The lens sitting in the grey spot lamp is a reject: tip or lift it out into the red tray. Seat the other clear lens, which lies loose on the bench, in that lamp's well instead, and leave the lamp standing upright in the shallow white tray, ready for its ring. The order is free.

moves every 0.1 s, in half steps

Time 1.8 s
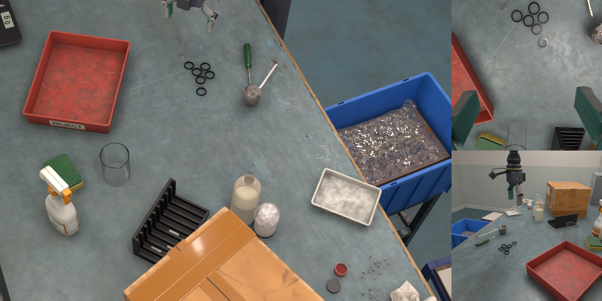C558 R502835549500600500593500463096e539737600

hold
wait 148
R506506498496488504479
R514514495494472508500
R525524489491458512500
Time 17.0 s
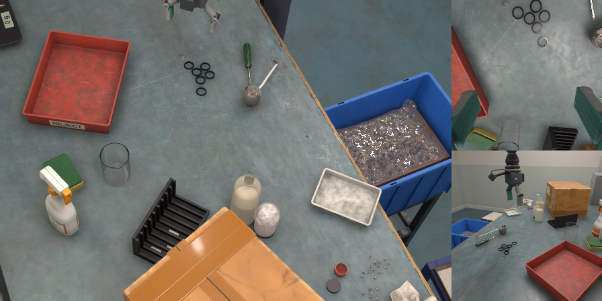C558 R503836549497600497596502473096e539736601

R531530486489448515500
R535530482489442517500
R535530480489440519500
R537532476491440521500
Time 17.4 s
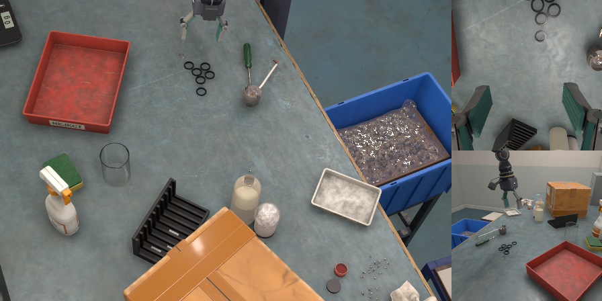C558 R511843545488598486598514515075e542736601

R540532474493440524500
R542532472494442528500
R542532472494444528500
R537530476496450526500
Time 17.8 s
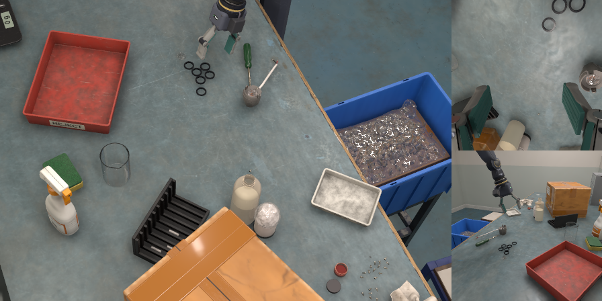C558 R518849539478594475580532550075e548737595

R535526480499456524500
R533524480501460524500
R533522482501462524500
R533520482501464524500
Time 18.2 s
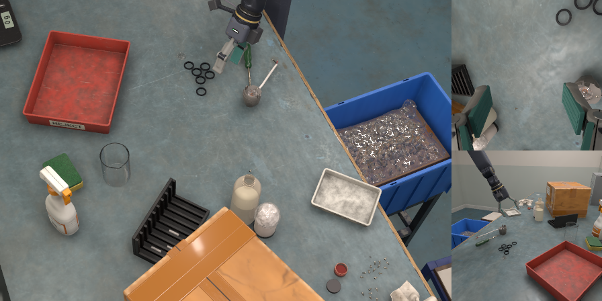C558 R527856535471589465549545575075e567742586

R533518484501466524500e614548473
R531518486503466524500
R529518488503468524500e589550487
R529518488501470524500e561538492
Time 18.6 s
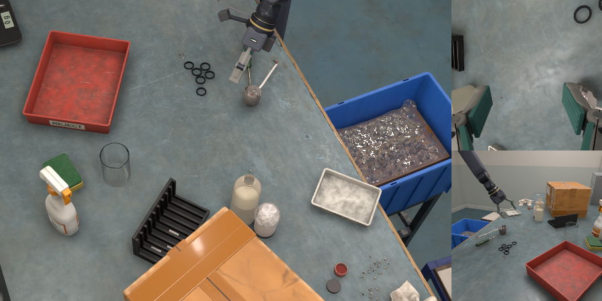C558 R534860531465584458519550584075e590752581

R527518490503470524500e530522494
R526520496504470526500e514514495
R526518498504470526500e510512493
R526520498506468530500e513518491
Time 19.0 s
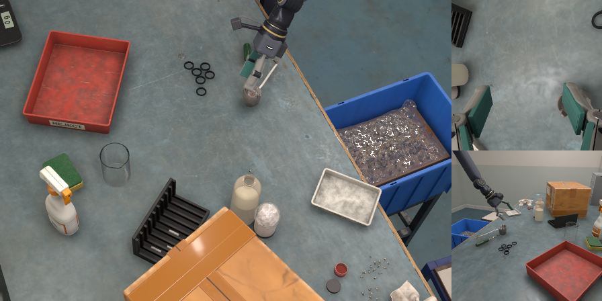C558 R540865530460577451490549587075e595757580

R530526500508462539500e517526485
R528530506511458545500e521534481
R521530513513456549500e523540479
R515528521513458549500e525546479
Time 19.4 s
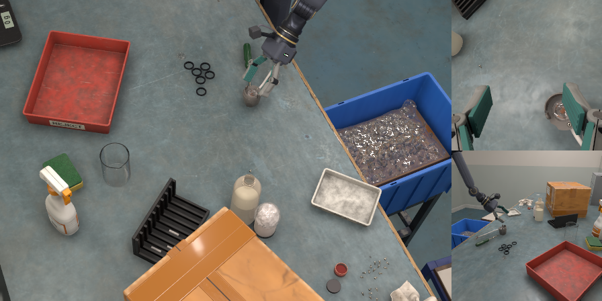C558 R546871531452567443450532580075e600764576

R508528527515462551500e525552477
R502524526513468545500e521550479
R497518524510476535500e513544481
R495512518507484520500e507528486
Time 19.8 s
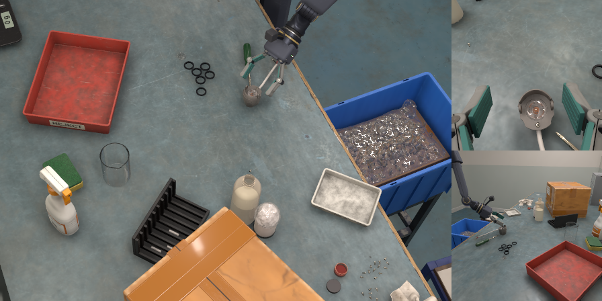C558 R547876536446555436425504566075e604775572

R498506508504494508500e502512494
hold
R500500500500500500500
hold
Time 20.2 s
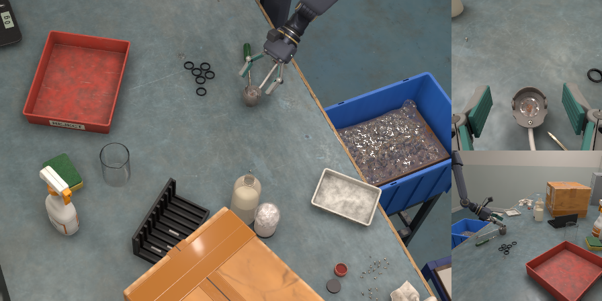C558 R546877538446554436423500564075e605776571

hold
hold
hold
hold
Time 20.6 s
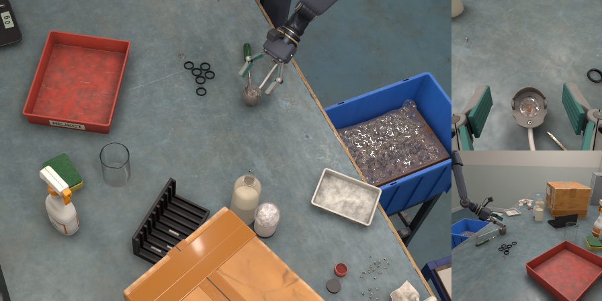C558 R546877538446554436423500564075e605776571

hold
hold
hold
hold
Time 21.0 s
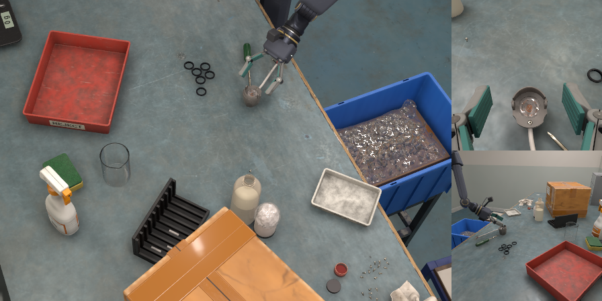C558 R546877538446554436423500564075e605776571

hold
hold
hold
hold
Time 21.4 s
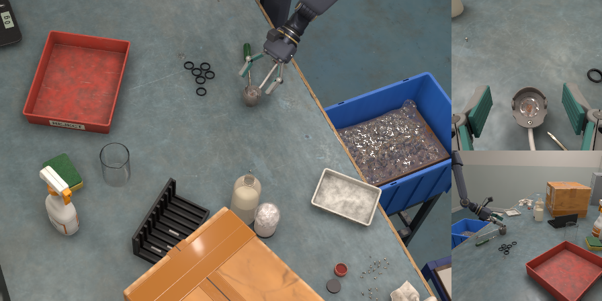C558 R546877538446554436423500564075e605776571

hold
hold
hold
R498510500
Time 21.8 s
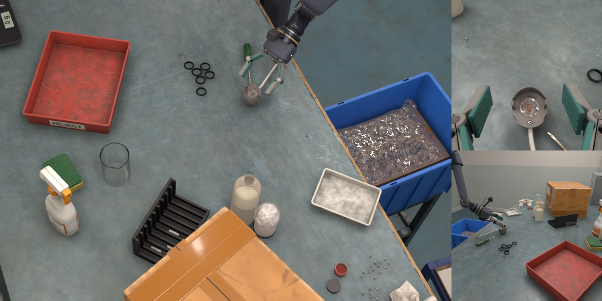C558 R546877538446554436423500564075e605776571

R496522500e487520479
R496538498e476532465
R494548496e472542460
R494546494500500498500e472542462
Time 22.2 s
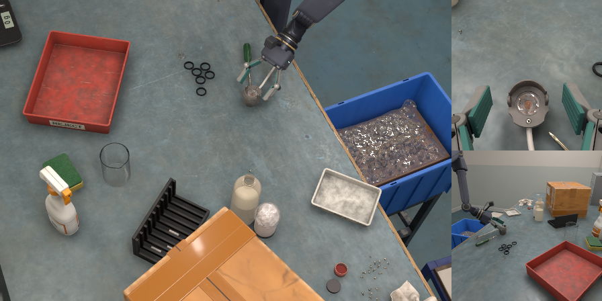C558 R545884537446554436423500564075e601784564

R494540496e480536473
R496530498
R498518498
R500508498
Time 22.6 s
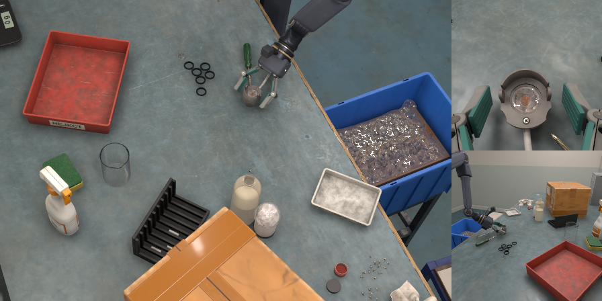C558 R544891536446555436423500564075e598790560

hold
hold
hold
hold
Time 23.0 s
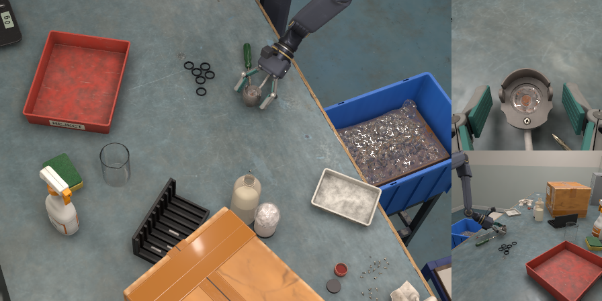C558 R544891536446555436423500564075e598790560

hold
hold
hold
hold
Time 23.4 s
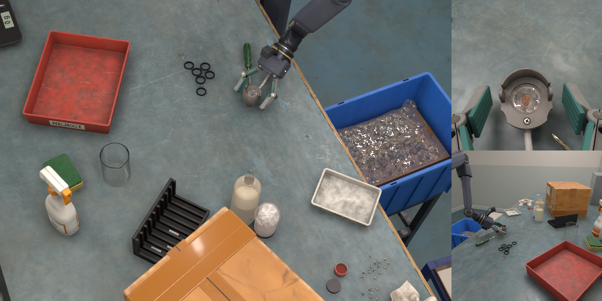C558 R544891536446555436423500564075e598790560

hold
R500500500500500500460
R500500500500500500460
R500500500500500500460
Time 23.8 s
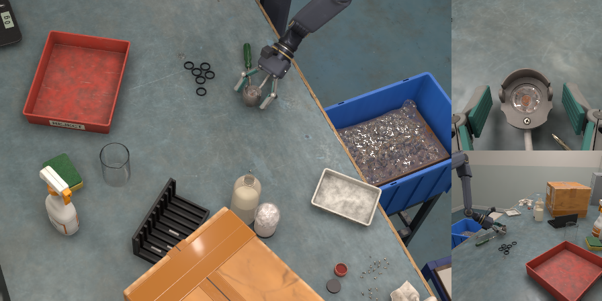C558 R544891536446555436423500564075e598790560

hold
hold
R500500500500500500460
R500500500500500500460
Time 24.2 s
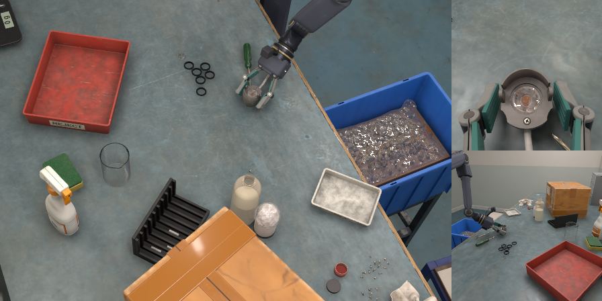C558 R544891536446555436423500564053e598790560

R500500500500500500460
R500500500500500500460
R500500500500500500490
R500500500500500500490
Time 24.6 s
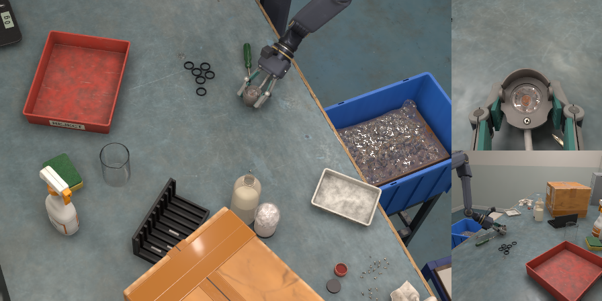C558 R544891536446555436423500564044e598790560

R500500500500500500490
hold
hold
hold
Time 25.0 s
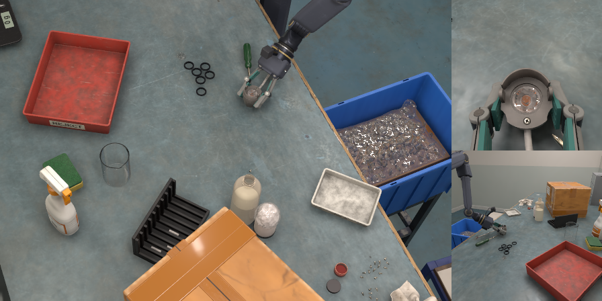C558 R544891536446555436423500564044e598790560

hold
hold
hold
hold
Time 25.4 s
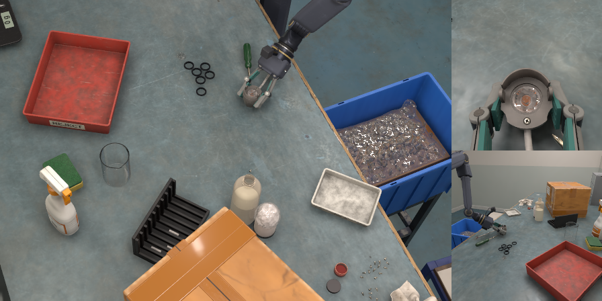C558 R544891536446555436423500564044e598790560

hold
hold
hold
hold
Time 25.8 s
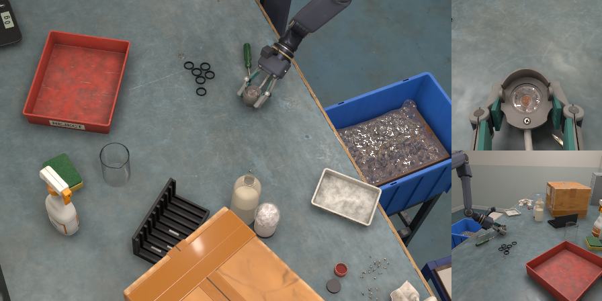C558 R544891536446555436423500564044e598790560

hold
hold
hold
hold
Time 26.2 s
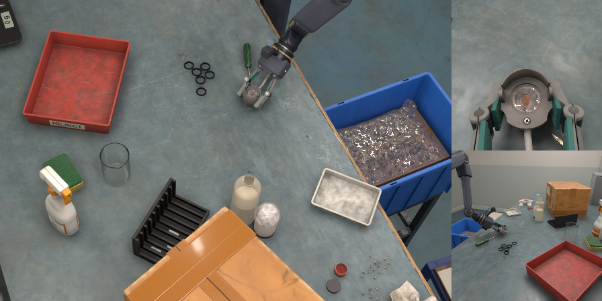C558 R544891536446555436423500564044e598790560

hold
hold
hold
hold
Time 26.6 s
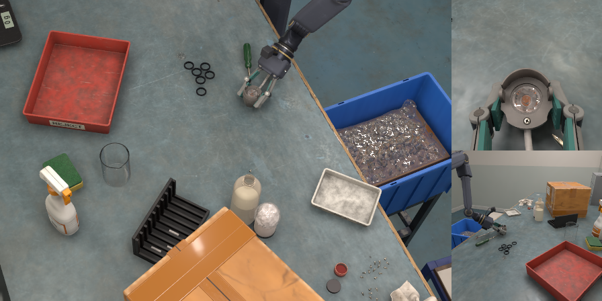C558 R544891536446555436423500564044e598790560

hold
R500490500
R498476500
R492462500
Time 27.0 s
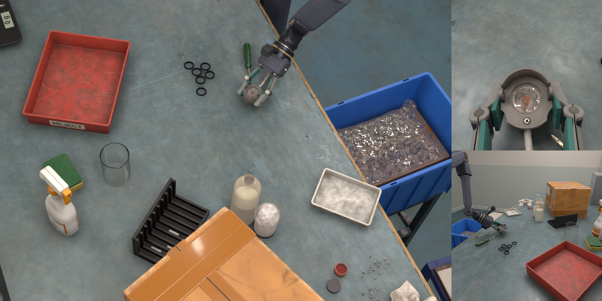C558 R544889536447555436423500564044e598788561

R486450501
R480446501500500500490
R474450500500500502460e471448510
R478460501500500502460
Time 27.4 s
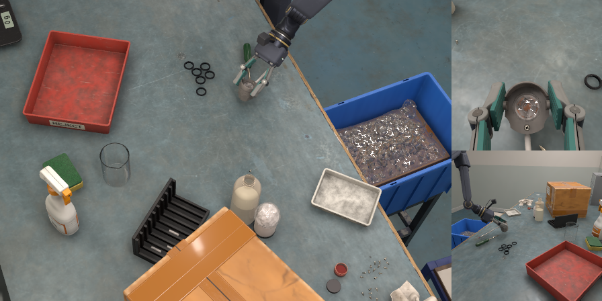C558 R541879536447555436423500564046e594776564

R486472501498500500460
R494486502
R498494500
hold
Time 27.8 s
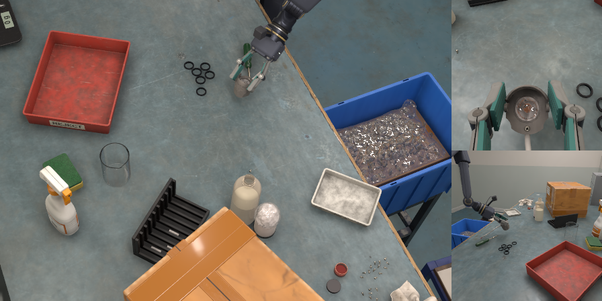C558 R538874537447554435423501564046e591772565

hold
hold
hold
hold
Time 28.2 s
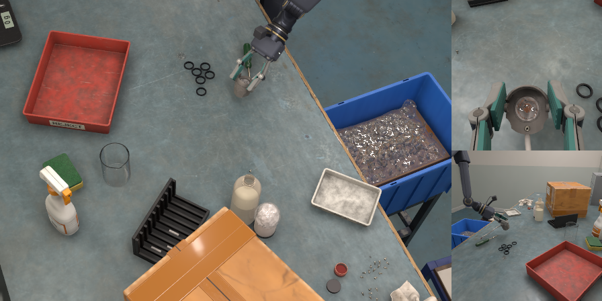C558 R538874537446554435423501564045e591772565

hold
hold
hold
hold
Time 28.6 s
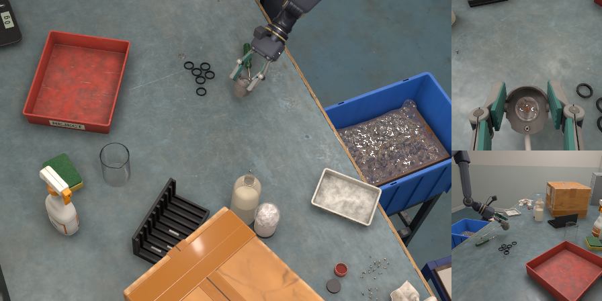C558 R538874537446554435423501564044e591772565

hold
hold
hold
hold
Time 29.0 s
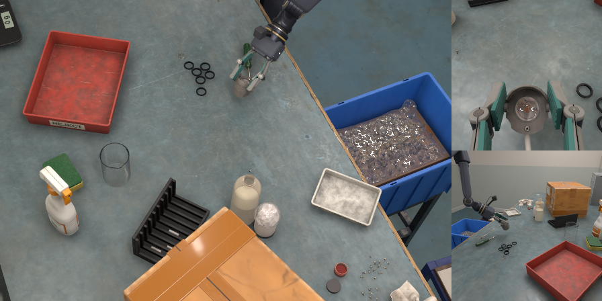C558 R538874537446554435423501564044e591772565

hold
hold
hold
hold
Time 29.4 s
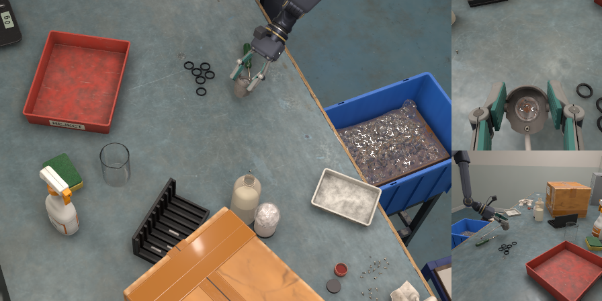C558 R538874537446554435423501564044e591772565

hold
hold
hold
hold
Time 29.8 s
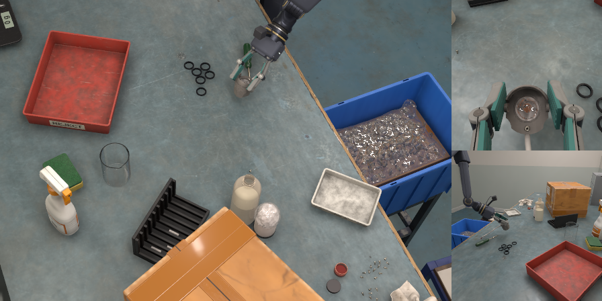C558 R538874537446554435423501564044e591772565

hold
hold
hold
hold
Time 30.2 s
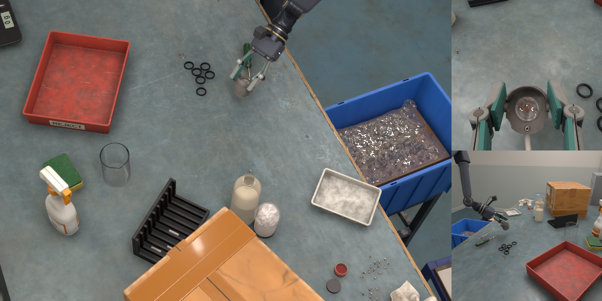C558 R538874537446554435423501564044e591772565

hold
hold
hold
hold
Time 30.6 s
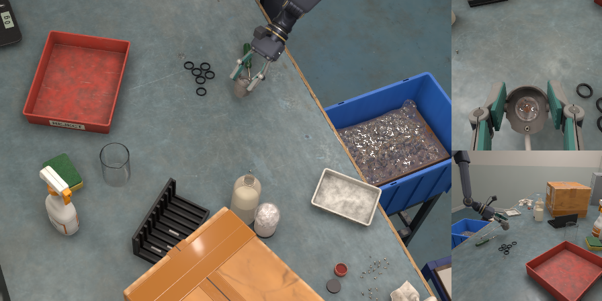C558 R538874537446554435423501564044e591772565

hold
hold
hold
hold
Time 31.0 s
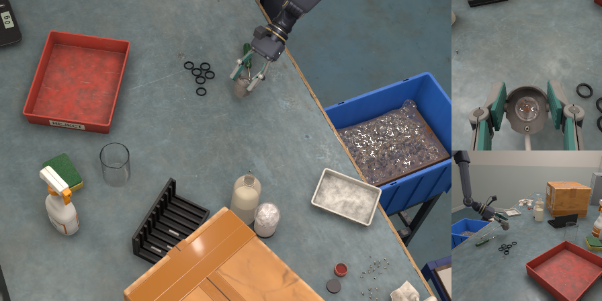C558 R538874537446554435423501564044e591772565

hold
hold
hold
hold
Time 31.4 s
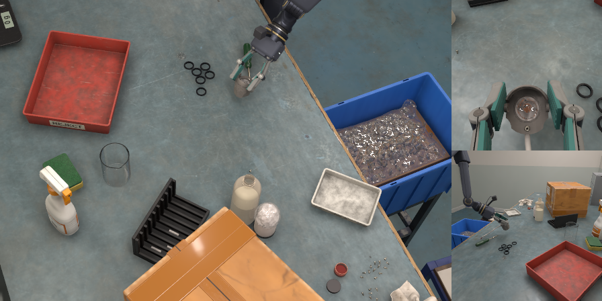C558 R538874537446554435423501564044e591772565

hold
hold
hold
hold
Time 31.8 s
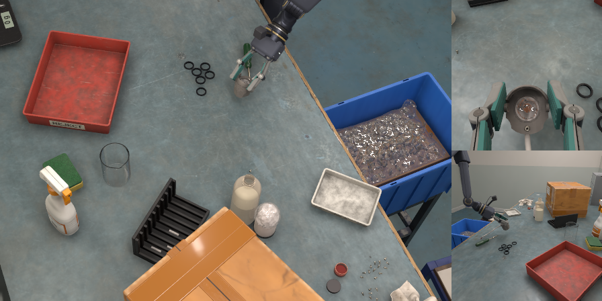C558 R538874537446554435423501564044e591772565

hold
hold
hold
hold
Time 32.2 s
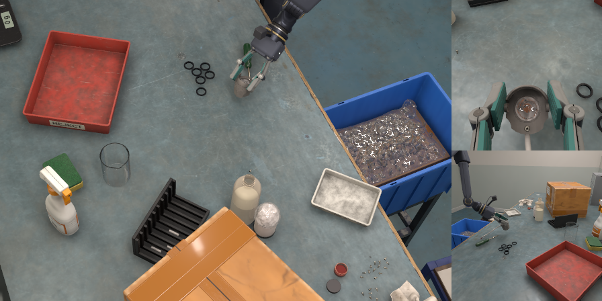C558 R538874537446554435423501564044e591772565

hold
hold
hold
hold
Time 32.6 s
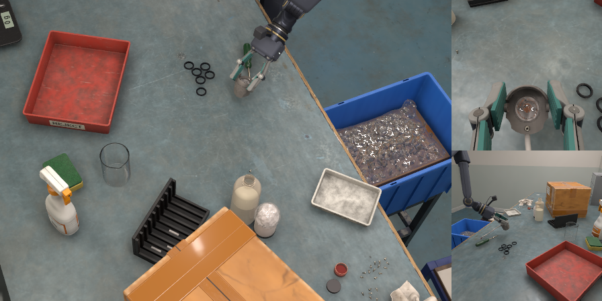C558 R538874537446554435423501564044e591772565

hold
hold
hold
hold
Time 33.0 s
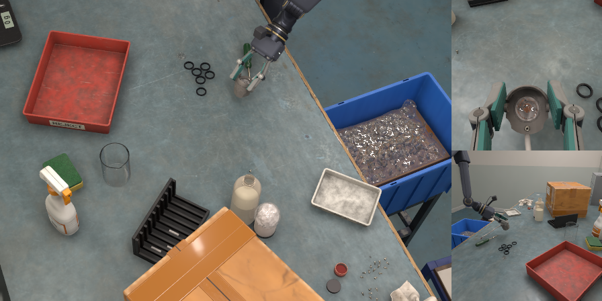C558 R538874537446554435423501564044e591772565

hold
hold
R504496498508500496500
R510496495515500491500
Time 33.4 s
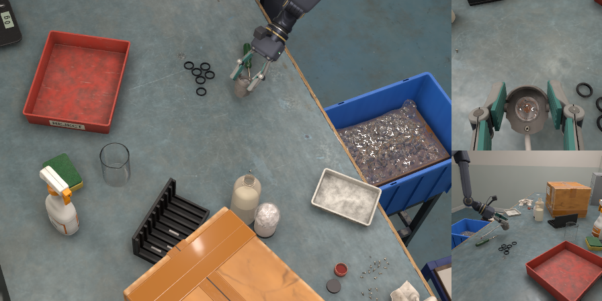C558 R539873536447557437423500564044e591770566

R518514495519500485500
R524532495521500483500e492488506
R522538497517500487500e510510499
R514536501
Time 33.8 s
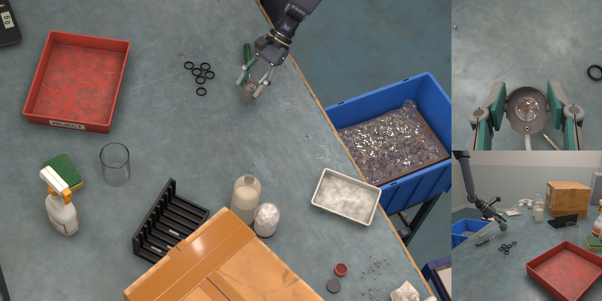C558 R543878535453569445423499564044e590767567

R506528500504500498500
R502516500
hold
hold
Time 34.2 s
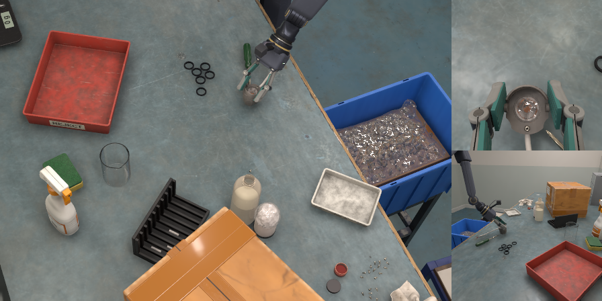C558 R544883535454571447423498564044e591771565

R500500500
hold
hold
hold
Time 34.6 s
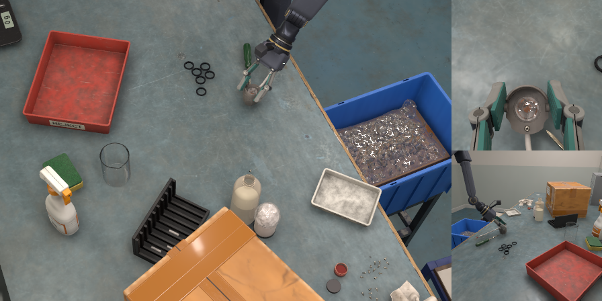C558 R544883536454571447423498564044e591771565

hold
hold
hold
hold
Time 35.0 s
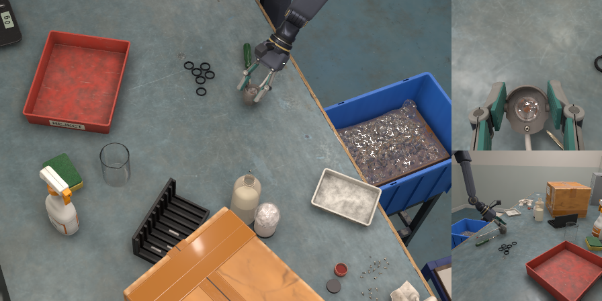C558 R544883535454571447423498564044e591771565

hold
R500504500
R500506500
R500506500
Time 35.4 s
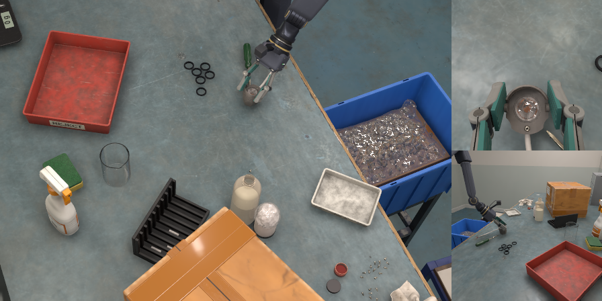C558 R544884535454571447423498564044e591772565

R500506500
R500506500
R500506500
R500500500
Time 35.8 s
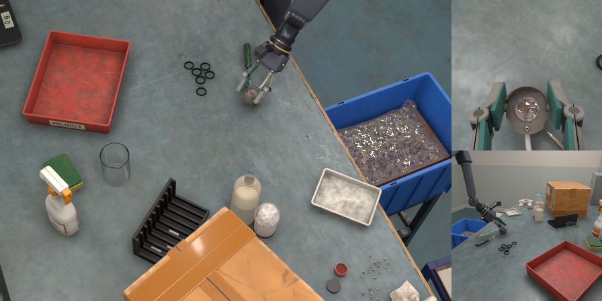C558 R544885535454571447423499564044e591773564

hold
hold
hold
hold
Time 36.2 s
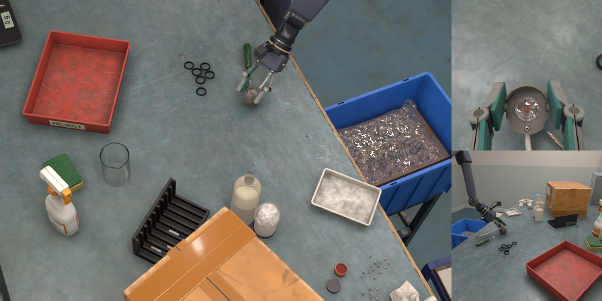C558 R544885535454571447423498564044e591773564

hold
hold
hold
hold
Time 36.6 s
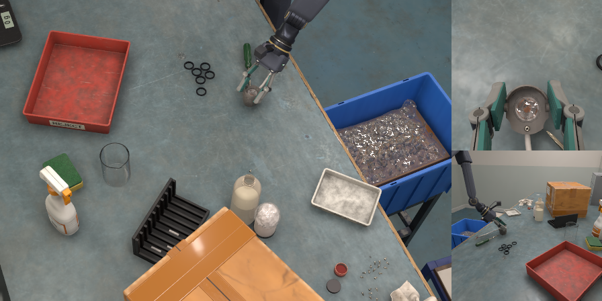C558 R544885535454571447423498564044e591773564

R500500500500500500531
hold
hold
hold
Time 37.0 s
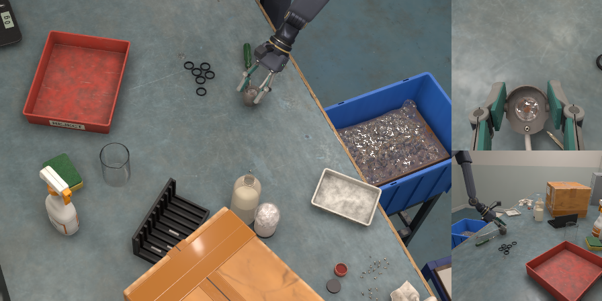C558 R544885535454571447423498564044e591773564

hold
hold
hold
hold
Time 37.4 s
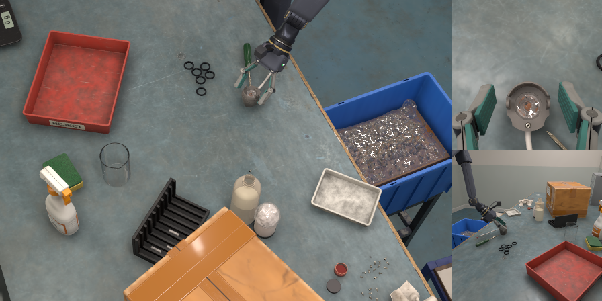C558 R544885535454571447423498564072e591773564

hold
hold
hold
hold
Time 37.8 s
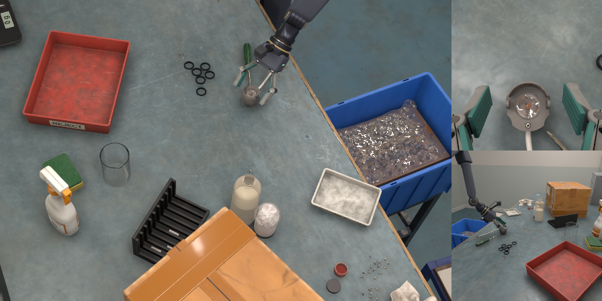C558 R544885535454571447423498564076e591773564

hold
hold
hold
hold
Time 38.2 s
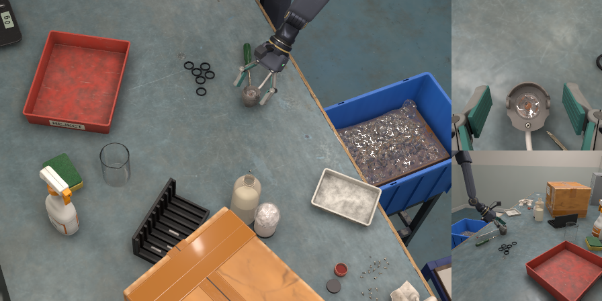C558 R544885535454571447423498564076e591773564

hold
hold
hold
hold
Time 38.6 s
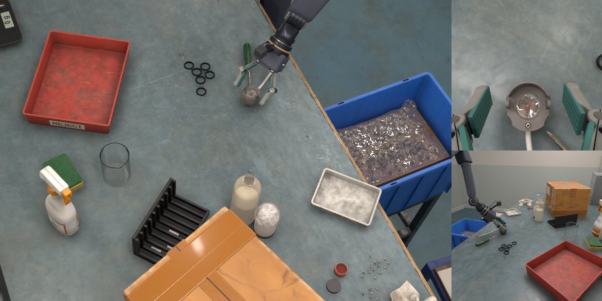C558 R544885535454571447423498564076e591773564

hold
hold
hold
hold
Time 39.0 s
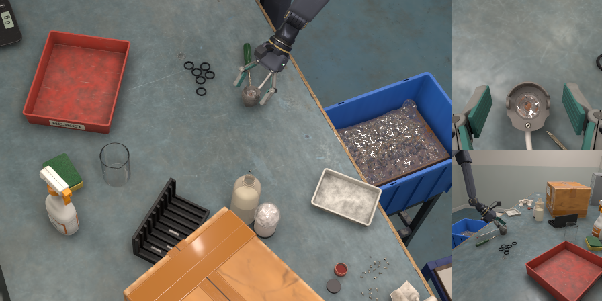C558 R544885535454571447423498564076e591773564

R502514502487500509500
R502526504475500517500
R500528504475500517500e535584482
R500526502481500513500e509566481
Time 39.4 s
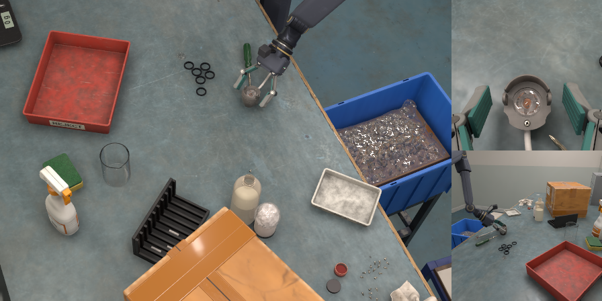C558 R544888536449561439423500564076e598786562

R500516502490500507500e501538488
hold
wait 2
R500500500500500500460
R500500500500500500460
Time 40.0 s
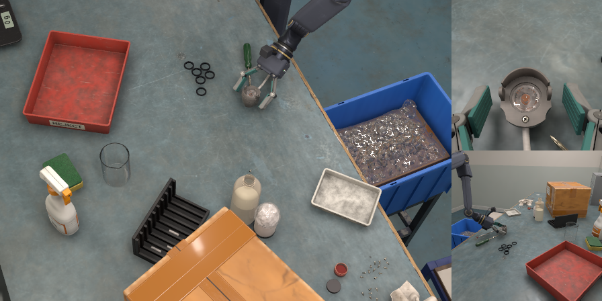C558 R544891536446554435423501564076e598790560

R500500500500500500460
hold
R500500500500500500460
R500500500500500500460
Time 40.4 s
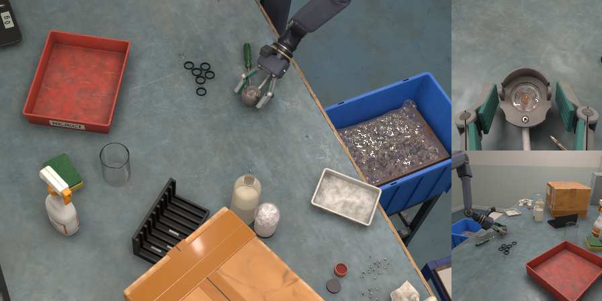C558 R544891536446554435423501564058e598790560

R500500500500500500460
R500500500500500500460
R500500500500500500490
R500500500500500500490
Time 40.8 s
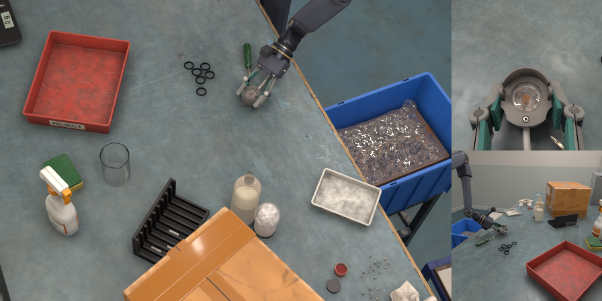C558 R544891536446554435423501564044e598790560

R500500500500500500490
hold
hold
hold
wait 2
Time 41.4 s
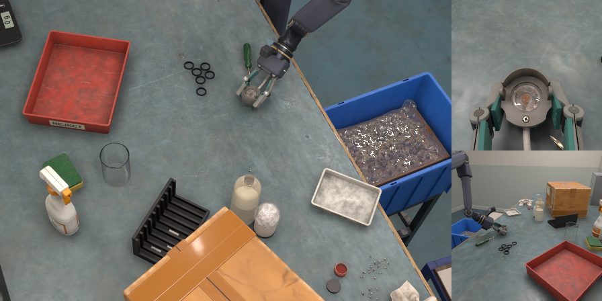C558 R544891536446554435423501564044e598790560

R500490500
R498478500
R492462500
R486450499
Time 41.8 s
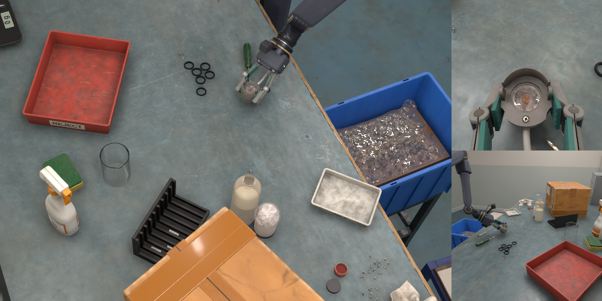C558 R543885536446554435423501564044e597785561

R480446501
R474450500
R480460501
R486472501e482470507
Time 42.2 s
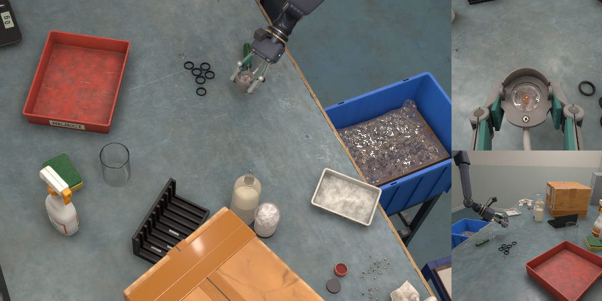C558 R538875536446555436423501564044e593774564

R492486502
R498496500
hold
hold
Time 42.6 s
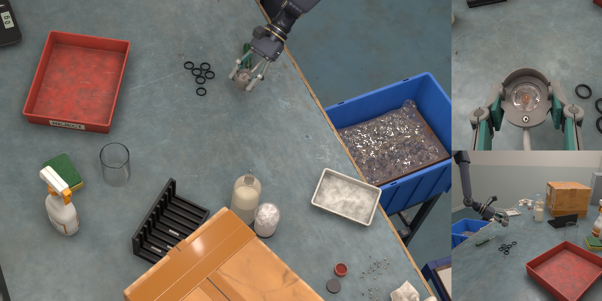C558 R538874537446554435423501564044e592772565

R495498490499506490500
R485496481497512476500
R471494478496518464500
R459492476493524453500
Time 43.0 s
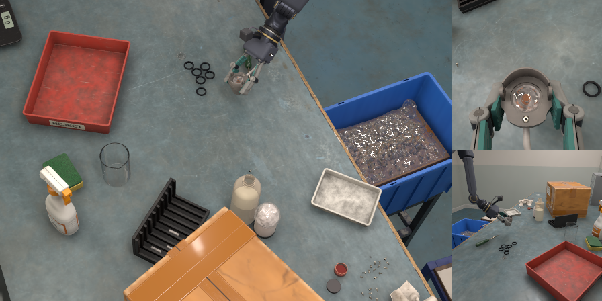C558 R533873532452563440433518572044e582766564

R449492477495530450500
R443494483497534450500
R436494490499536450500
R430492496501538450500
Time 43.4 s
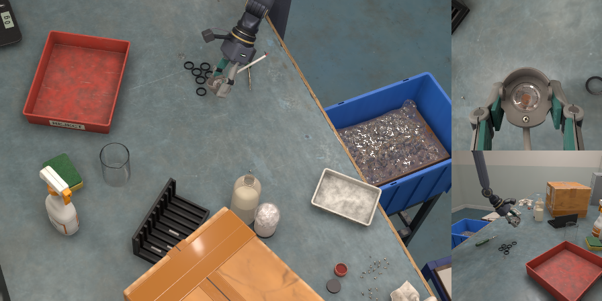C558 R520872529464579449466539585044e557755568

R426492500503542452500
R426492504505544456500
R425492508506546460500
R425494510510548461500
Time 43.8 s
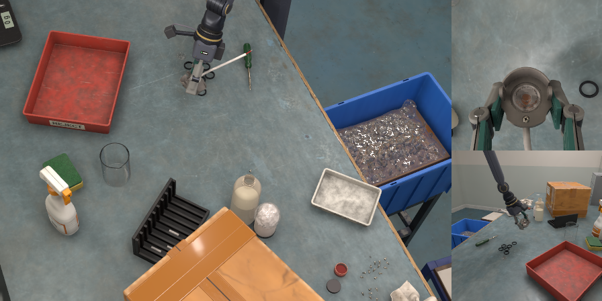C558 R503870530477590463511540591044e535751578

R425496508512550465500
R425498508514550467500
R425498510516552471500e475526485
R425498510517554475500e484534473
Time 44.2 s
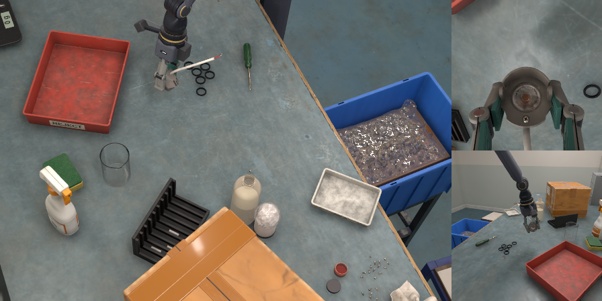C558 R486869532490598481553522582044e524755579

R427500508515556479500e482542469
R423502508515558483500
R422502505511558487500
R422504503507558490500
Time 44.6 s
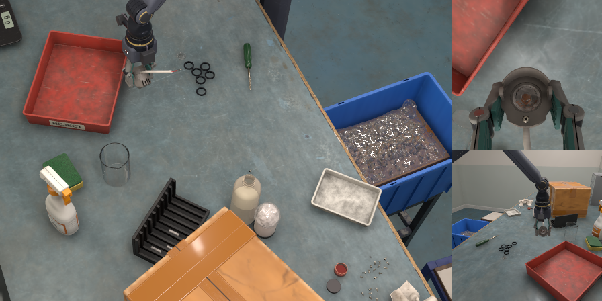C558 R469870533497600493586506551044e519765573

R422506503502560494500
R422506501498562496500
R422508499492562498500
R426512498486560499500
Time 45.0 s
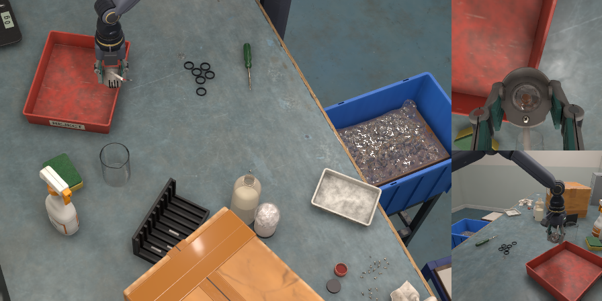C558 R452871533498600492600503506044e510777571

R428514498474554502500
R428516496462546504500
R434518492450534505500
R440520492443522509500
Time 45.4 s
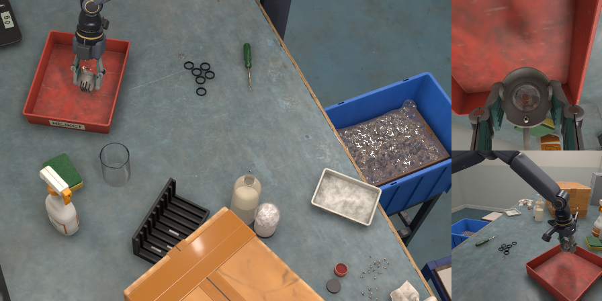C558 R439875532491594468597501477044e500781579

R448522495443510513500e433514590
R456524495447502515500e428536604
R466528496447500517500e425560626
R474526496449500517500e432584630
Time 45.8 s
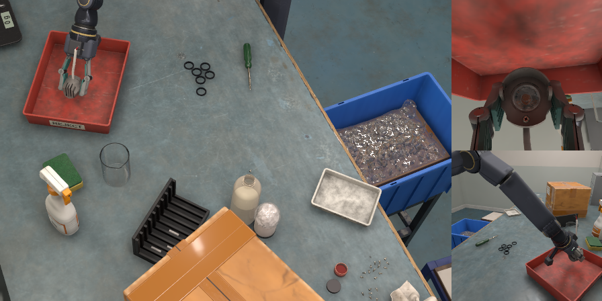C558 R429881531481573434596499472044e484789601

R482520497457500516500e456586604
R490516497467500512500e476568563
R498508498482500507500
hold
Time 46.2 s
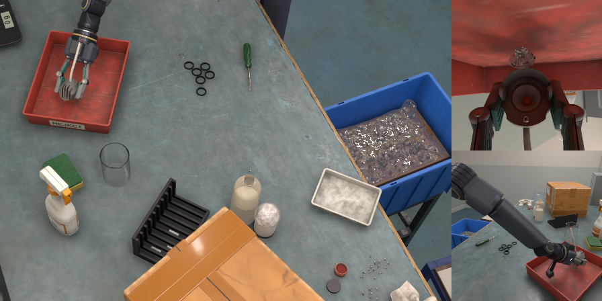C558 R426885531475553419596500471044e478804616

hold
hold
hold
hold
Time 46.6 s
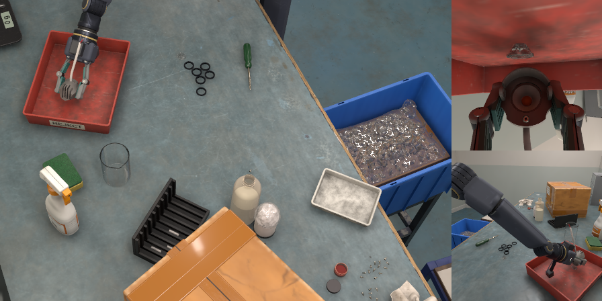C558 R426885531475553419596500471044e478804617

R502500498
hold
hold
hold
R500488500e502484494
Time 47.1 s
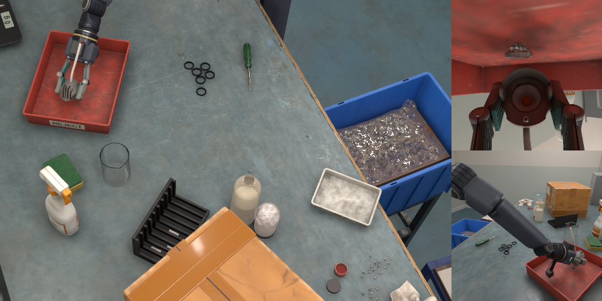C558 R427885531476553419596500471044e478804617

R500472500e507466486
R502452500500500496500e513442477
R506436498503502488500e522424463
R529440488506508470500e533416448
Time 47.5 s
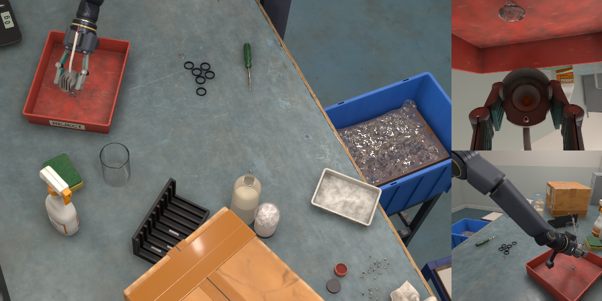C558 R428873530478555420595494470044e481792612

R555454479509514452500e540424440
R578468471511516447500e541434448
R592478465513518447500
R600484462513520451500
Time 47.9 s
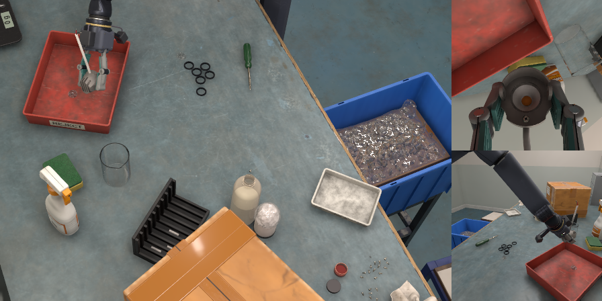C558 R445867524492568427581462456044e490777600

R607486460515520453500
R611490460515522457500
R611492458514522459500
R613494459514522461500
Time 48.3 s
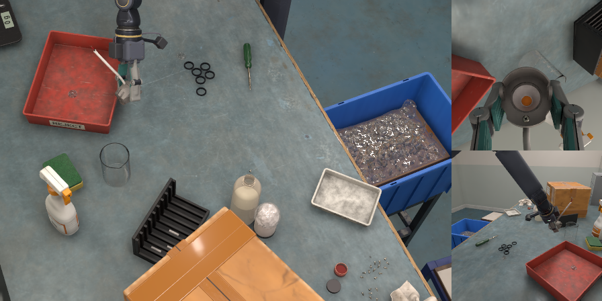C558 R466864516502575434560446441044e501767589

R613496459512522463500
R613498457512524465500
R613498457512524467500
R613498459510524469500
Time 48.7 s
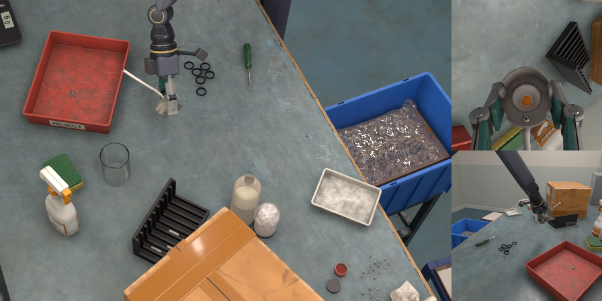C558 R494864505512579440529440426044e514762580

R611498458508524468500
R613502457508522466500
R613502457508522466500
R613502459506524468500
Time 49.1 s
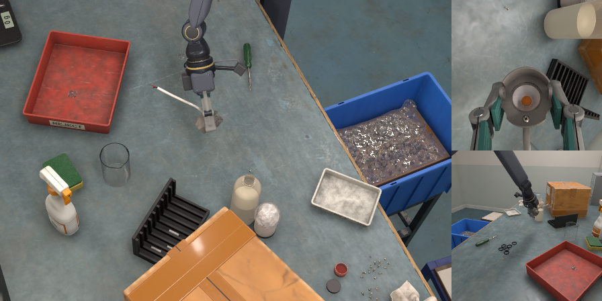C558 R519864496521579442500441419044e523761573

R613504459506522468500e540508470
R613506457506522466500
R613506457506522466500
R611504456506520464500
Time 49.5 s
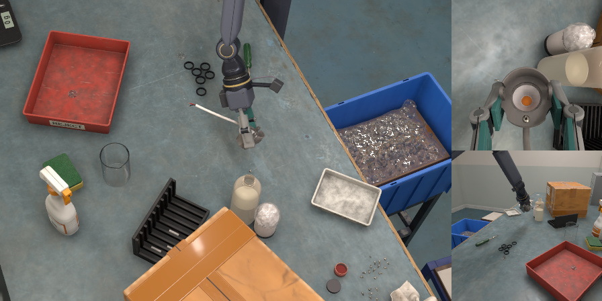C558 R545865486531575442472449419044e532764567

R611506456506518464500
R611510456506518464500
R611512458506518462500
R609514458508518460500
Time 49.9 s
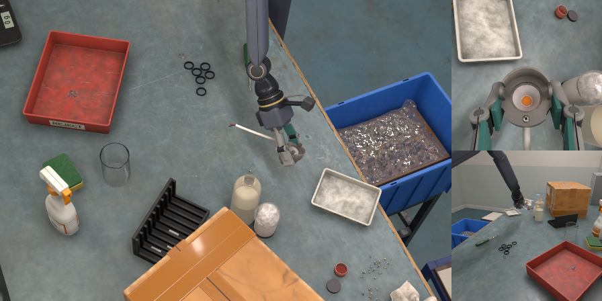C558 R569868477543568441448465422044e537771560

R607514458508516460500
R603518460510514463500
R594520461510512463500
R584524467510510467500
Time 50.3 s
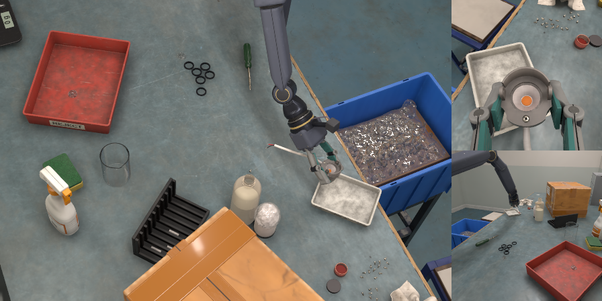C558 R589872469554560441435486426044e543784552

R574526470510510471500
R560530475505506482500
R545534481500502492500
R525530487500500498500
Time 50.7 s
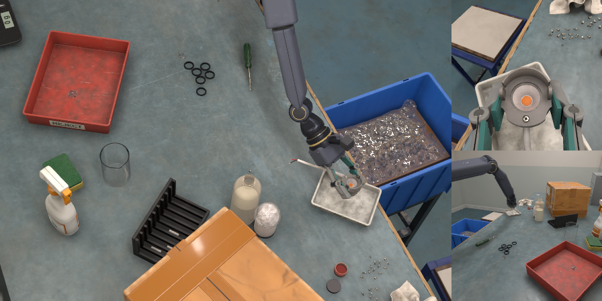C558 R603878464560555442430500428044e550797548

R508522494
R500512498
hold
hold
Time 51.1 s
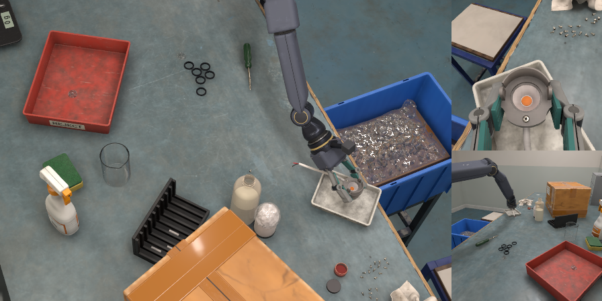C558 R605882463560555442430500428044e551800547

hold
R500500500
hold
R500506502
R498514504
R498524506
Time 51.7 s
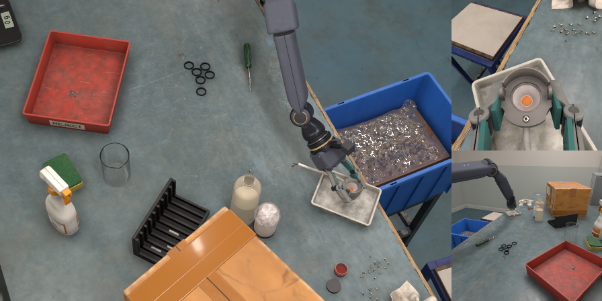C558 R605883463560555442430500428044e551801547

R498530504500502498500
R500526502
R500522502
R500516500
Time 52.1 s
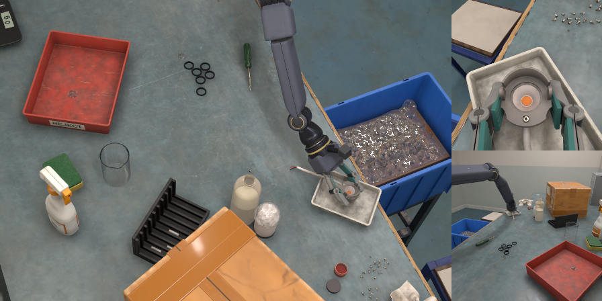C558 R604888464560554441430501429044e550806547

R500510500
R500504500
hold
hold
R500502500500500500513
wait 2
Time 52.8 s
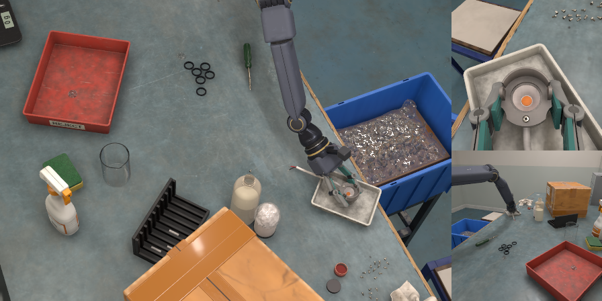C558 R604890464560554441430500429044e550807547

hold
hold
hold
hold
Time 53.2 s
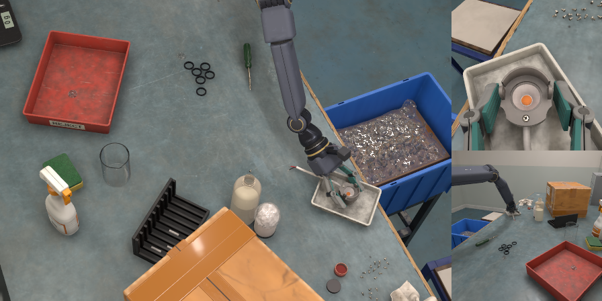C558 R604890464560554441430500429057e550807547

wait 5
R498500502
hold
hold
hold
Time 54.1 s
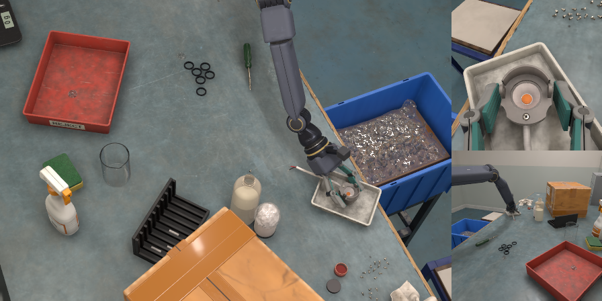C558 R604890464560554441430500429057e550807547

R498488502
R494472506
R487450509
R483434515500496502500e489428511
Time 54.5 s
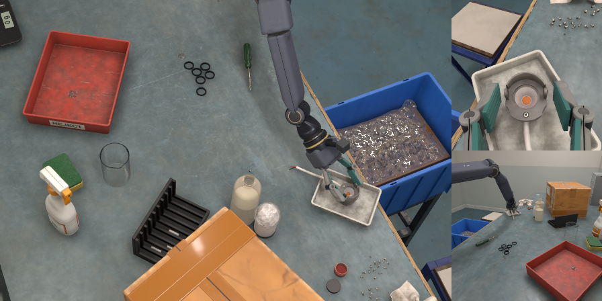C558 R602882466560554441430500429057e547801548

R475428525506482506500e509416515
R464434536509466511500e521422517
R451450549513452517500e519440515
R440466561515444521500
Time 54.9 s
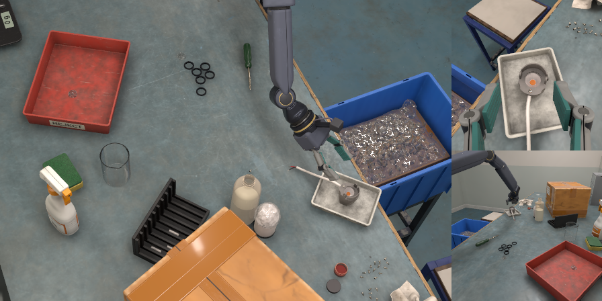C558 R593869475568564463452499412057e550784551

R434476568513442523500
R430480574509442523500
R425484576505442520500
R425488576503444516500
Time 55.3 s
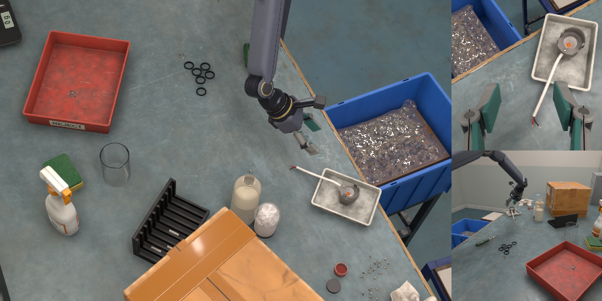C558 R578865491566575494493499400057e548779554

R423492578503444512500
R421494580501442510500
R421496582500442506500
R419498581502444504500
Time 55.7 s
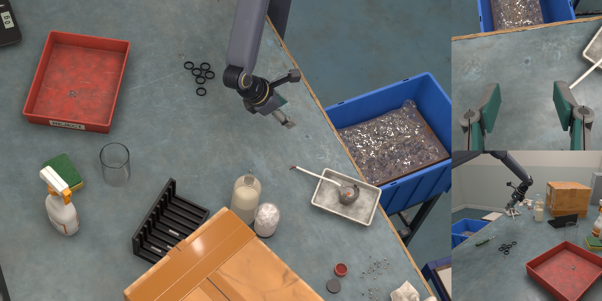C558 R561863508558579520534499406057e542776556

R419502581504444500500
R419504581504444496500
R417506581506444494500
R417506579510444493500
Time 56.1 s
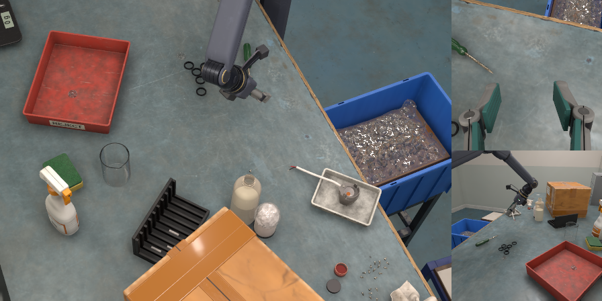C558 R545864523548577541565500424057e536776557

R419510577513444491500
R419512577517444489500
R419516575521446489500
R419520575523446491500e497536486
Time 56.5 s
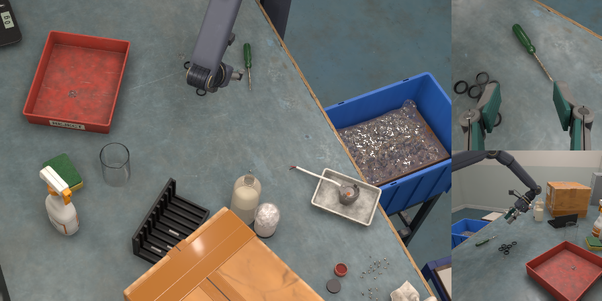C558 R525867542530566569592500460057e531781557

R422522574526446494500e509538482
R426526572528448496500e509540482
R430532568528450498500
R432536564528452500500
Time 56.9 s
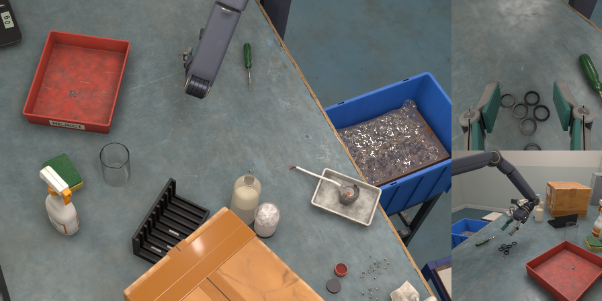C558 R511872556506552585600500493057e533789553

R441542557526456502500
R451548549522462501500
R462550538514476503500
R472548526506490502500
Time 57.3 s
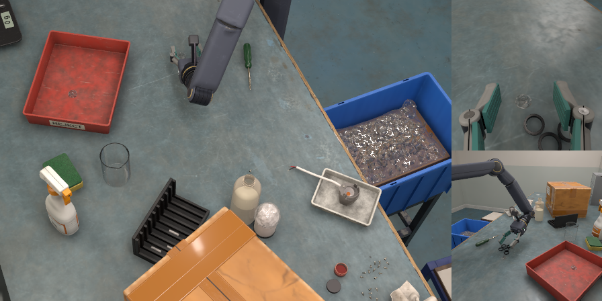C558 R500883567483537591598500519057e534800551

R483540515
R494528506
R498514502
R500504500
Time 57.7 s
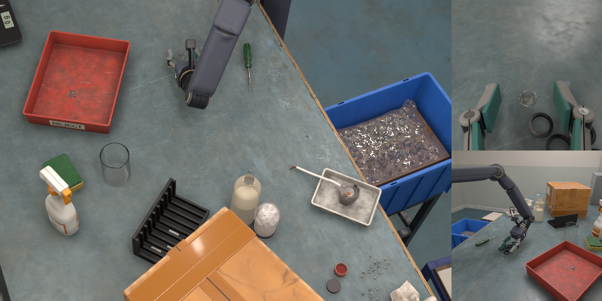C558 R498888569482537591598500519057e532805551

hold
hold
R500502506500498500474
R497506510
R497512512
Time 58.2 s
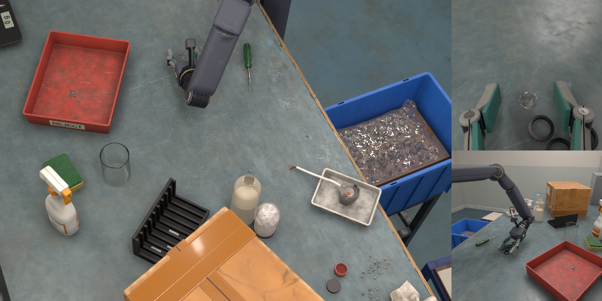C558 R498889570481537591598500520057e533805551

R497516514
R499520512
R500522506498500500500
R500516502
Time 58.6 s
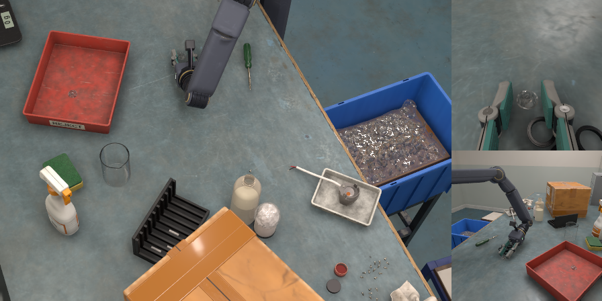C558 R498893572481537591598500520031e532808551

R500508500
hold
hold
R500504500500500500490
hold
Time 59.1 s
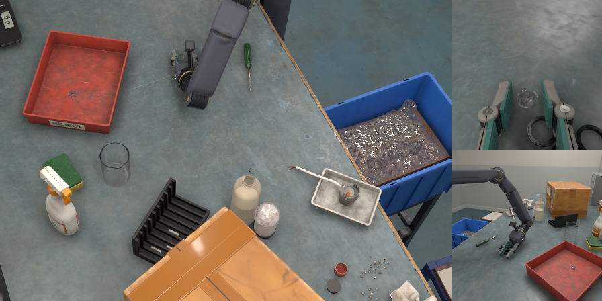C558 R498894572481537591598500520031e532809551

hold
hold
R500504500498500500494
hold
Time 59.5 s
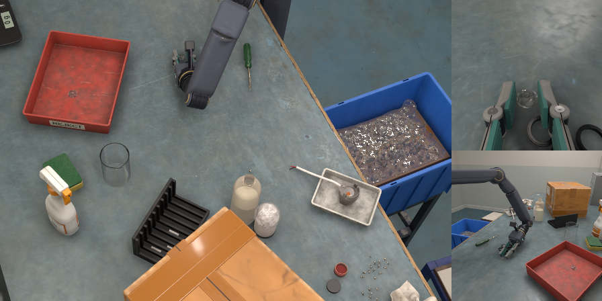C558 R498894572481537591598500520024e532809551

hold
hold
hold
hold
R500500500
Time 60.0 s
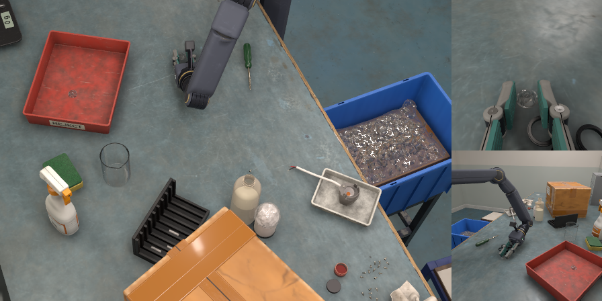C558 R498894572481537591598500520024e532809551

R500494500
R500492500492500498500
R498494500484500497500
R498494502478500497500
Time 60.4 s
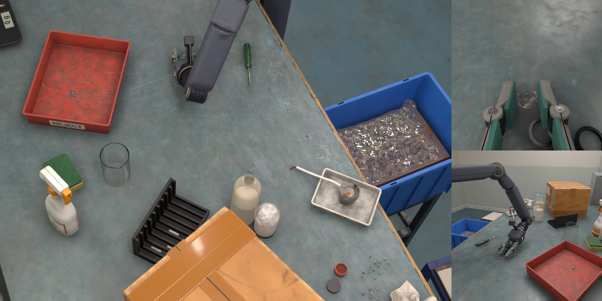C558 R498893572482545587598500520024e531804551

R500494504474500494500
R500494504472500494500
R500492504470500494500
R500492504468500492500
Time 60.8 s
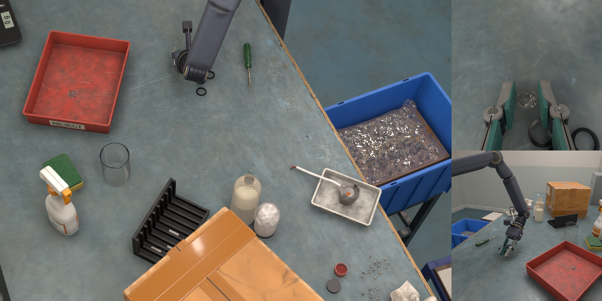C558 R498891573484561577598500520024e529790555

R500494506468502492500
R498496506468502494500
R498496504468500494500
R500496504468500492500
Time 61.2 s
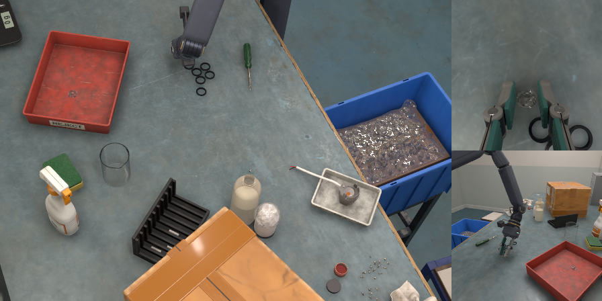C558 R497890574488581558598500520024e526777561

R500496506468500492500
R498498506468500494500
R498500506468500494500
R500500506468500492500
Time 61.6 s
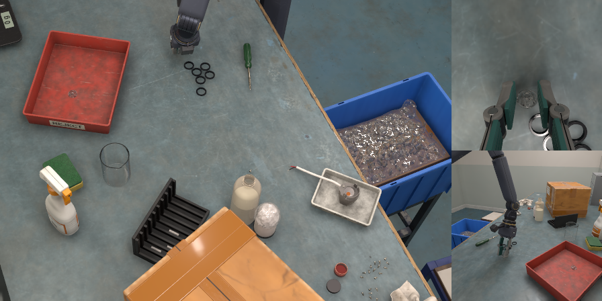C558 R497890576492593536598500520024e521768570

R500500506468500492500
R498500504468500494500
R498500504468500494500
R500502506468500492500
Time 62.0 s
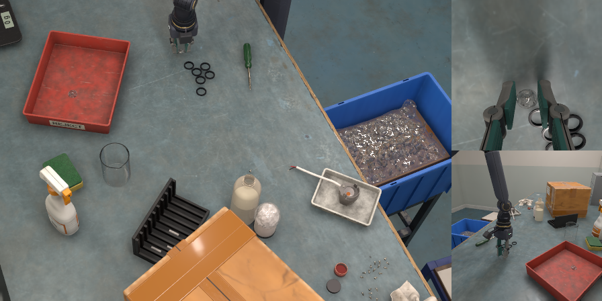C558 R497890577497599512598500520024e513762581

R500504506468500492500
R500504504468500494500
R498504504468500494500
R498504504470500492500
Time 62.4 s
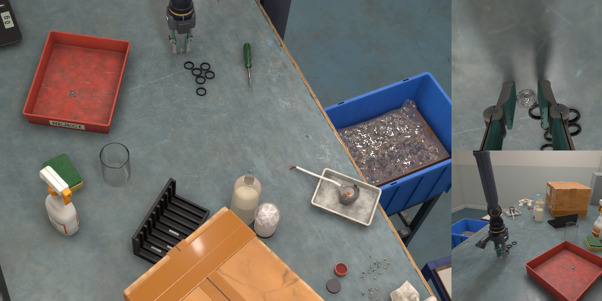C558 R496891577501600491598501520024e502761596

R500504504474500492500
R500504504478500495500
R500502502482500497500
R500502500488500497500
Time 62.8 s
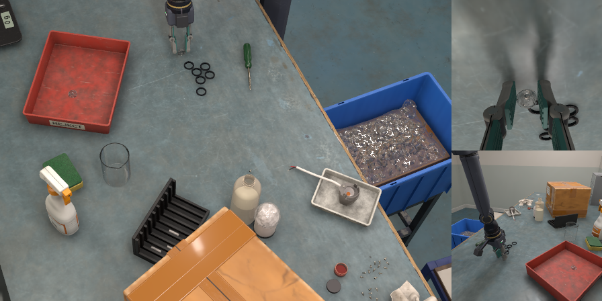C558 R496892578505596474598500520024e494764611

R500500500
hold
hold
R500500500500500500510
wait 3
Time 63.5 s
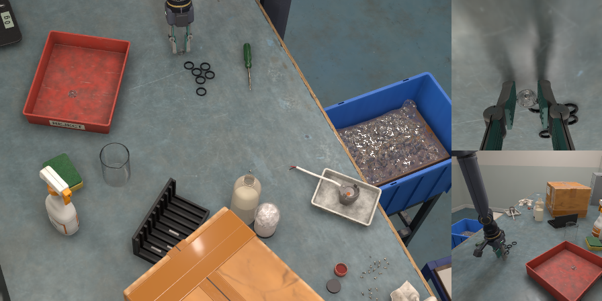C558 R496892578506596473598500520024e493765613

hold
hold
hold
hold
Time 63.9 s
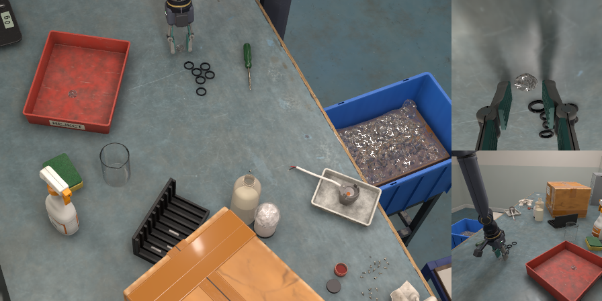C558 R496892578506596473598500520034e493765613

hold
hold
R500500500516500503500
R500500500532500506500
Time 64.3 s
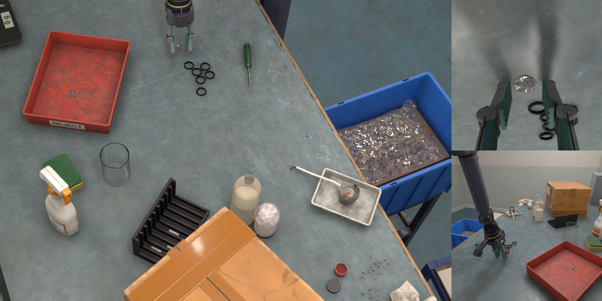C558 R497892578505597477598500520034e494764609

R498498500546500509500
R498498502555502511500
R498498502561502514500
R500500502565500514500
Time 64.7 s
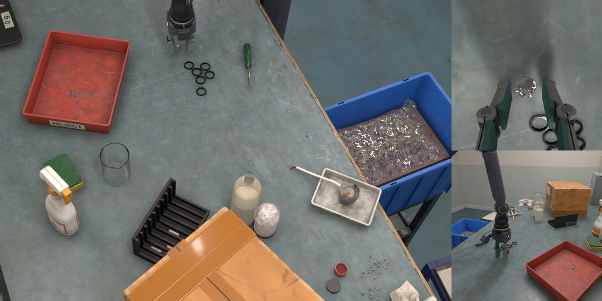C558 R496892579498599516598499519034e512763581

R500500502565500514500
R498502504563500516500
R498502502553500513500
R500500500540500508500
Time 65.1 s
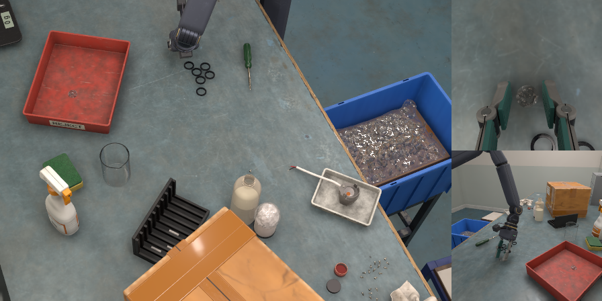C558 R496892579489581558598500519034e525776562

R502500500522498505500
R500500502508498502500
hold
hold
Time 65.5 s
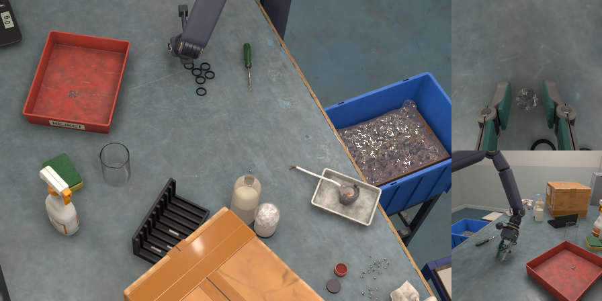C558 R496892579487575565598500520034e527780559

R500500498500500500488
hold
hold
hold
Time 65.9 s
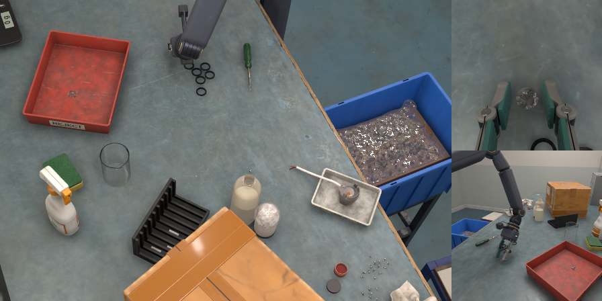C558 R496892579487574565598500520033e527780559

hold
hold
hold
R500500500500500500496
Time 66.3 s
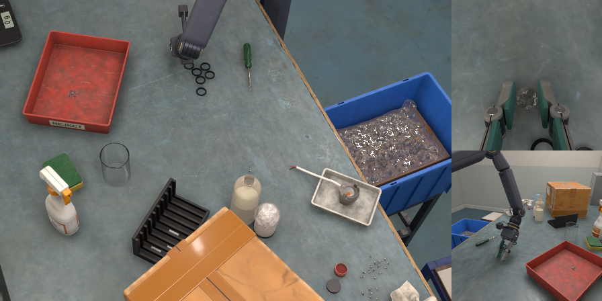C558 R496892579487575565598500520024e527780559

hold
hold
R502490500
R506476496500496500500
R517460485500486502500
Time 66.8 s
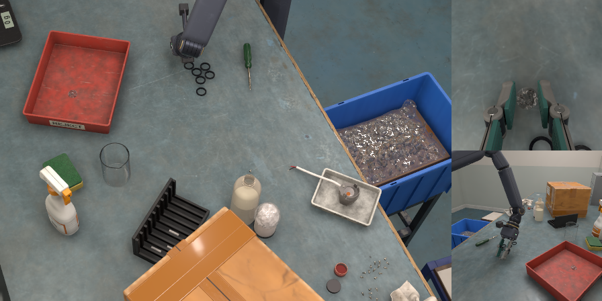C558 R497889579486575565598500521024e528778560

R532450474500474502500
R548450459500466504500
R561454447500460504500
R572458440500458504500
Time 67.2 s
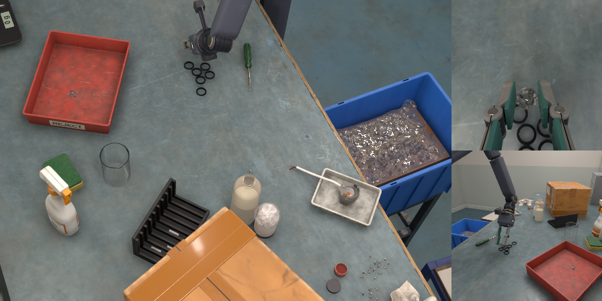C558 R505879572471575560591503541024e543767560

R578464434498458504500
R582470429496456504500
R584476429498456504500
R584480427498458504500
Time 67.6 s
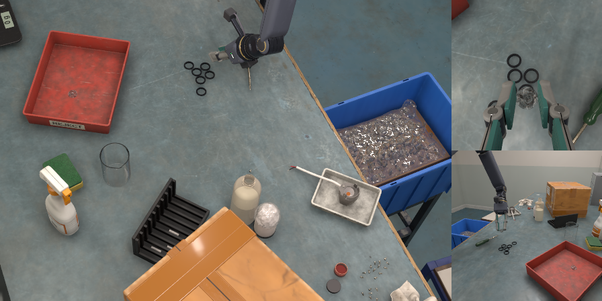C558 R522872557451575545573506569024e561762563

R584482427496458504500
R585484425496458502500
R585486425496458502500
R587488425496458502500
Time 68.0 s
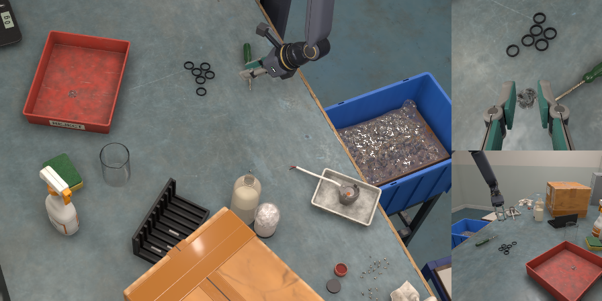C558 R543867538437574522543510590024e574762565

R587490423494456502500
R585492423494456500500
R585494423494458500500
R585496423494458500500
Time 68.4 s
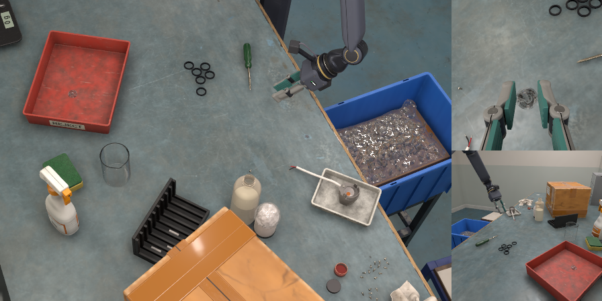C558 R563865521433574498512514598024e584765566

R585496421494456500500
R585498421494456500500
R585500421494456498500
R583504419494456498500
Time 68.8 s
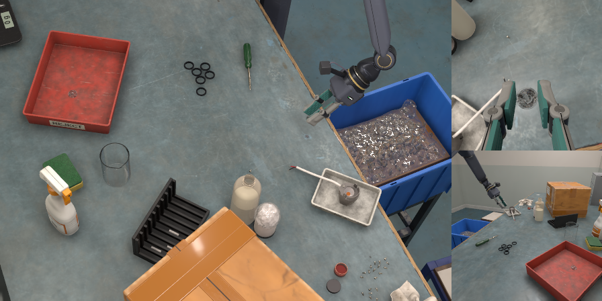C558 R582864504438574474480517596024e591771565

R579506418494456498500
R575508422494456498500
R572510426494458498500
R564512432496462496500
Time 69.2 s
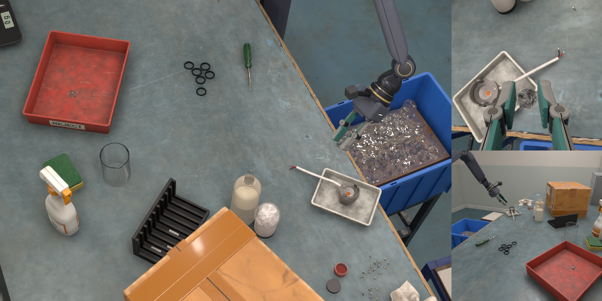C558 R597866489448573455454521586024e595779563

R554514437496466496500
R539516442496470498500
R529520452496476498500
R516520467498486498500
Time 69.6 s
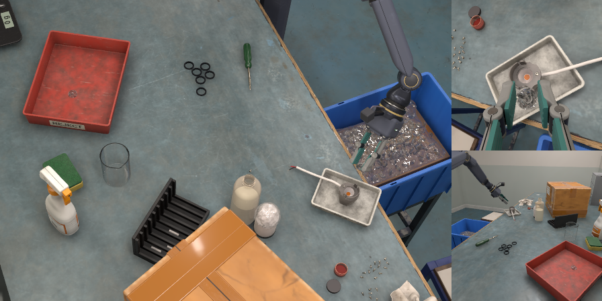C558 R609869474463572442434523571024e596788560

R503516480
R499510490
R498504496
hold
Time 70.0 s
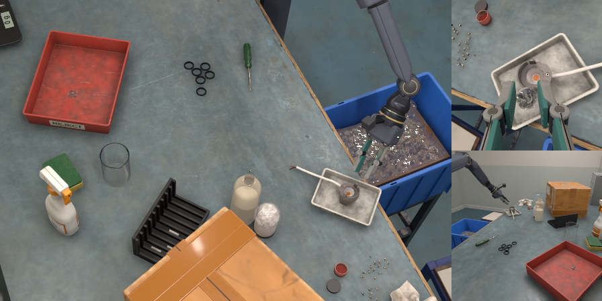C558 R610872472465572441432524570024e596791559

hold
hold
R492502494
R485506485
R475514477
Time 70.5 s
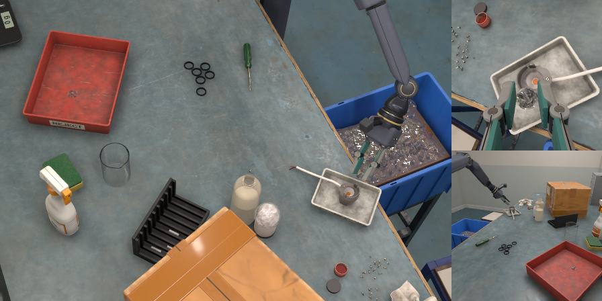C558 R609872471464572441433524570024e595792558

R472520472500498498500
R477526479
R487528487
R494522494
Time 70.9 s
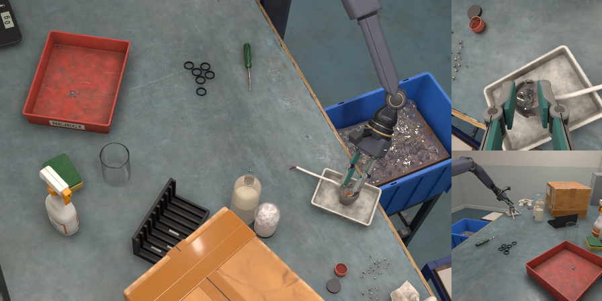C558 R603878466466573441432524569024e592798555

R498512498
R500506500
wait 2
R500500500500500500510
R500500500500500500506
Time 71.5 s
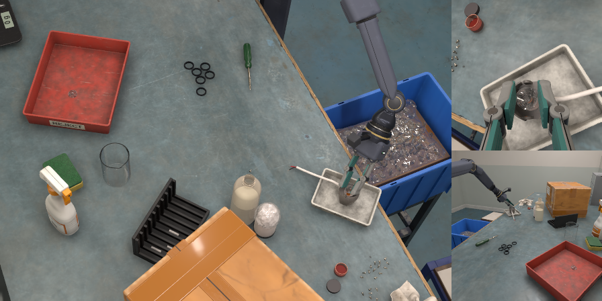C558 R603880465466573441432524569024e592799555

hold
hold
hold
hold
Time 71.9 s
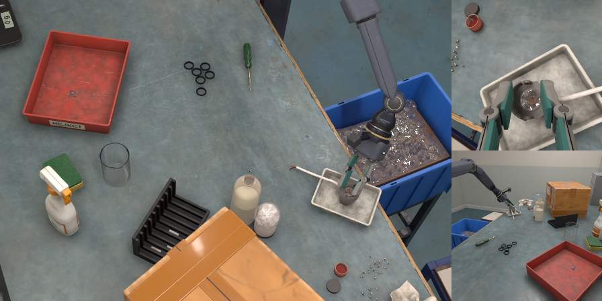C558 R603880465466573441432524569030e592799555

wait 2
R500486500500500500540
R502470502500500500540
R510454509500500500540
R517442517500500500540
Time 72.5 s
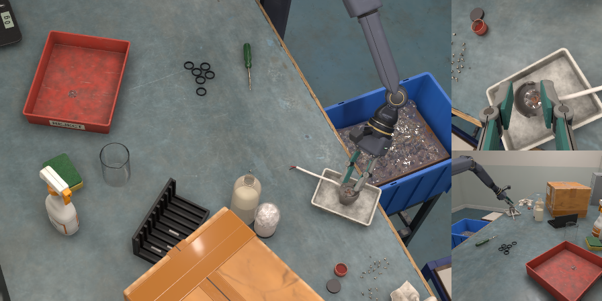C558 R604873466466573441432524569030e592794556

R527438526500502500540
R532440532500502500540
R532446532500500500540
R530452530500500500540
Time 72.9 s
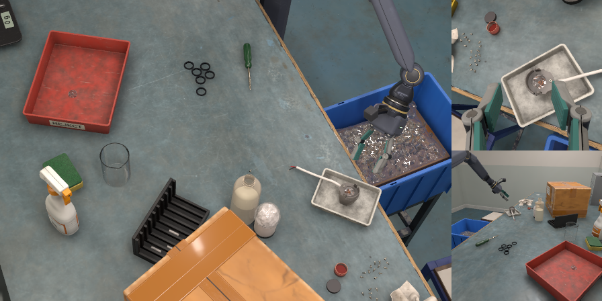C558 R609862472466573440433525569054e594782561

R521464521502500502538
R513476513
R506488506
hold
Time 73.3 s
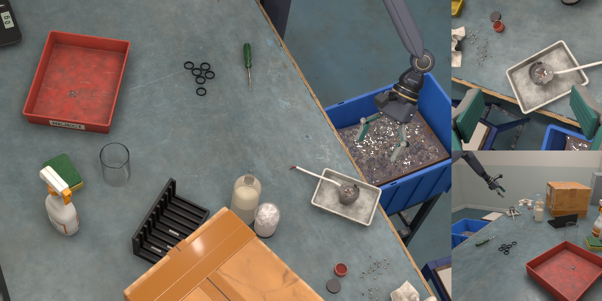C558 R614854476465573441432524569093e595778563

hold
hold
hold
hold
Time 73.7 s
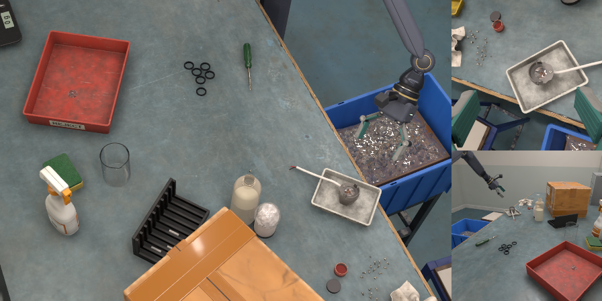C558 R614854476465573441432524569096e595778563

hold
hold
hold
hold
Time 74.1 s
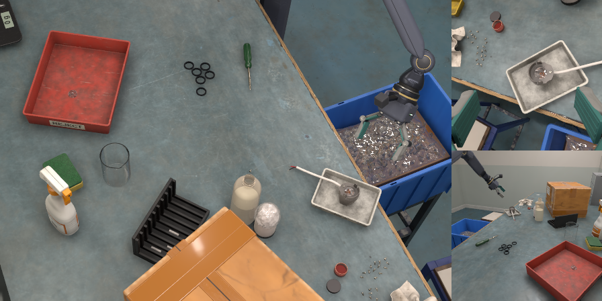C558 R614854476465573441432524569096e595778563

done
